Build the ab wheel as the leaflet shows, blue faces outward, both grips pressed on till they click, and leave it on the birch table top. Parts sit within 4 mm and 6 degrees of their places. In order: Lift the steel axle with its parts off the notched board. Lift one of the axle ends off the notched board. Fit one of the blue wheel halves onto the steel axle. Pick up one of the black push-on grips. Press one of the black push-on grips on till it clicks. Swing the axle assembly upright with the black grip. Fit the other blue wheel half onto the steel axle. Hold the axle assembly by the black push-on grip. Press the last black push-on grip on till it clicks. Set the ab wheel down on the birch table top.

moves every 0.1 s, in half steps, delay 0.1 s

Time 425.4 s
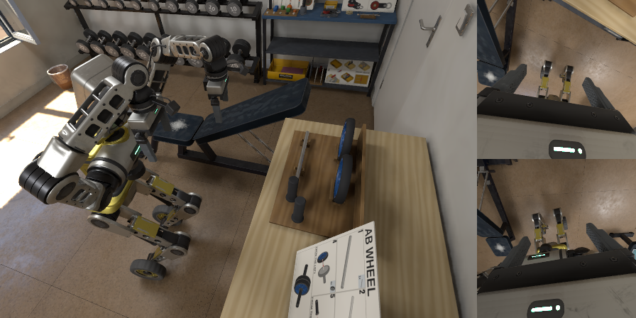C548 R435626376500600500485500401110e389605332 L474640429500600500486500401110e424606476

hold
R500496500 L500496500
R500488500e500488500 L500488500e500488500
R500476500e500474500 L500476500e500474500
R500464500e500462500 L500464500e500462500
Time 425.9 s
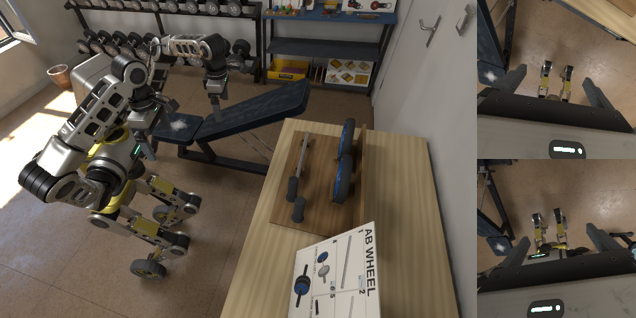C548 R435623376500600500485500401110e389603333 L474637429500600500486500401110e424603476

R500454500e502458501 L500454500e501458498
R500446500e501454506 L500446500e500458496
R500452500e500456504 L500452500e499458497
R500458500e500458500 L500458500e500458500
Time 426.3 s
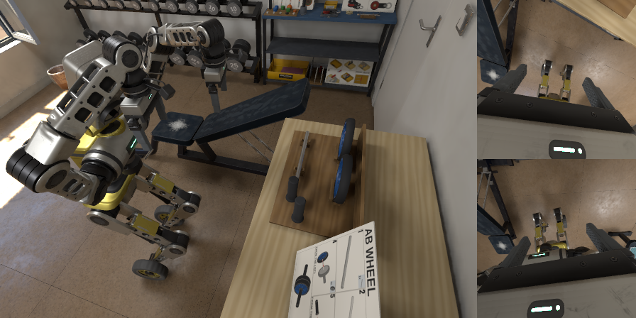C548 R435612376500600500485500401110e389593333 L474627429500600500486500401110e424594476

R500460500e501458498 L500460500e500458500
R500458500e500458500 L500458500e500458500
R500458500e499458502 L500458500e500458500
R500456500e499456502 L500456500e500458500
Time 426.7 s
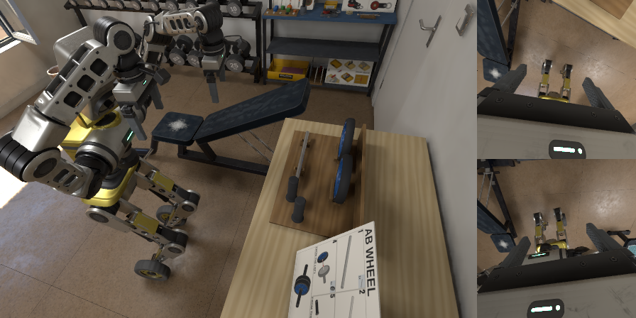C548 R435603376500600500485500401110e389584333 L474618429500600500486500401110e424585476

R500456500e500456500 L500458500e500458500
R500458500e501458498 L500458500e500458500
R500460500e502460497 L500460500e500458500
R500460500e501458498 L500460500e500458500
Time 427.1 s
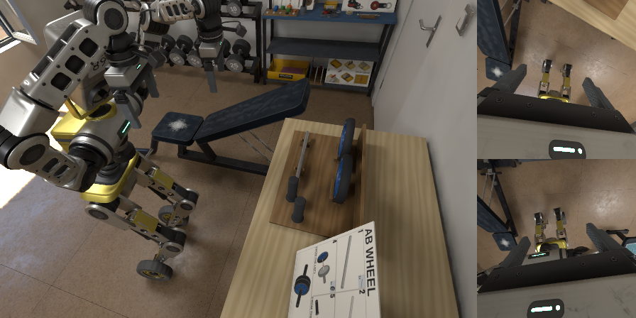C548 R435594376500600500485500401110e389575333 L474609429500600500486500401110e424576476

R500460500e500458500 L500460500e500458500
R500458500e499458502 L500458500e500458500
R500458500e500458500 L500458500e500458500
R500464500e500460496 L500464500e501458503
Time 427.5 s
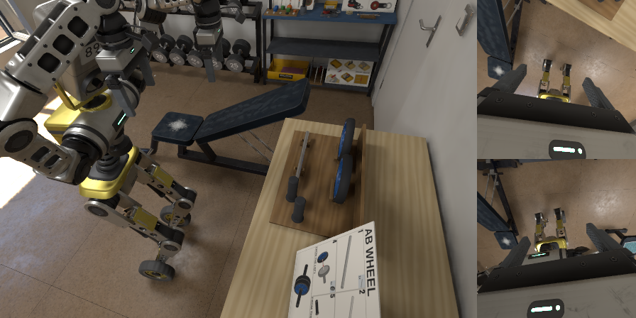C548 R435585376500600500485500401110e389566333 L474600429500600500486500401110e424567476

R500476500e498464492 L500474500e500462507
R500488500 Le500478504
L500496500
hold
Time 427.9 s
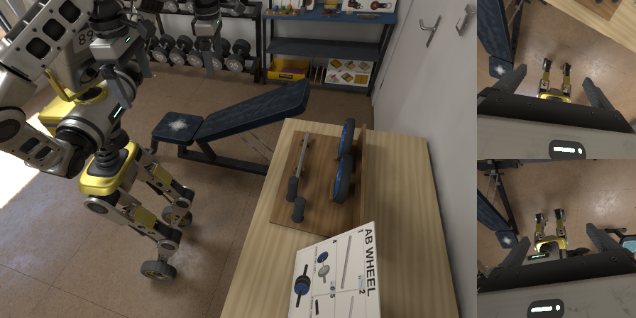C548 R435582376500600500485500401110e389562332 L474597429500600500486500401110e424562476

hold
hold
hold
B506500503
B518500509
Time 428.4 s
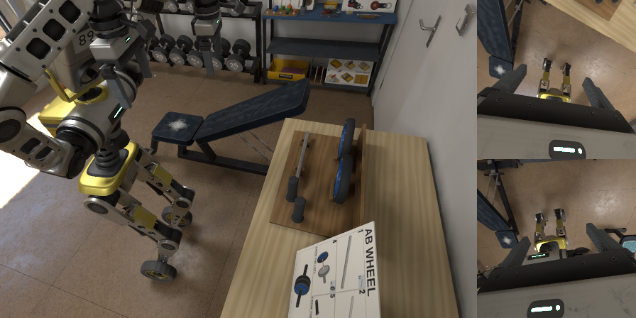C548 R435582376500600500485500401110e390562332 L474596429500600500486500401110e425562476

B534501517
B547501524
B554501528
B555501529
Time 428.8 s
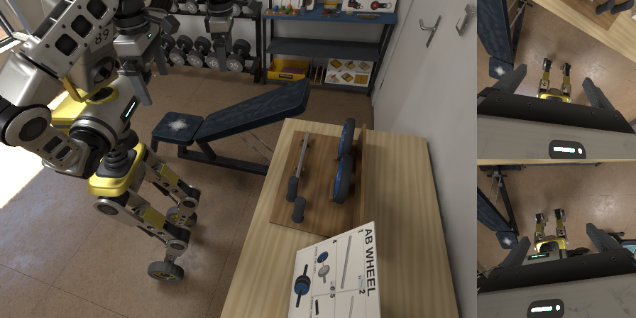C548 R453582378500600500491500400110e413562332 L489596433500600500491500400110e439562478

B550501526
B539501520
B524501513
B510500504
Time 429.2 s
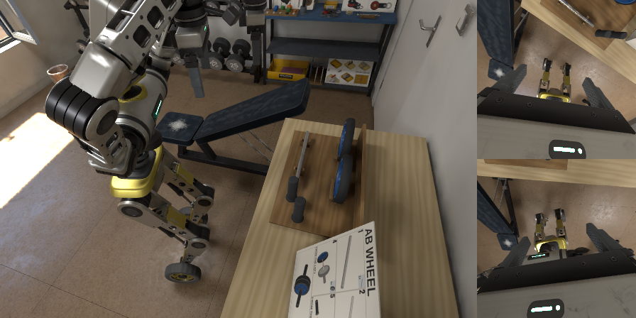C548 R476582382500600500498500400110e436562334 L509597440500600500498500400110e452562481

B510500491
B521500477
B537499465
L511506498 B549498455
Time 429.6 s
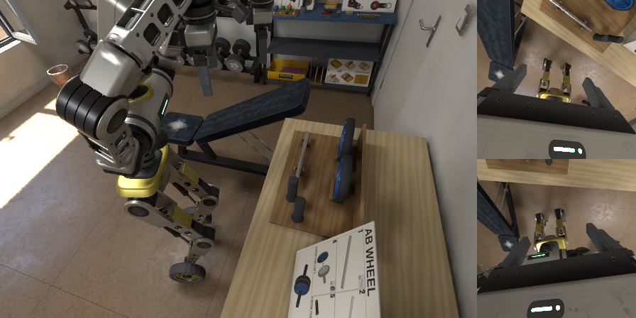C548 R480582379501600500494500400110e439562331 L514596436501600500494500400110e464562477

B558497448
R499500497 B562497444
R499500497 B561497444
B557497447
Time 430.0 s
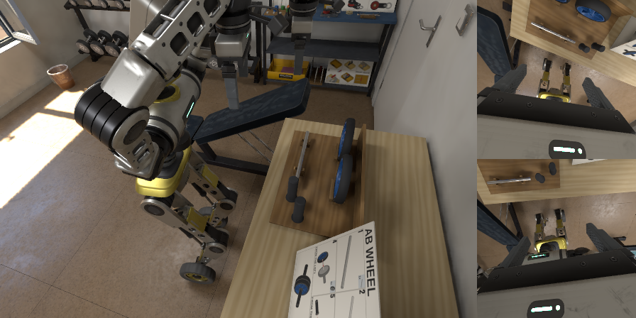C548 R498582365500600500479500402110e450562323 L541596415500600500479500402110e498562463

B549498454
B538499465
B524499478
B510499490
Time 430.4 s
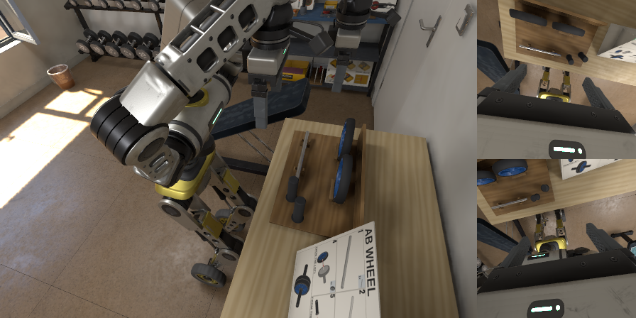C548 R510582351500600500467500406110e456562317 L559597395500600500467500406110e520562451

R495498504 L495498504
hold
hold
hold
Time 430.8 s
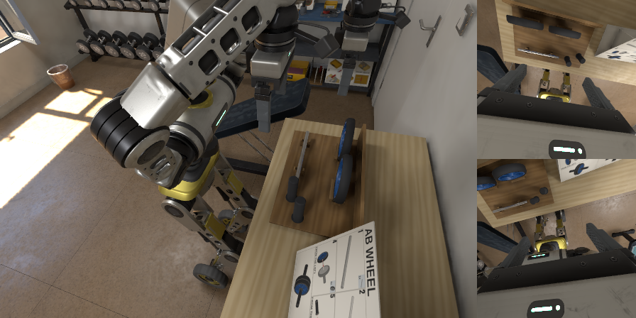C548 R510582350500600500466500406110e456562317 L559596394500600500466500406110e520562451

hold
R500500500
hold
hold
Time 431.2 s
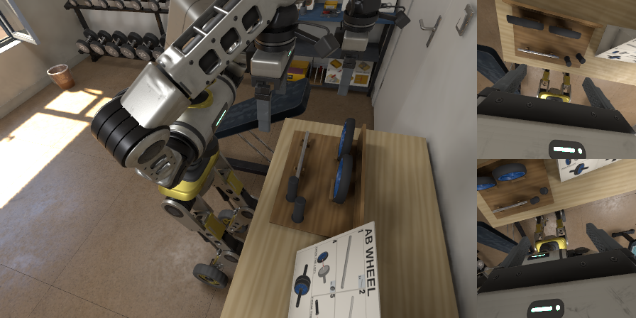C548 R510582350500600500466500406110e456562317 L559596394500600500466500406110e520562451

hold
hold
R507508504500504500496 L500510504499496502495
R515518507500510500492 L498524511497490505490e513506525
R527534513500520500500 L496542521496480510500e527514548
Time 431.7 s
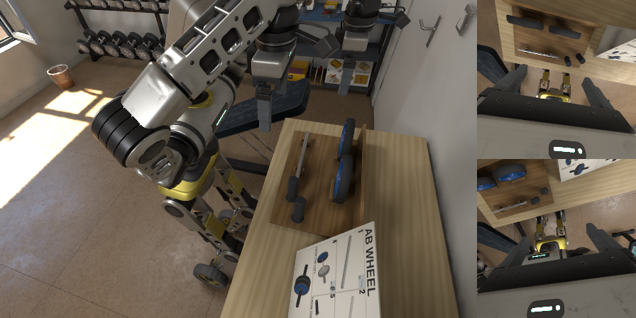C548 R511583351500600500464500407102e457562317 L559598395499600499468499405100e521563453

R540544519500528500496 L495556530494474513496e536524563
R545552522500530500500 L493566533493470515500e540532571
R547556523500532500497 L493568533492468516495e533532568
R547556523500534500500 L493568533492468516500e525532565
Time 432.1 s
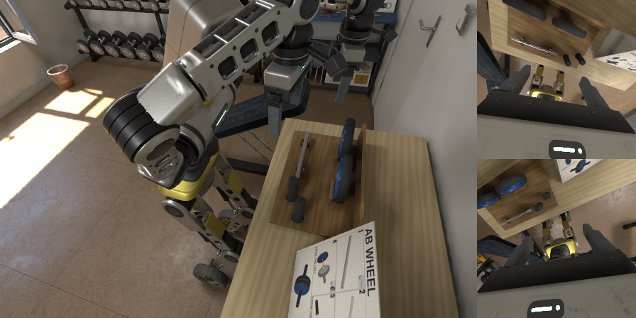C548 R519593355500600500446500416095e462561320 L558610401490599494487493401091e528568467

R547556523500534500496 L493570533492468516495e525538565
R547556523501532498500 L495570535492468516500e521540563
R547556523501532498496 L495570535492468516495e518542561
R547556523500534500500e541510517 L493568533494468517500e516546560
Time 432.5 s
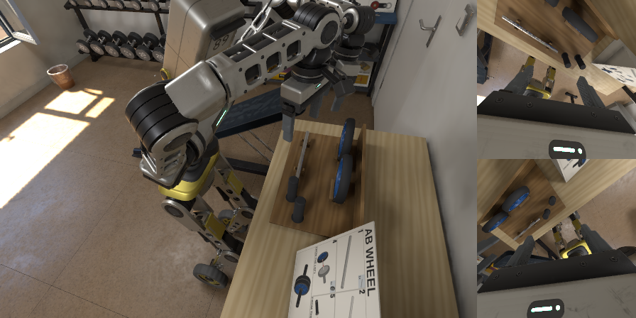C548 R529605360500600500427500432087e469562324 L557625408481597484513487402081e532577481

R547556523500534500496e545510519 L496568533494468517495e518554561
R549556524500532500500 L496568533492466516500e512558562
R547554523501532498496 L496570533493466515496e508564562
R547556523501532498500 L495570535493468515500e503564559
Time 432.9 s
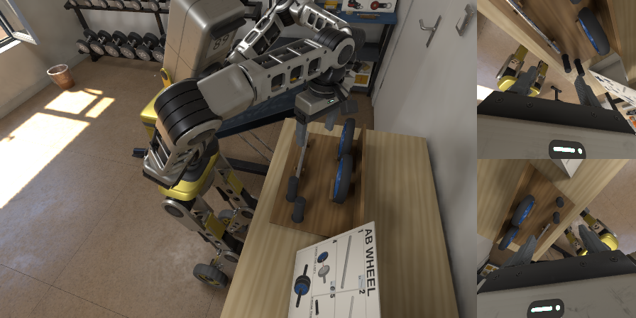C548 R540617365499600500412499452079e478564330 L555640415475593474538484409072e535589494

R547556523500532500496 L496568533493468515495e498570558
R547556523500534500500 L496568533492468516500e489560555
R547556523498534499497 L497568534492468516495e484560551
R548556521499532497500e549532519 L496568533493468515500e482568550
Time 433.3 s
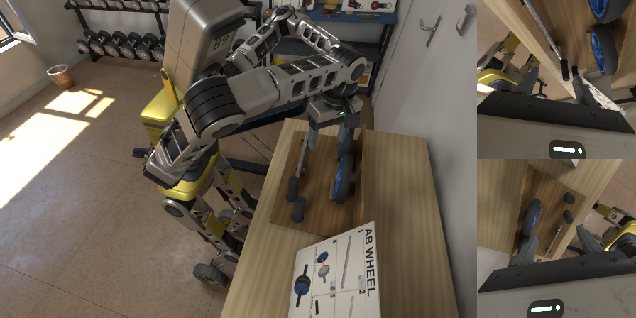C548 R550629370499600500403499475072e488568337 L554655422472588462560485422062e533603506

R547556523501532498496e553544510 L496568533493468515495e477566547
R547556523500532500500e550544518 L498568532492468516500e470556543
R547556523500532500496e548544526 L498568532492468516495e468554539
R547556523501534498500e545546526 L497570534493468515500
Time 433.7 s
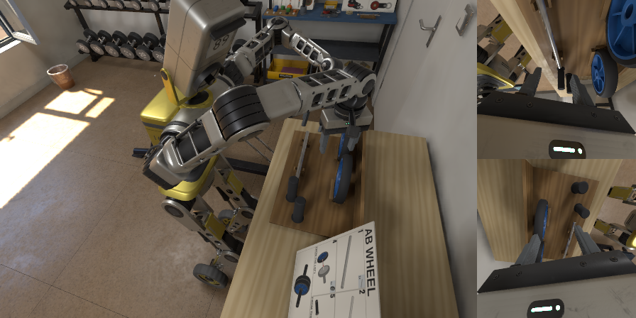C548 R560641375499600500400499499064e499578341 L554670429473582450579489439052e527616516

R547556523501534498500e544554521 L497568534495468516500
R545552522500532500500e545562519 L498566532493468515500
R542548520500528500500e538558522 L501560529493470515500
R531538515498522499500e526544519 L499546523495478511500
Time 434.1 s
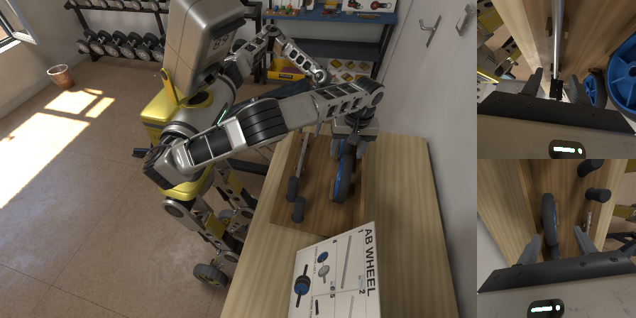C548 R570653380499600500403499523064e508590346 L553684436477577440592496460052e520623522

R520524510499514497497e516528512 L499530516497486508497
R511512505501506498497 L500514507499494502497
L499504502500498500500
R500500500500500500500 L500500500
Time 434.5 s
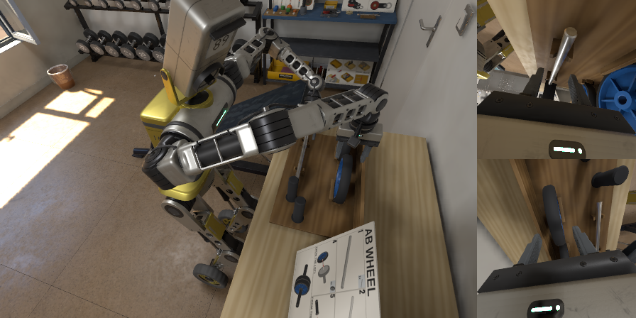C548 R574658382500600500405500532061e510594348 L553690439479574437595500468049e518624523

hold
hold
hold
R500514500 L496508491
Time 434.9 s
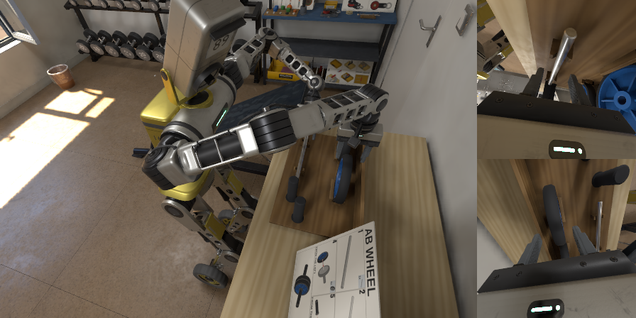C548 R573658382500600500405500532061e510594348 L553690439479574437595500468049e518624523

R500532500e509522486 L493520481
R501550498e506520490 L489532472e521510485
R501558498e511528490 L488538466
R499554502 L488534471
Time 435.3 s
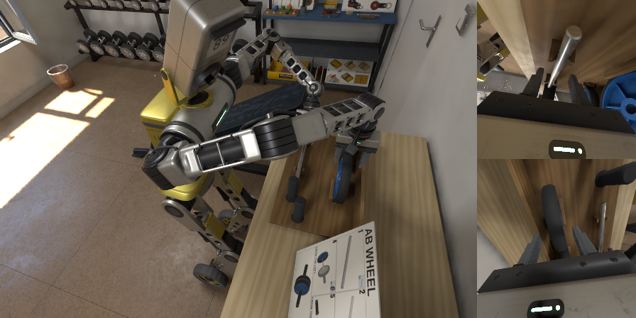C548 R573667381500600500405500532061e512599346 L551696433479575437595500468049e522625520

R500542500 L492524479
R501526498 L496516488
R500516500 L498510492
hold
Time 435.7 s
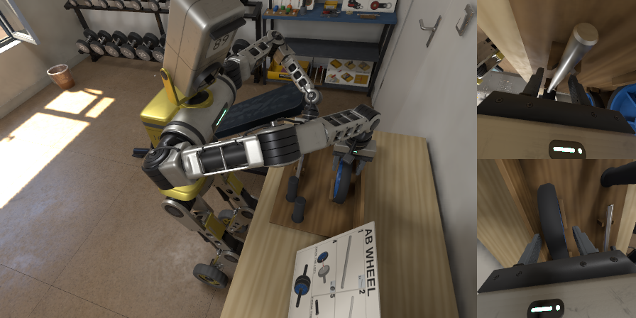C548 R573673381500600500405500532061e513602345 L550700430479575437595500468049e525626518

L498502499
hold
R500500500500500500460 L500500500500500500460
R500500500500500500460 L500500500500500500460
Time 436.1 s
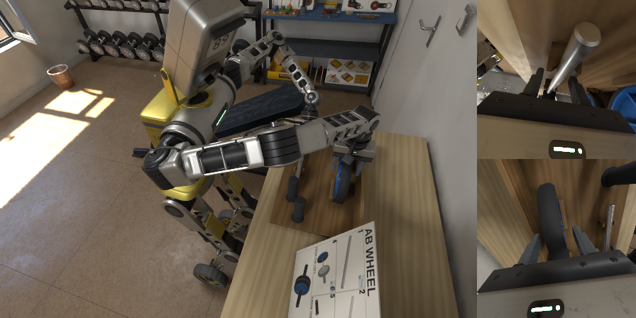C548 R573674381500600500405500532046e513602345 L550700430479575437595500468028e526626518

R500500500500500500460 L500500500500500500472
R500500500500500500490
R500500500500500500490
R500500500500500500490
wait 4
R500482500 L500490500
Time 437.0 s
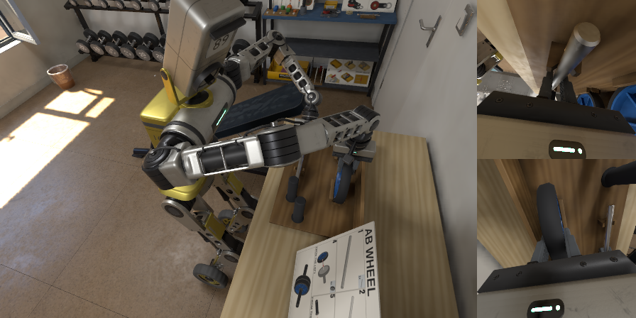C548 R573674381500600500405500532028e513602345 L550700430479575437595500468015e526626518

R500462500 L500476500
R498434499500498500500 L500456500
R496420495500494500500 L500444500
R491424485498484499500 L501436498
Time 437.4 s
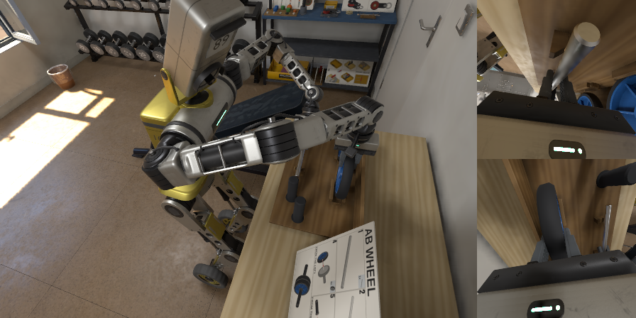C548 R573662381500600500405500530028e511597345 L550692430479575437595500468015e523625520

R484438476497472498500 L501432498
R480446468497466498500 L500430496
R478448467497464498500 L500430496
R477454469496464500500 L499430497
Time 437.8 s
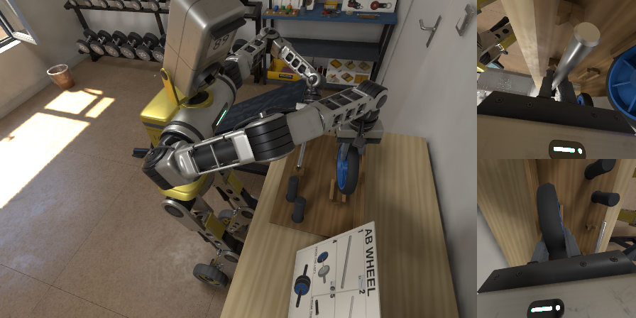C548 R569650375502600498400502507028e507590339 L550677429479575437595500469015e520623521

R478462472496464500500e475472472 L499428497
R474474474497464498500e474474469 L500430496
R473482476497464498500 L500434496
R472488477496464500500 L500448493
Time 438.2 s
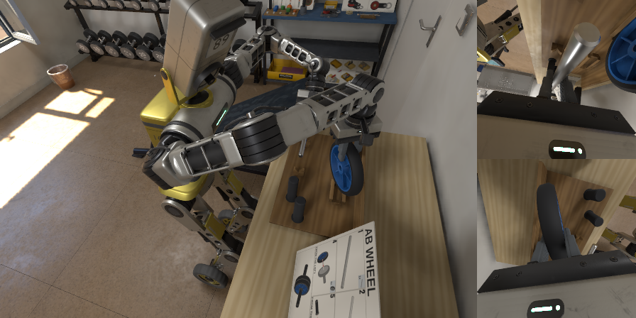C548 R564644369504600496402503480028e501585332 L550663429479575437595500468015e519621522

R471490479496464500500 L499464490
R471492479497464498500 L496480488
R472492477497464498500 L495488485
R470492481498464499500 L495494485
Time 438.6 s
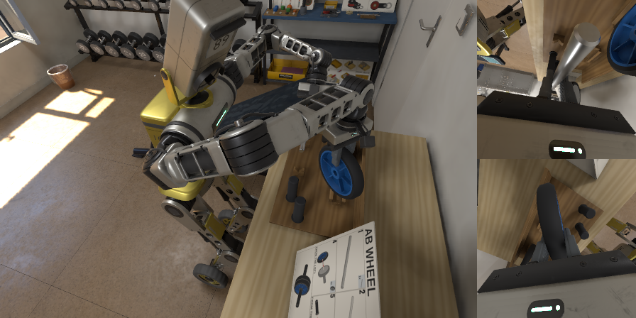C548 R558642364507600494411504454028e496583324 L550657426479575437595500468015e521620521

R467494484497464501500 L497494486
R462494492496464500500e474488474 L497494486
R457496504497464498500e473486478 L495494485
R452498512497464498500 L494494487
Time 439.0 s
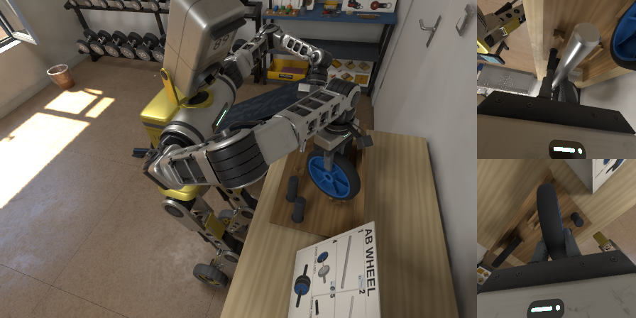C548 R550641363510599494427503432028e491581318 L549656423479575437595500468015e523619519

R450498516497464498500 L495494485
R450498518496464500500 L497492486e508486491
R449498520496464500500 L497492486
R449500524496464500500 L497492486
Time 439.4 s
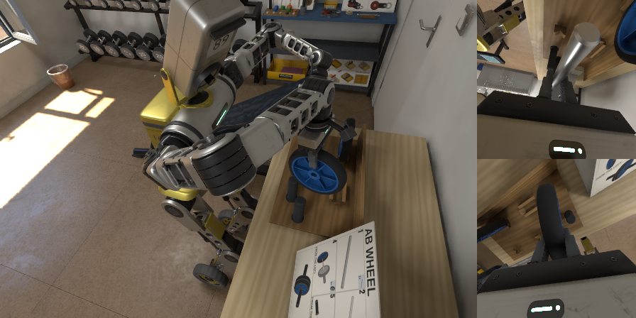C548 R539641366512599494448501415028e487580314 L548655420479575437595500468015e525616518

R451498528497466498500 L494494487
R461500527498472499500 L496496491
R473498521498480499500e493492503 L500496493
R486500510e496492502 L500498496
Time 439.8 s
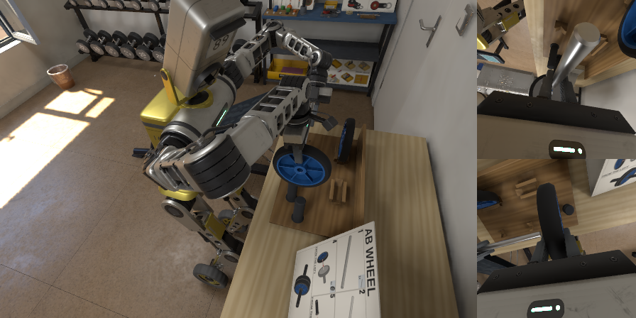C548 R531641372515599495467500406028e485578314 L547654418479575437595500468015e526616517

Re499496502
hold
R500498500
R500498500500498500500
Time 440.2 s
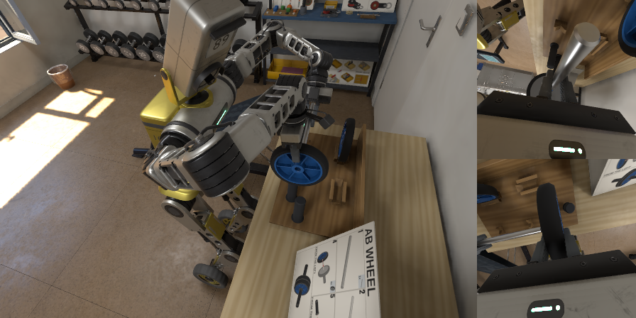C548 R530641372515599495468500405028e484578314 L547654417479575437595500468015e526615516

hold
R502498504
R504498512
R506498520
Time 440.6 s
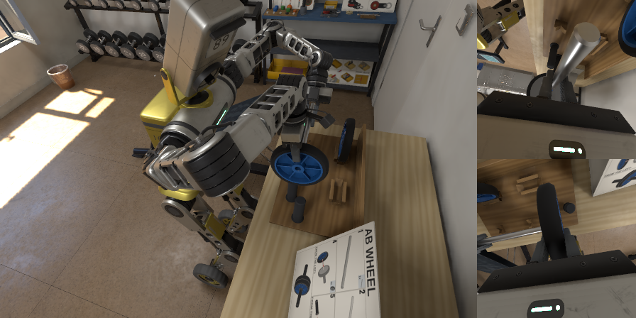C548 R531641373515599495469500405028e485578315 L547654417479575437595500468015e526615516

R508498524
R510498525
R509500527
R512500534
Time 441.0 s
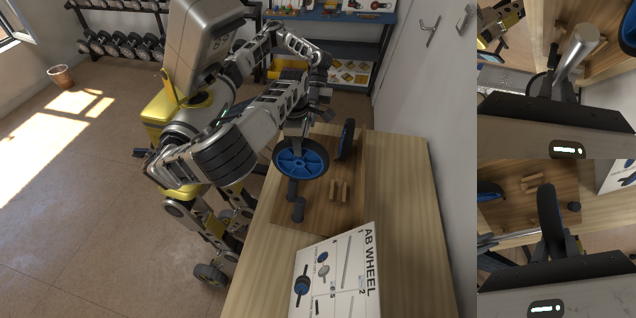C548 R533641378515599495469499405028e489578319 L547654417479575437595500468015e526615516

R518498550
R521498563e528494556
R523498569e527494565
R524498567e527498565
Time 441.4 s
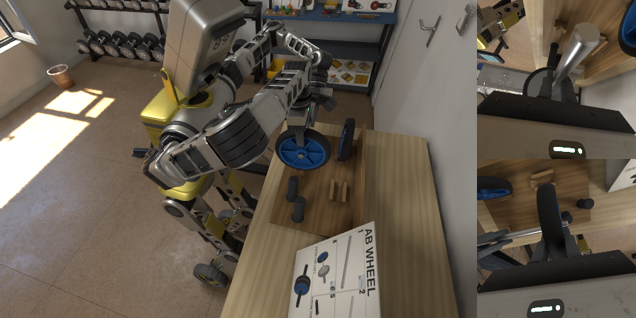C548 R537641391515599495469500405028e494577331 L547654417479575437595500468015e526615516

R523498564e526504559
R518498554e521504549
R511498535e510502533
R505498518
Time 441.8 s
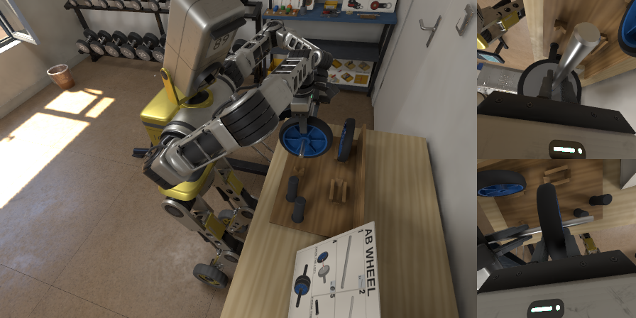C548 R541641402515599495469500405028e499578341 L547654417479575437595500468015e526615516

hold
hold
hold
R500500500500500500518
hold
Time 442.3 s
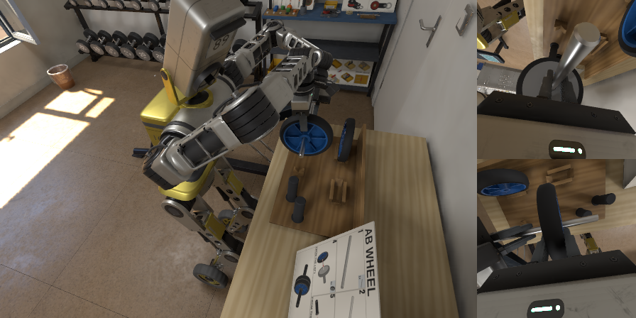C548 R541641403515599495469500405030e499578342 L547654417479575437595500468015e526615516

hold
hold
R497490501
R494472501
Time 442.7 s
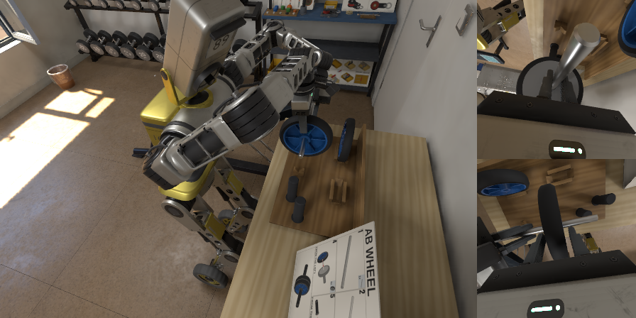C548 R541641403515599495469500405046e499578342 L547654417479575437595500468015e526615516

R492446502
R488424500
R485432486501500503505
R487466461
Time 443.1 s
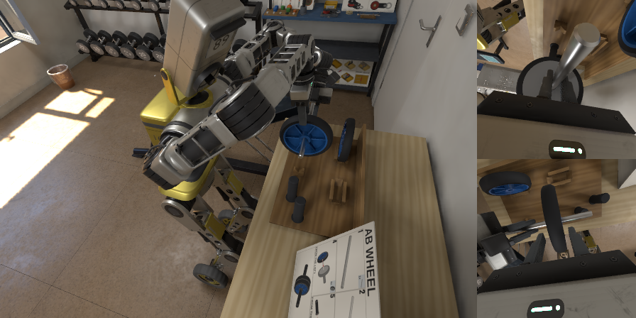C548 R539628403515599495469500405046e495574341 L547654417479575437595500468015e526615516

R490504434501500506504e483502442
R490528418502500508500e482512427
R490540411504500509503e484522421
R490544408502500508500e482528420
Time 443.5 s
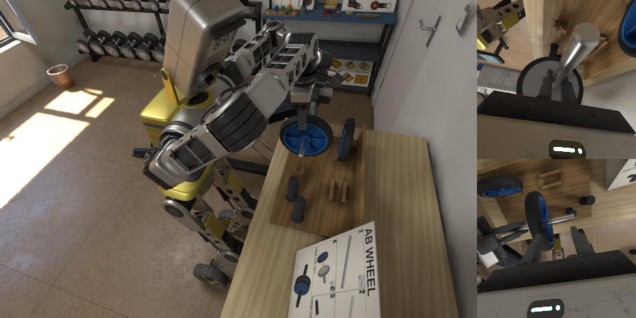C548 R537630388511599497469500405057e492576327 L547654417479575437595500468015e526615516

R490544408502500508504e478530422
R490544408502500508500e475532427
R492546412502500508500e474534433
R492550419503502507500
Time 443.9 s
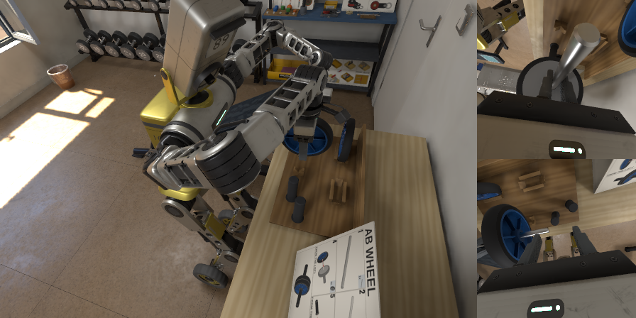C548 R535639368505600499469500405061e487583311 L547654417479575437595500468015e526615516

R494564442501502506500
R496580469500500504500
R499594487
R499600497e519534493
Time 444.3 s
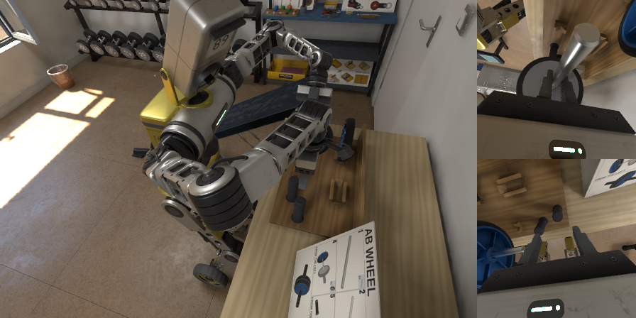C548 R534654358501600500469500405061e487592304 L547654417479575437595500468015e526615516

R500588500502500501500e519528500
R499566502e516524501
R500540500
hold
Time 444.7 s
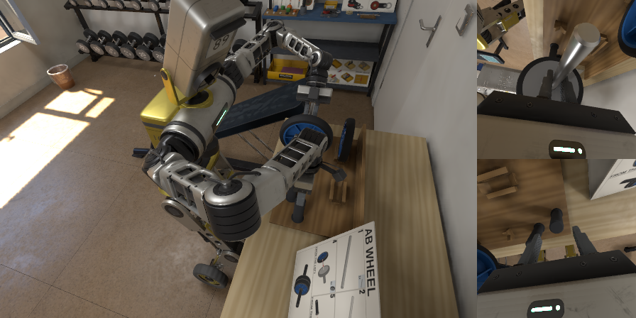C548 R534671358500600500469500405061e490597304 L547654417479575437595500468015e526615516

R500502500
hold
hold
R500514500
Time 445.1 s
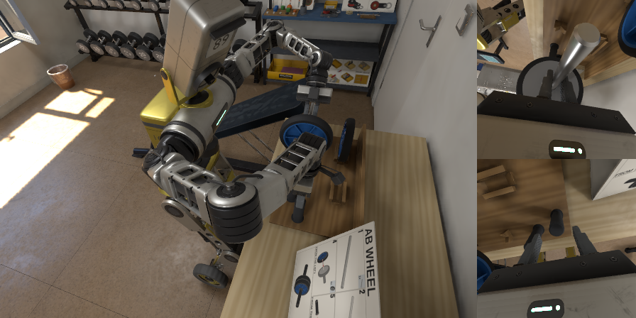C548 R534672358500600500469500405061e490597304 L547654417479575437595500468015e526615516

R500532500499502502500
R497550501
R500562500
R499568502
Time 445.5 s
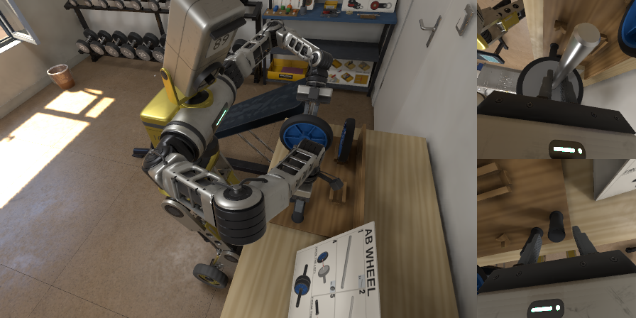C548 R534682358499600500468500405061e493602304 L547654417479575437595500468015e526615516

R500566500
R500554500
R500540500
R500526500
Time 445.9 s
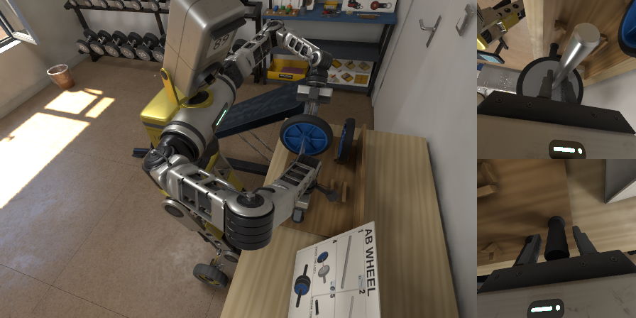C548 R534694358499600500468500405061e496608305 L547654417479575437595500468015e526615516

R498516499e504500505
Re502496504
hold
R500500500
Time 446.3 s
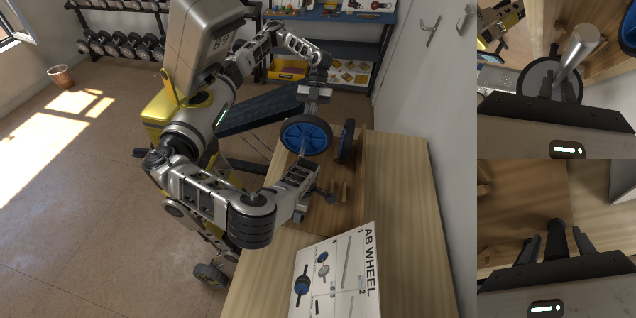C548 R534696358499600500468500405061e497608305 L547654417479575437595500468015e526615516

R500500500500500500460
R500500500498500499460
R500500500498500499460
R500500500500500500490
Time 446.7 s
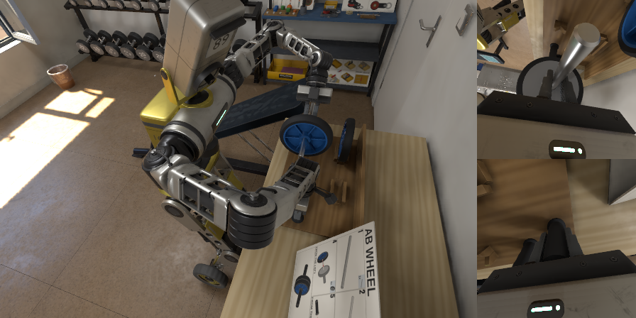C548 R534696358500600499468499405033e497608306 L547654417479575437595500468015e526615516

R500500500500500500490
R500500500500500500490
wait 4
R500480500
R500456500
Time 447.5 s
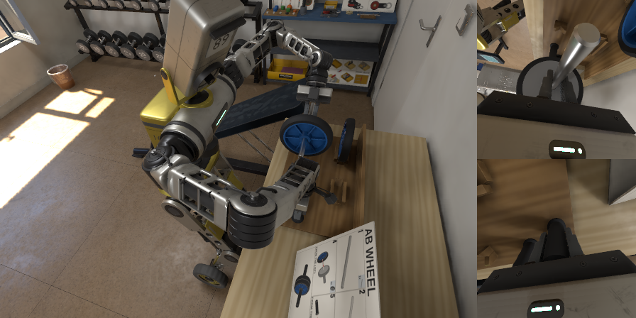C548 R534695358500600499468499405033e497608305 L548654417479575437595500468015e526615516

R500426500503500499500
R497410501504502500500
R492412505513506501500
R489426510522508502500e459482471
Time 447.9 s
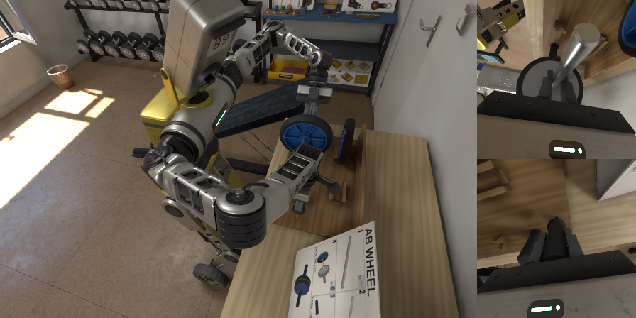C548 R533677358500600504466504406033e491601302 L547654418479575437595500468015e526615516

R488436511529510502500e455494467
R485440512534512503500e453504463
R485442512537514502500e451512462
R487444513535514501500e455514467
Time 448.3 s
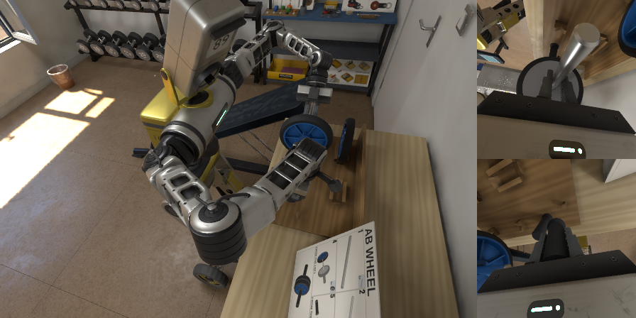C548 R530664361500596528458525413033e481601294 L547654417479575437595500468015e526615516

R491458511534514503500e460520470
R494474510536512504500e465528473
R499488509537512502500e467534474
R500494507535514501500
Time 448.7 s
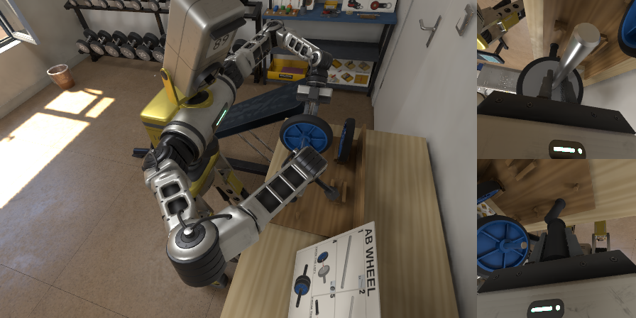C548 R529658363502586551449545427033e473607288 L547654417479575437595500468015e526616516

R499494509534514503500
R499494509536512504500
R500494507537512502500
R501494506535514501500
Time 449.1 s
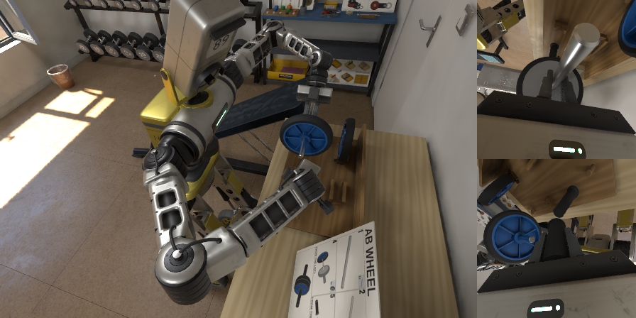C548 R529656365506570572442561446033e466615284 L548654417479575437595500468015e526615516

R501494506535514501500
R502492504535514501500
R502492504537512502500
R502492504536512504500
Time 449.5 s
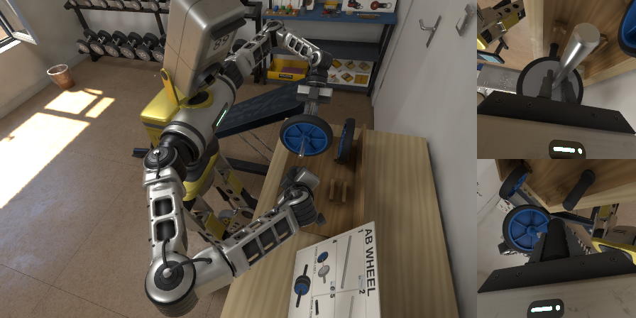C548 R529655366513549586437571469033e460623281 L547654417479575437595500468015e526615516

R502492504534514503500
R501492503535514501500
R501490503535514501500
R502492501535512501500e478526498
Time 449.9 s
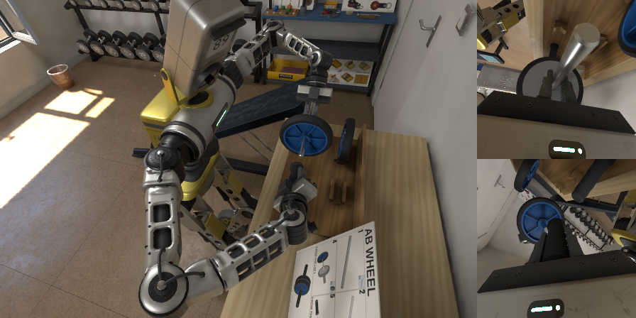C548 R530653366522526594434575495033e455630280 L547654417479575437595500468015e526615516

R502492501535512501500
R503492499534512503500
R502492501527510503500
R502494501519508500500
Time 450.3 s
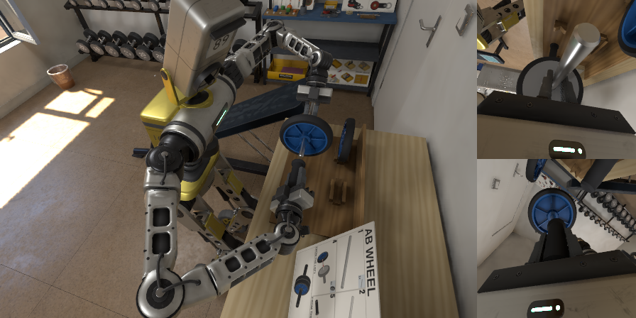C548 R530651366530504595433572518033e451636281 L547654417479575437595500468015e526615516

R500498500510504499500
hold
hold
hold
R502500508
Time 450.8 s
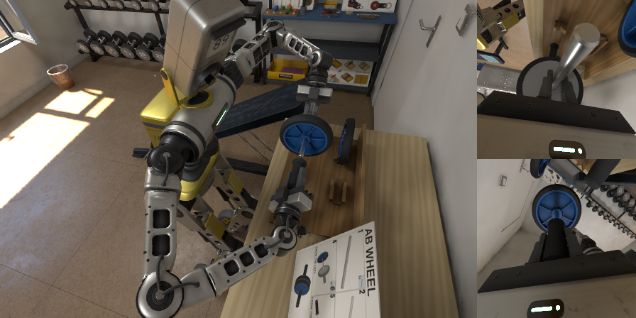C548 R530651366531500595433571522033e451637281 L547654417479575437595500468015e526615516

R504500517
R507500523
R507500526
R507500526
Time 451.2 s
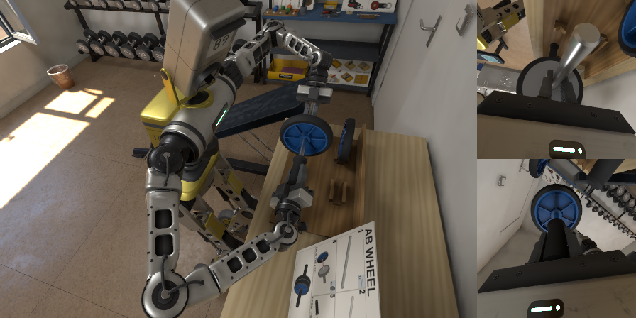C548 R532651371531500595433571522033e454639281 L547654417479575437595500468015e526615516

R509500527
R514498537
R519498552
R521498563
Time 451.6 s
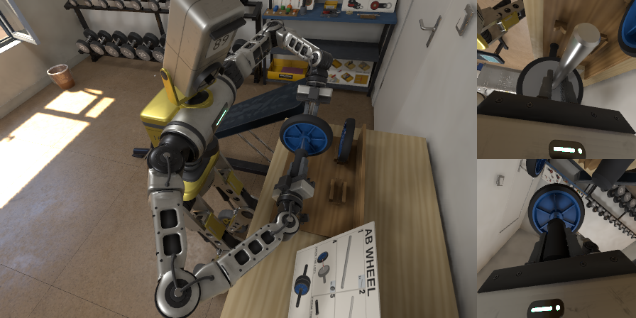C548 R534651379531500595433571522033e461641283 L547654417479575437595500468015e526615516

R522500566e556512519
R520500558e552506519
R515500547
R513498539
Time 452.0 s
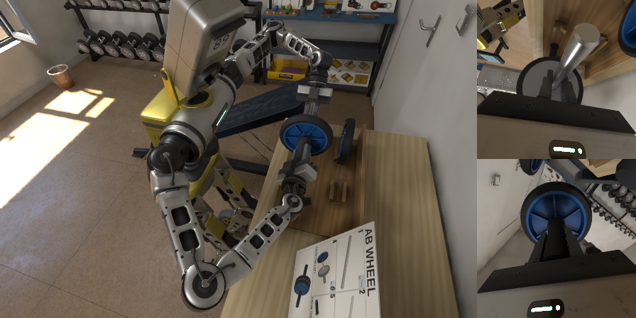C548 R539651392531500595433571522033e472643288 L547654417479575437595500468015e526615516

R512500534
R511500531
R511500531
R509498527
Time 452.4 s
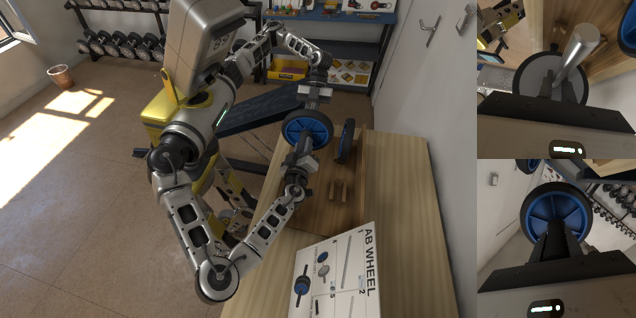C548 R541651398531500595433571522033e477645291 L548654418479575437595500469015e526616517

R506498528
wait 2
R502500520499500502500
hold
R501500517
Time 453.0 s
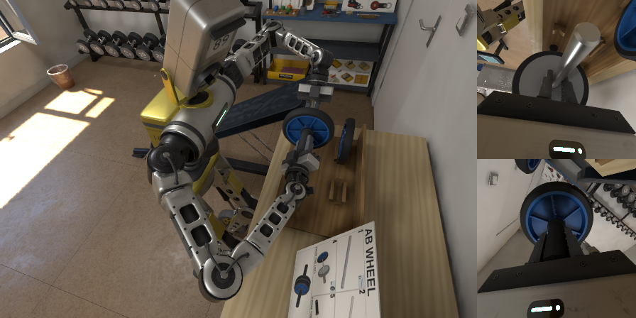C548 R542651399532499595433571523033e478646292 L549654419479575438595500469015e525616517

R497498508
R495498497
R493500488
R492500483 L495498492
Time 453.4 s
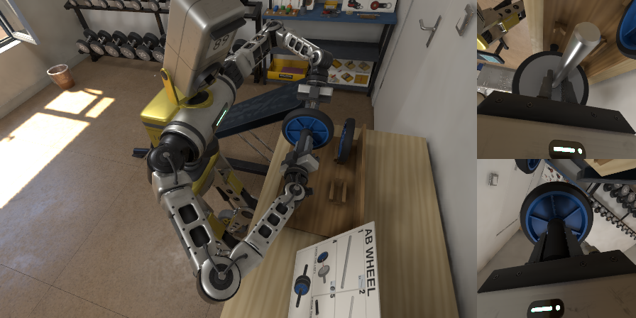C548 R541651397531499595433571523033e476645290 L548654418479575437595500469015e526615516

R494500487
hold
hold
R501500498
R501500503 L502498504500500500527
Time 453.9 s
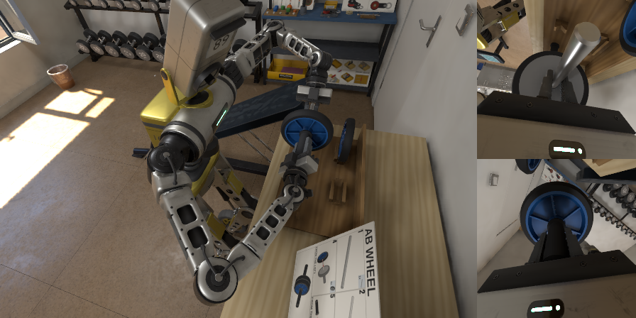C548 R540651396531500595433571522033e476645290 L547654417479575437595500469015e526615516

R501500503
hold
hold
L499498502
L502490511
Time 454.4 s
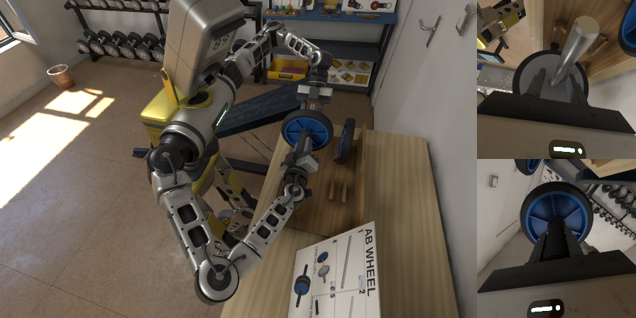C548 R540651397531501595433571522033e476644290 L547654417479575437595500469042e526615516

L509478520500500500507
R497498493 L519464529504500498500
R494498484502500497500 L531460534509500496507
R482496460502500494500 L545472526519500493500
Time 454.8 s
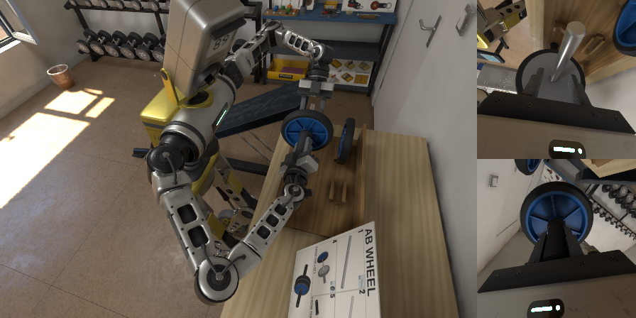C548 R540651396532501595433571522033e475644289 L550648422480576438595500469056e525615517

R471496437500500493500e440486471 L557488515527500491506
R465496416498500492500 L564500507534500488500
R460494406498500489500 L566506504536500488500
R457494404499500487500 L569514504536500488500
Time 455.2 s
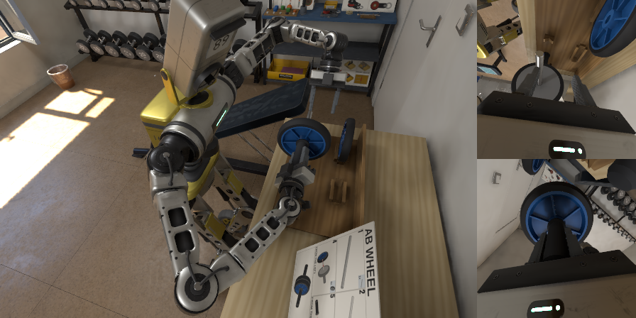C548 R534651381531501595437575520033e459640283 L563646426485588455595500468062e533608508

R458496402498500489500 L569520504535500486500e539466439
R460496403498500489500 L569530504535500486500e534468439
R458496402498500489500 L568534505535500486500
R458496402499500487500 L563538505534500488500
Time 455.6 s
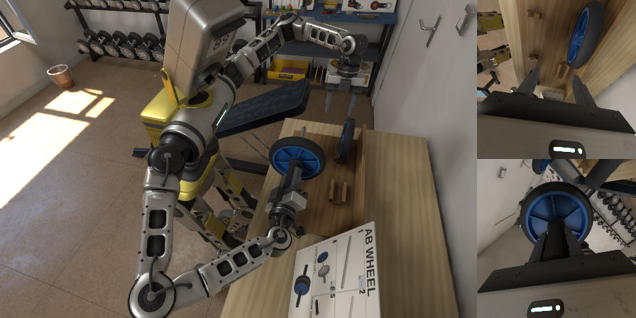C548 R525650360531501595443580518033e441635280 L577651427493598480595500468062e541601495

R461496402499502487500 L559534504530500490500
R460496406498500489500 L543524504521500492500
R463496413499500490500 L527514503513500494500
R471496434500500493500
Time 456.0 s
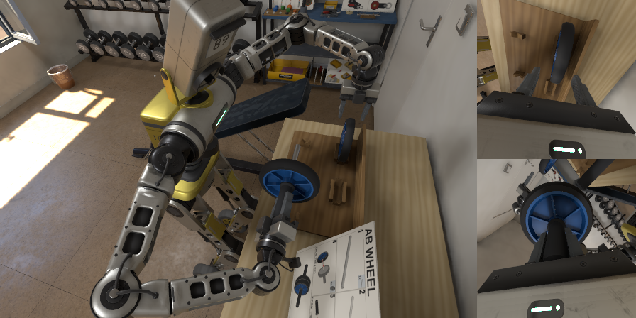C548 R516650340531501595450585516033e429630281 L588657428499600499595501468062e545600486

R482498458500500496500
R491498480 L500500500
hold
hold
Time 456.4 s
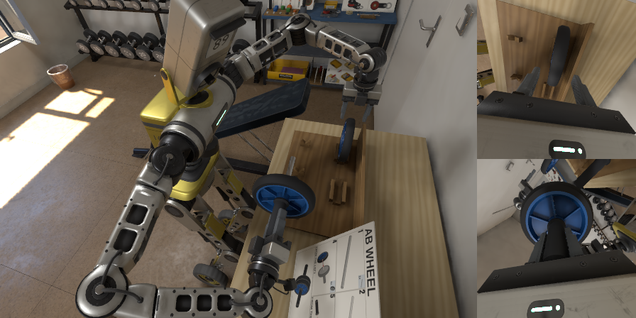C548 R513650332531501595452586515033e427629281 L589657428500600500595500468062e546600485

hold
L499514502
R500498500504500498500 L499532502501500498500
L499552502
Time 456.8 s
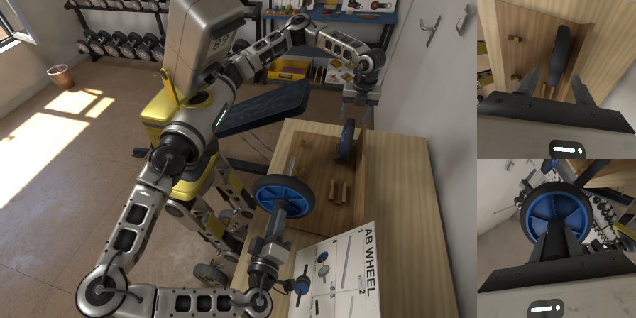C548 R513650332531500595452587515033e427629281 L589661428500600500595500468062e546602486

L499560502
L499554502
L500540500
L498526499e501504498
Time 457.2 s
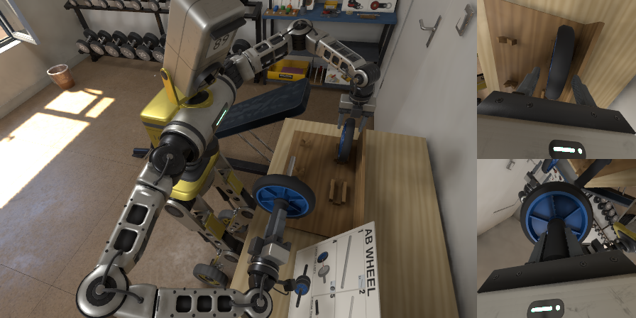C548 R513650332531500595453587516033e427629281 L589671428500600500595500468062e547606486

L500516500
R500496500 L500506500
hold
hold
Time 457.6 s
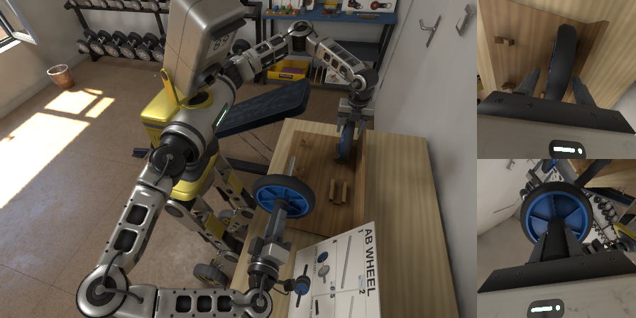C548 R513650332531500595453587516033e427630281 L589674428500600500595500468062e547606486

L500500500500500500460
L500500500500500500460
L500500500500500500460
L500500500500500500471
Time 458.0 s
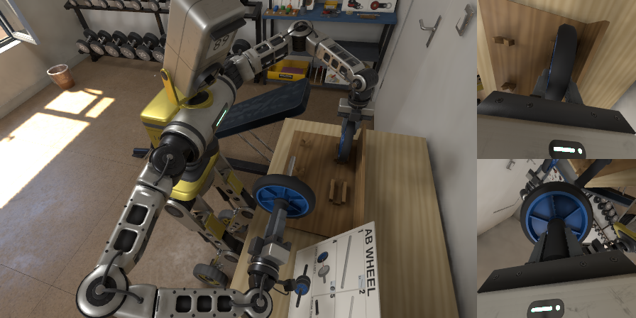C548 R513650332531500595453587516033e427630281 L589674428500600500595500468028e547606485

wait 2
L500482500
L500460500
R500498500 L498432499498504499500
L495418497500508500500
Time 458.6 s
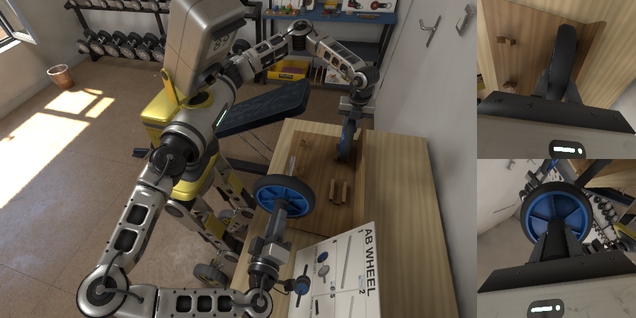C548 R513650332531500595453587516033e427630281 L589668428500600500595500468028e546604486

L486420491501516498500
L478432486502526497500
L473440483502534497500
L471442482502536497500e490470494
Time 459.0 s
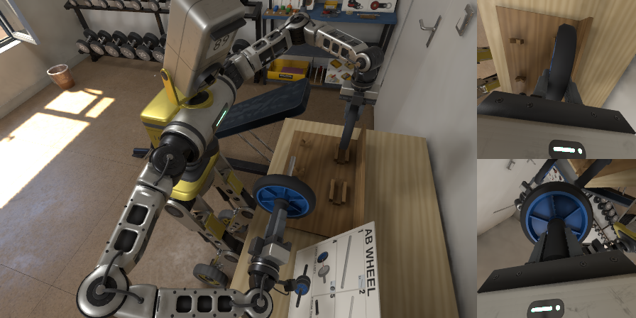C548 R513650332531500595453587516033e427630281 L586653426502600501589499454028e544598485

L470448481502536497500
L466456479502536497500
L459472474502536497500
L454484471502536497500
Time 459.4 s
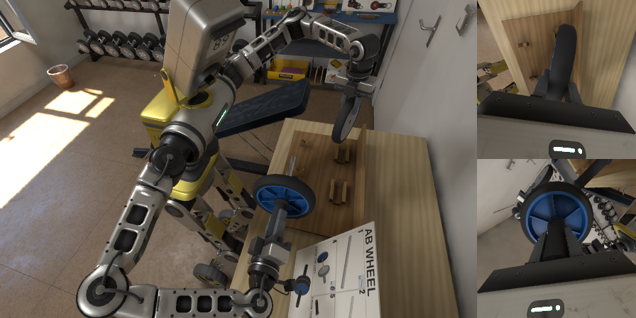C548 R513650332531500595453587516033e427630281 L579643421505600502574497432028e543593484

L450492471502536497500
L448496469501536498500
L448498469501536498500
L448496469502536497500
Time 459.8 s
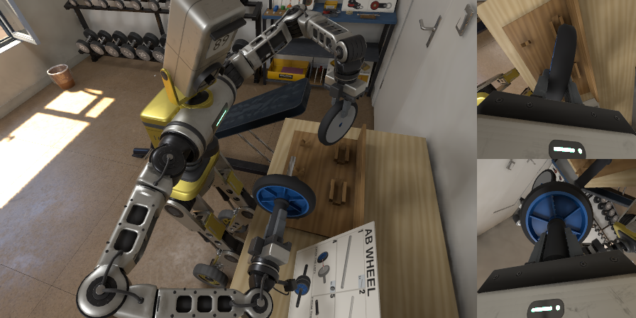C548 R513650332531500595453587516033e427630281 L568641415508600501553497415028e543592482

L448496469500536496500e497486486
L448496469500536496500e498484485
L450496471502536497500e500488481
L449496468501536498500e501490477
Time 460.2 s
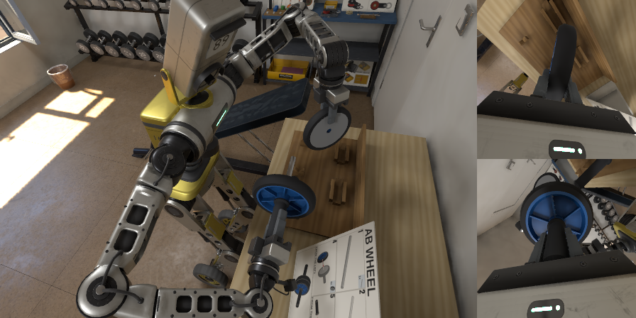C548 R513650332531500595453587516033e427629281 L557641408511599500528497404028e543589479

L449496468501536498500e501490477
L447496468502538497500e501488472
L444498462502536497500e501486465
L441500455502536497500
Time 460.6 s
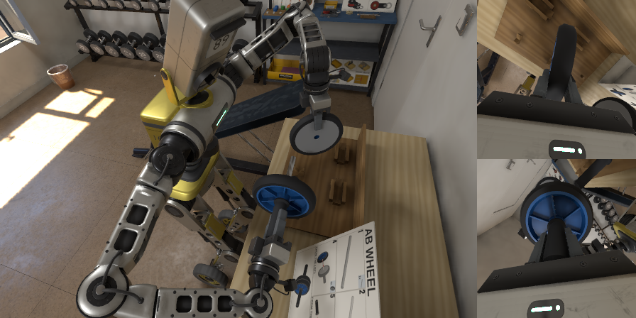C548 R513650332531500595453587516033e427629281 L546640401513599498500498400028e543587473

L438498451502536497500
L439498454502536497500
L451498462501528498500
L465500473500520500500
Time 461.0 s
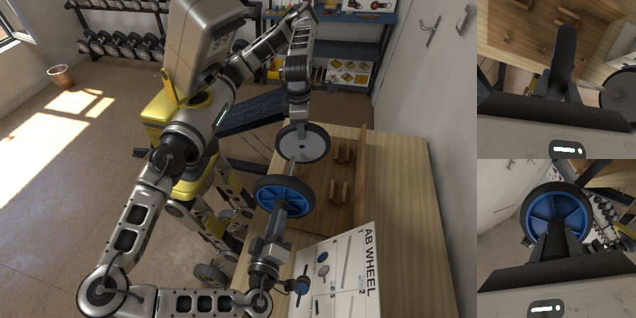C548 R513650332531500595453587516033e427629281 L534640391515599497474501403028e543584462

L481500485
hold
hold
hold
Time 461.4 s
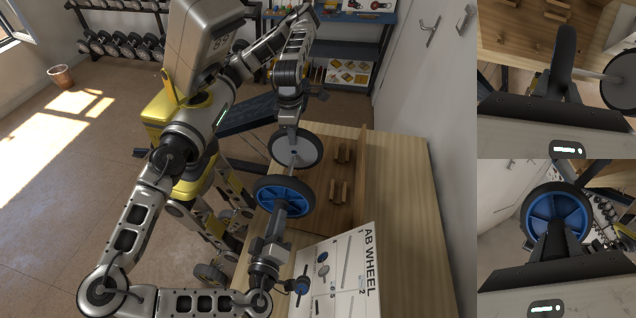C548 R513650332531500595453587516033e427629281 L530640388514599495469500405028e543584460

L500498493
L496498483
L493498477
L493500474498502499500e493492477
L491500473
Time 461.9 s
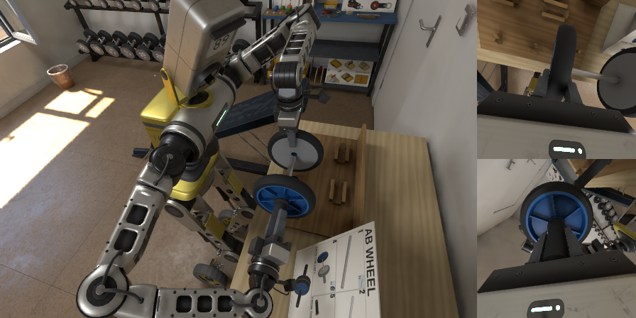C548 R513650332531500595453587516033e427630281 L530640384514599496469500405028e542583455

L489498469
L484498454
L481498440
L476500433
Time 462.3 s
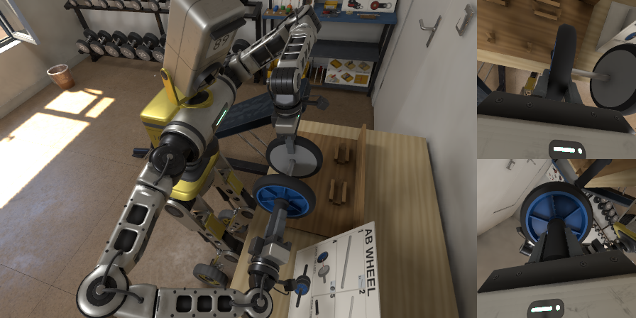C548 R513650332532500595453587516033e427630281 L527640376515599495468500405028e540583445

L474500429
L475498432
L478498438e474500441
L485500457e477498457
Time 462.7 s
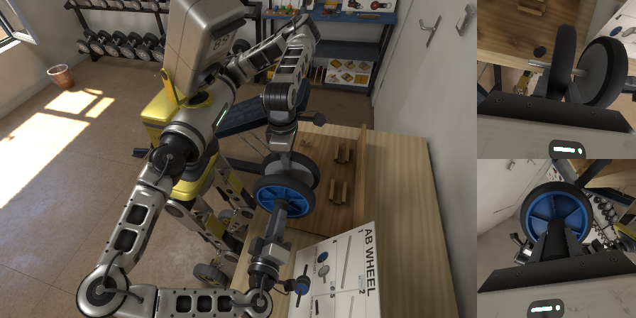C548 R513650332532500595453587516033e427629281 L522640361515599495468500405028e536583431

L490500475
L498498489
L499498497
hold
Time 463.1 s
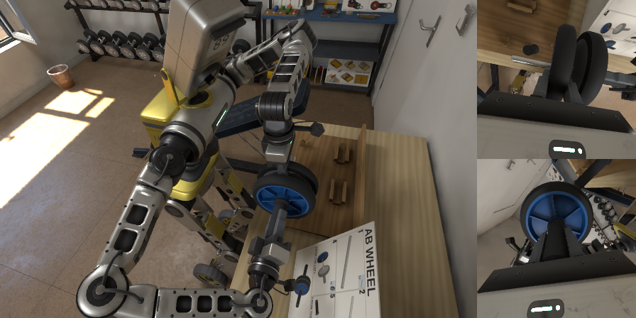C548 R513650332532500595453587516033e427629281 L520640356515599495468500405028e534583428

hold
L500500500500500500510
L500500500500500500509
hold
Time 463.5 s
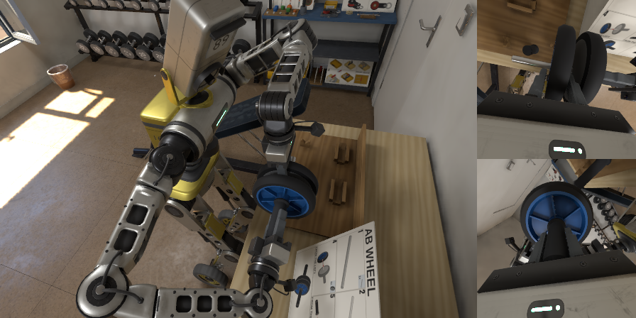C548 R513650332531501595452587515033e427629281 L520640356515599495468500405037e534583428

hold
L497488501
L494468501
R498496499 L492444505500500500505
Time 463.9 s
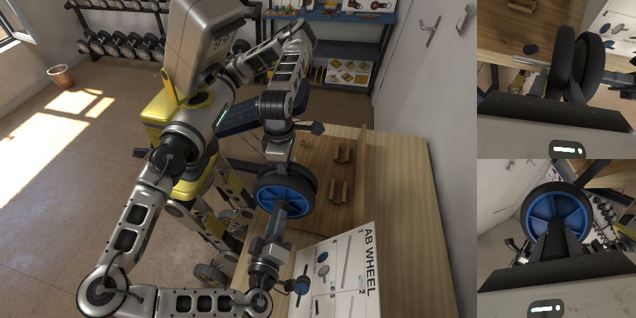C548 R513650332531501595452587515033e427629281 L520637356515599495468500405037e533582428

R498496496 L491422511
R492498479 L502436527502500504515
R483498452 L522480547505500508500
R477500431 L542524565504500512525e541516562
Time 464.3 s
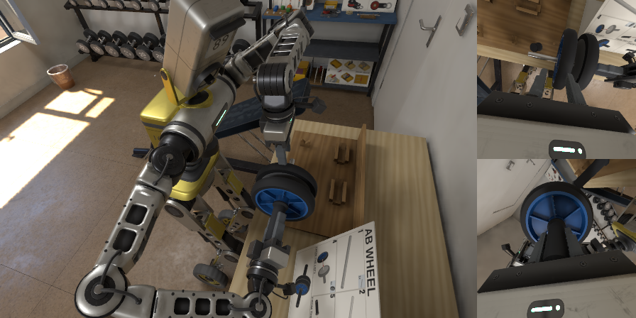C548 R511650327531501595452587515033e426629281 L521626362512599496468500405052e533579433

R474500422 L550548574505498515500
R473500431 L547560572506500513500
R480498449 L539572558505500510500
R489498472 L526586538503500507500
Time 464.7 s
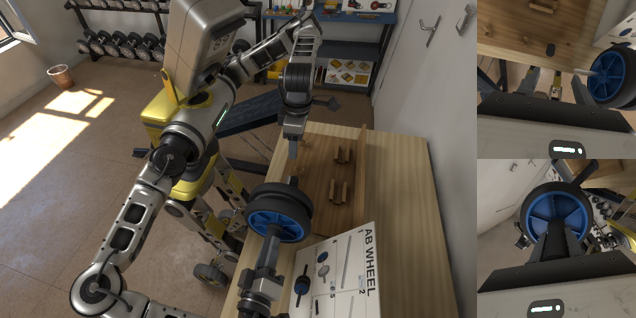C548 R506651312531501595452587515033e424628282 L530639376503600499468500405062e543587447

L511602516502500504500e526542512
L502610504e520542494
L499610502e519544488
L499598502e516542489
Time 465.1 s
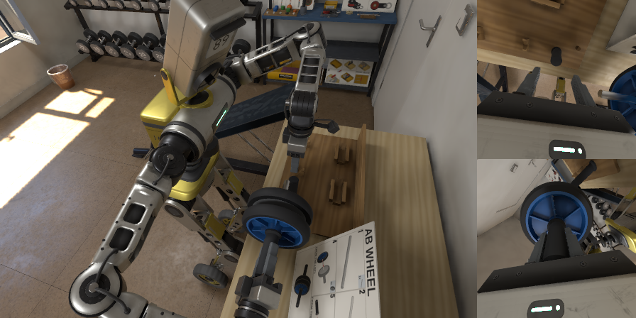C548 R506651311531501595452587515033e424628282 L532661378501600500468500405062e548596448

L497574501499500502500e511534490
L498544499
R500496500 L500518500500500500500
hold
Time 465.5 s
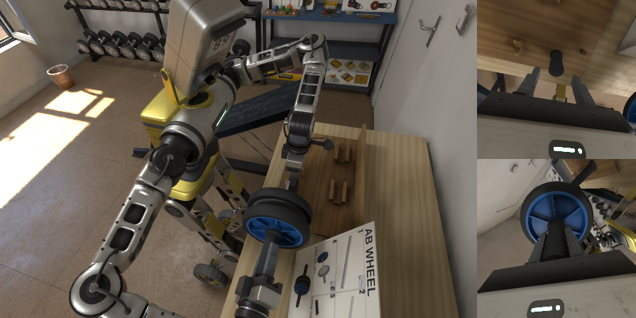C548 R506651311531501595452587515033e424628282 L532672378500600500468500405062e550601446

hold
L500518500
L502540501
L501566503
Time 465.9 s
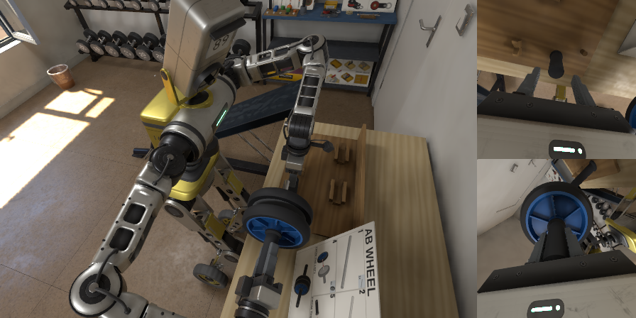C548 R506651311531501595452587515033e424628282 L532676378500600500468500405062e551603446

L499580502
L499580502
L500566500
L500542500
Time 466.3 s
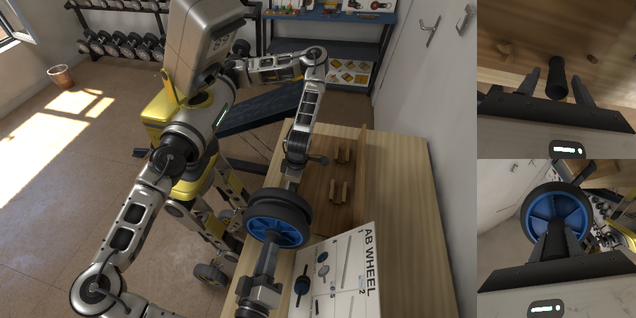C548 R506651311531501595452587515033e424628282 L532693379500600500468500405062e552612443

L500522500
L500510500
hold
hold
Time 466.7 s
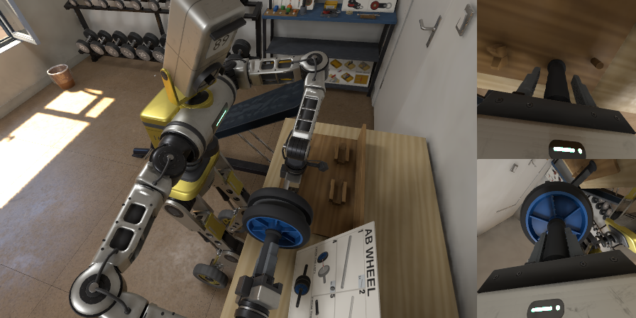C548 R506651311531501595452587515033e424628282 L532696379500600500468500405062e552614442

L499498502500500500460
L501498503500500500460
L502500501500500500460
L500500500500500500490
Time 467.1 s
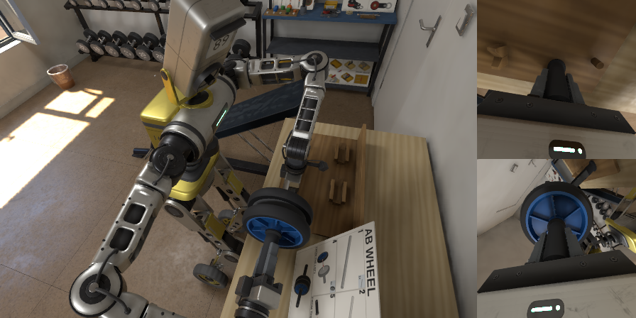C548 R506651311531501595452587515033e424628282 L532696379500600500468500405033e552614443

L498500499500500500490
L500500500500500500490
L500500500
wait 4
L500480500
L500456500e496468507
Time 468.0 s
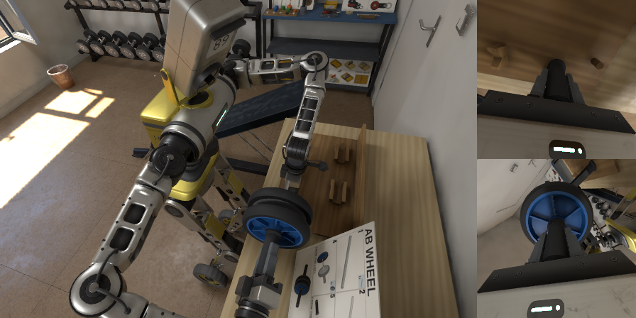C548 R506651311531501595452587515033e424628282 L532695379500600500468500405033e552613443

L500428500
L497410501498498503500
L494412498489494510500
L490426496483492515500
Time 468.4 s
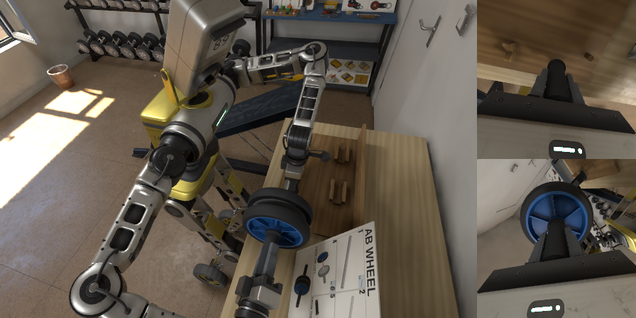C548 R506651311531501595452587515033e424628282 L531679378498600498469498405033e551605448

L489436495478488519500
L488440492476486523500
L488444492473486523500
L489448495473488523500
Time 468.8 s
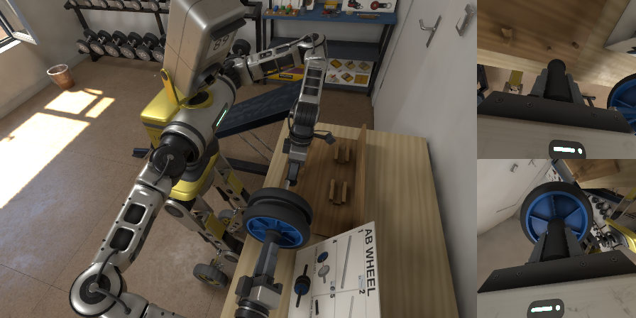C548 R506651311531501595452587515033e424628282 L529666377485597481480478405033e552605459

L492460495473488523500e502516553
L493474493473488523500
L493486493473486523500
L494492494473486523500
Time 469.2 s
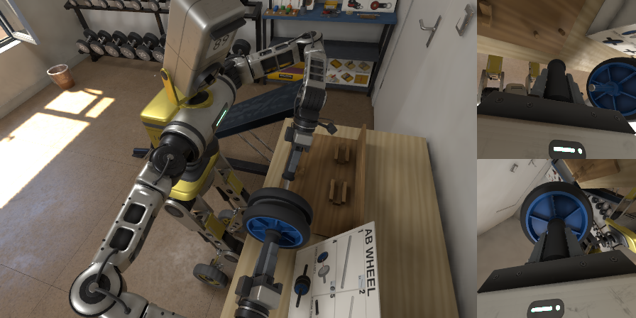C548 R506651311531501595452587515033e424628282 L527658376472587460494457410033e553610470

L496494495473486523500
L497494493473486523500
L497494493475488524500
L497494493472488525500
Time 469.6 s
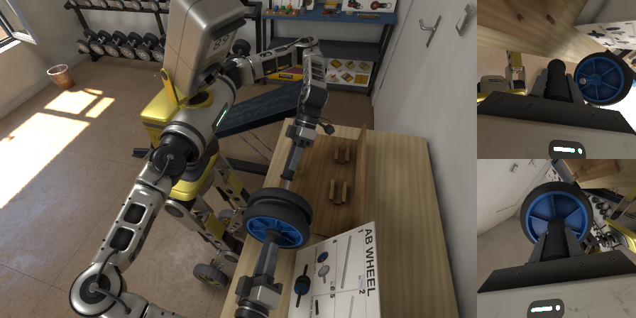C548 R506651311531501595452587515033e424628282 L527657374464572441512441420033e552620480

L496494495473486523500
L498492496473486523500
L498490496473488523500
L499492494473488523500
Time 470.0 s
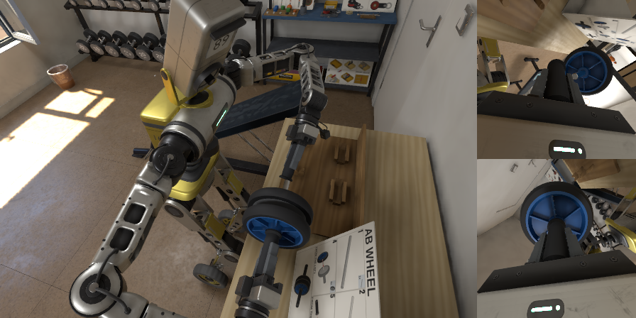C548 R506651311531501595452587515033e424628282 L526655373459552425530430435033e549630487

L499492494473486523500
L499492497473486523500e480546528
L501492498473486523500
L501492498473488523500
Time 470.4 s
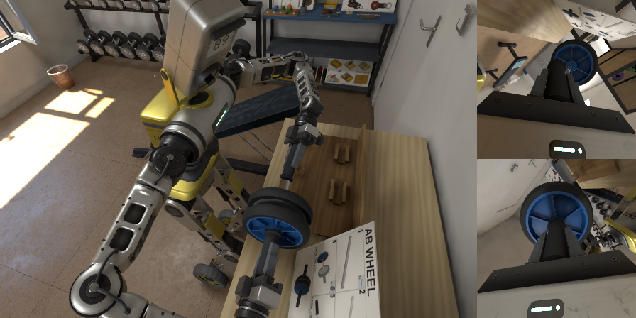C548 R506651311531501595452587515033e424628282 L526654372461529413548426454033e545640493

L501490498473488523500
L501490498474486522500
L501494498479488518500
L501496498485492512500
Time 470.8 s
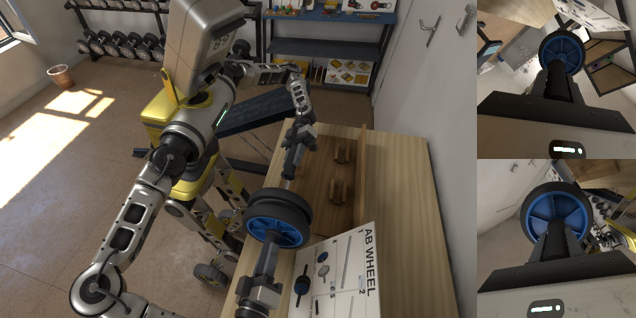C548 R506651311531501595452587515033e424628282 L526652372467506406564428473033e538653496

L500498500493498507500
L500498500
L500498500500500500500
hold
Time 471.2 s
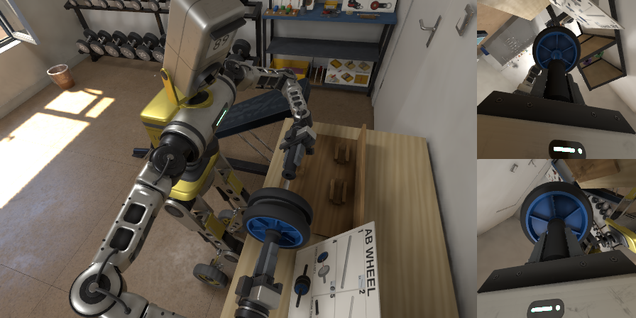C548 R506651311531501595452587515033e424628282 L527652372468500405567429478033e537656495

hold
L497500493
L492500486
L491500477497500501500
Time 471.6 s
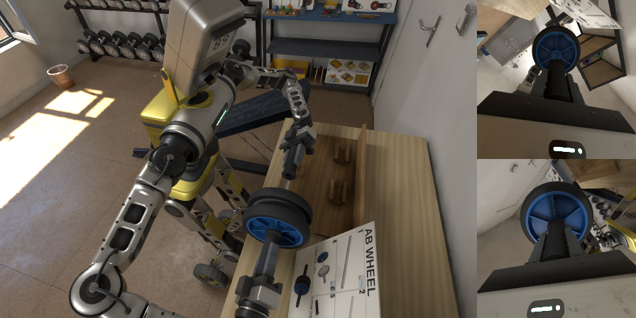C548 R506651311531501595452587515033e424628282 L526651371468500405567429478033e538656494

L490500475
L492500476
L492500476
L486500463
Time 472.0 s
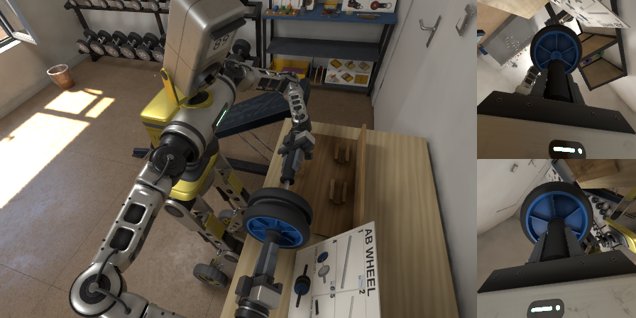C548 R506651311531501595452587515033e424628282 L524652365468499405567429479033e540657489

L481500448
L479498437
L477498436
L479500444
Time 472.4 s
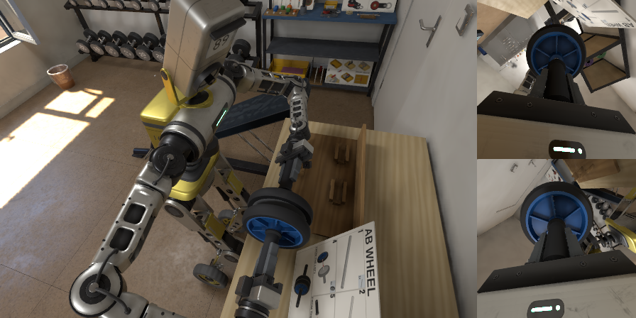C548 R506651311531501595452587515033e424628282 L520651354468498405567429479033e546655476

L484500454
R500496500 L488500464
L488500466
L487500468
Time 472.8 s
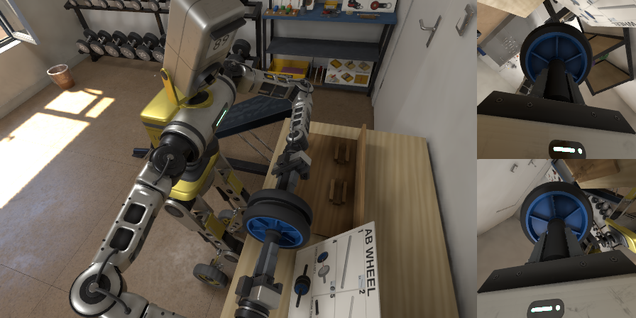C548 R506651311531501595452587515033e424628282 L517652344468499405567429479033e549653466

R499496502506500499500 L489498469
L490498475
R502496511 L489498476
L491500480
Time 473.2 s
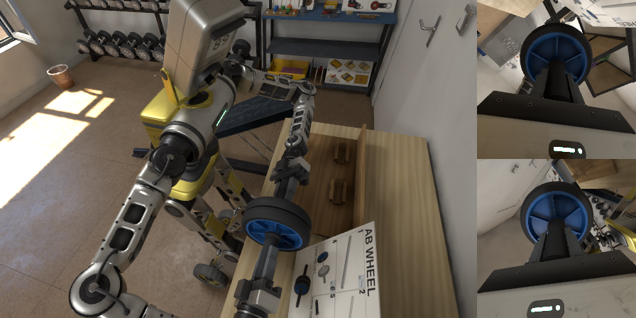C548 R505651309532501595452586515033e424628282 L516651339468499405567429478033e550652462

hold
hold
hold
L497498498
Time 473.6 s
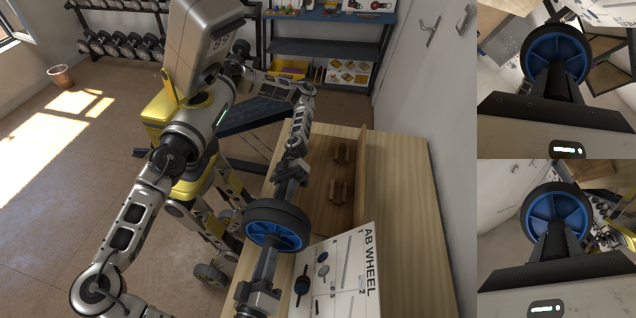C548 R505651308532501595452586515033e424628282 L516652339468499405567429478033e550652461

L499498509
L504498517
L504500519
L503500514500500500500
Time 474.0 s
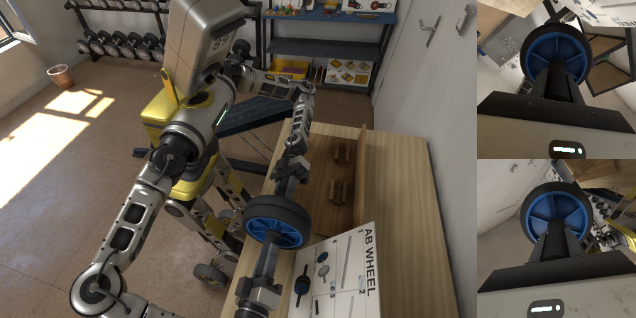C548 R506651311531501595452586515033e424628282 L517651342468499405567429478033e550652465

L502500508
hold
hold
L502500501
L499500497500500500537
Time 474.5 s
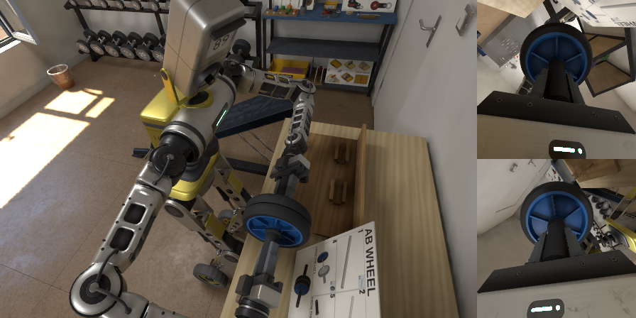C548 R506651311531501595452586515033e424628282 L517651342468499405567429478033e550652465

hold
L500500500
R499496502504500498500
L501500503
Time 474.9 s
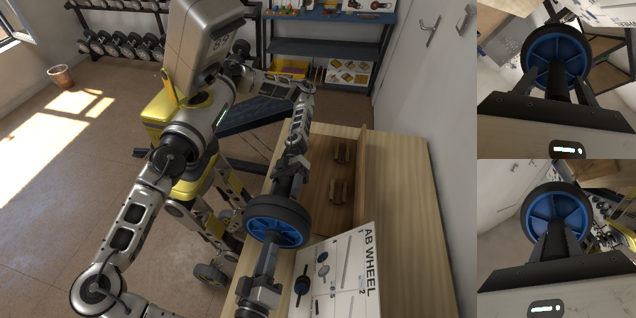C548 R506651311531500595452587516033e424628282 L517651342469499405567429478070e550652464

R500496500 L503500514
L508500531
L518500557
R501498503 L525500575e475518584
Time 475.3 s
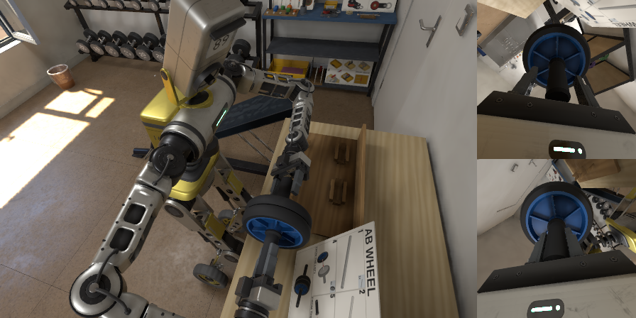C548 R506651311531500595453587516033e424628282 L519652348469499405567429478070e548654472

R499506502504500500500 L529496585e469514589
R499520502506500506500 L527488581e466508583
R497544501508500514500 L524478567e473496568
R494566501510500521500 L518470554e480486554
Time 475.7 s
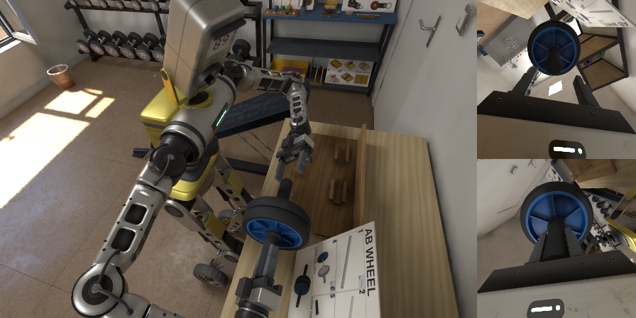C548 R506656311532500595448584517033e425629281 L524649365469499405567429478070e542655489

R493580500513500525500 L513472539e486486536
R493584500513500525500 L509478527e491488525
R494582501513500525500e530524498 L505486515
R496574502509500523500
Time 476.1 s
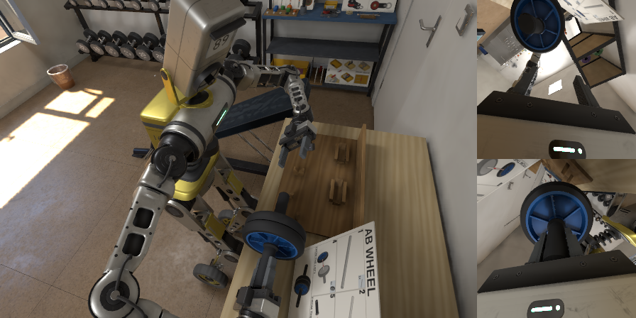C548 R504674311532500595433571522033e431635281 L526645371469499405567429478070e539652495

R497554501508500514500
R496538502506500509500
R499522502
R499516502
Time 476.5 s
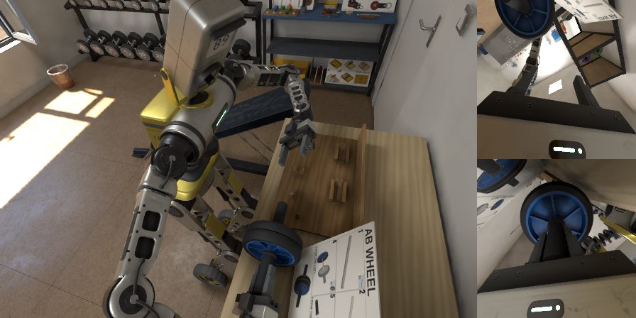C548 R504684311532501595427564524033e435638281 L526644371469499405567429478070e539652495

R500510500
R500504500
hold
hold
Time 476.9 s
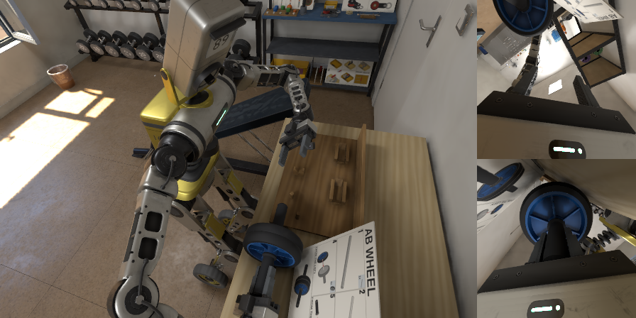C548 R504686311532500595428564525033e436640281 L526644371469499405567429478070e539652495

R499500502
hold
hold
R500498500504500498500
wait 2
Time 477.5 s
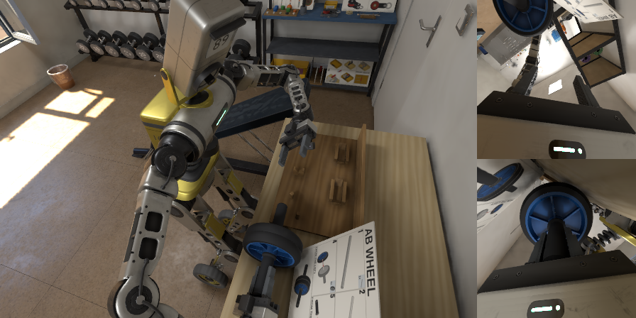C548 R504686311532498595428565525033e436640281 L526644371469499405567429478070e539652495

hold
R500498500504500498500
hold
R500498500503500499500
hold
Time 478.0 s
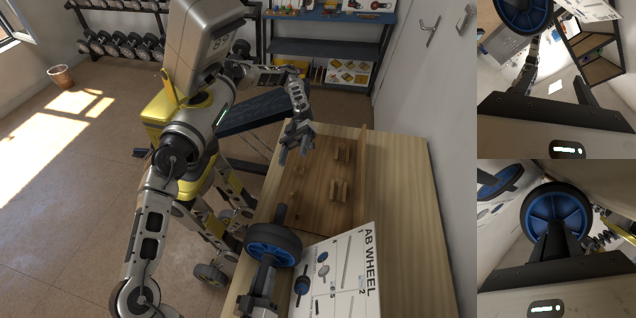C548 R504686311532498595428565526033e436640281 L526644371469499405567429478070e539652495

R499498502503500499539
R499500502499500502500
hold
hold
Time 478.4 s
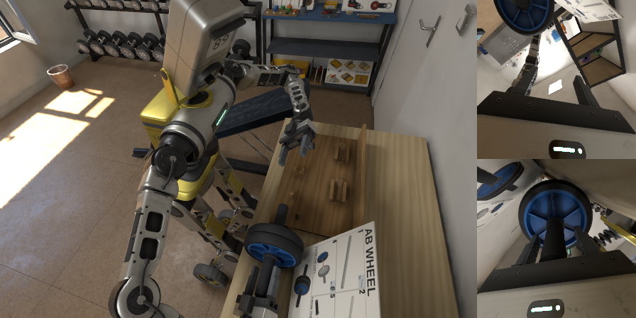C548 R504686311532499595428564525072e436640281 L526644371469499405567429478070e539652495

hold
R497498493498500499500
R492496486496500502500
R482488472496500502500
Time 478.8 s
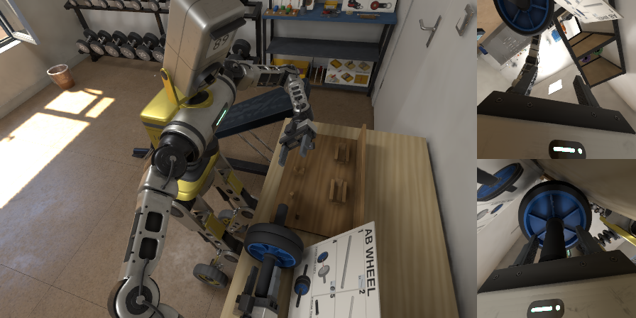C548 R503686310532499595428565525072e435639281 L526644371469499405567429478070e539652495

R474478460
R467458455
R465436459
R467420467
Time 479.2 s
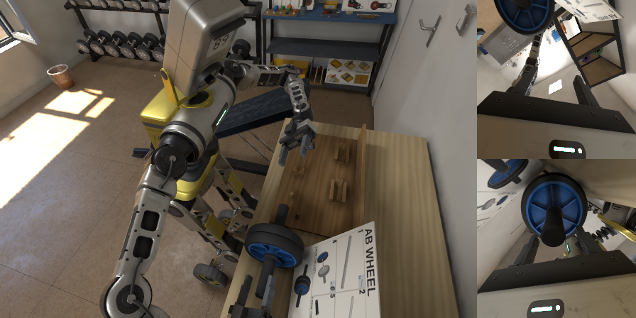C548 R498679302532501595427564524072e430635281 L526644371469499405567429478070e539652495

R469412473
R475422479
R484446485
R491470492
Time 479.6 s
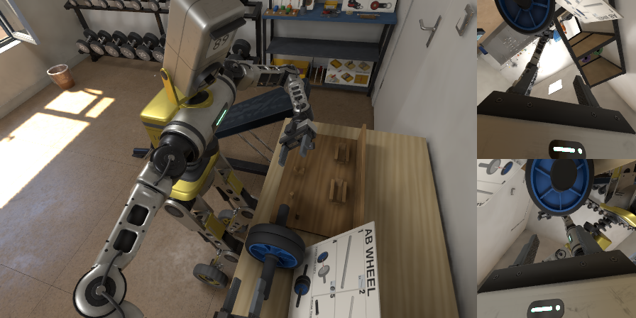C548 R492662296532501595427564524072e422628282 L526644371469499405567429478070e539652495

hold
hold
R500500500
hold
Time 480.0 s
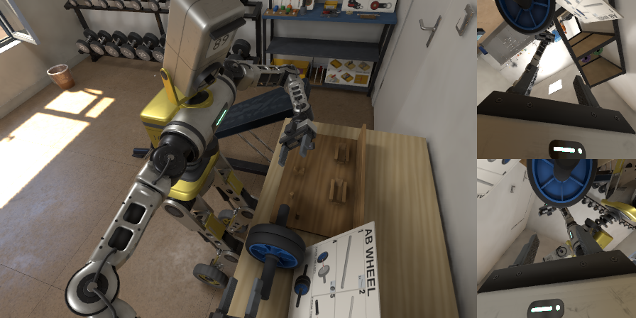C548 R491660296532501595427564524072e422627282 L526644371469499405567429478070e539652495

hold
hold
hold
hold
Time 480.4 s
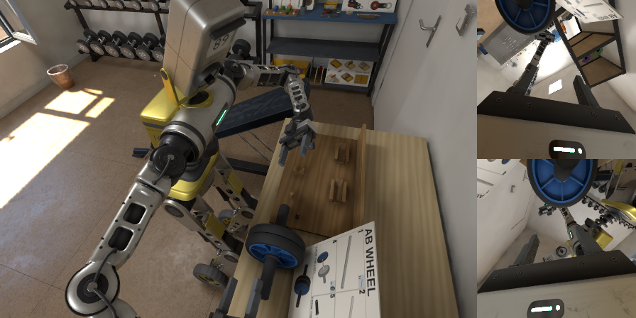C548 R491660295532501595427564524072e422627282 L526644371469499405567429478070e539652495

hold
hold
hold
hold
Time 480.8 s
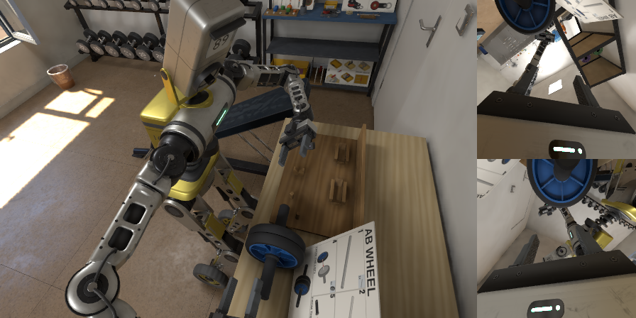C548 R491660295532501595427564524072e422627282 L526644371469499405567429478070e539652495

done
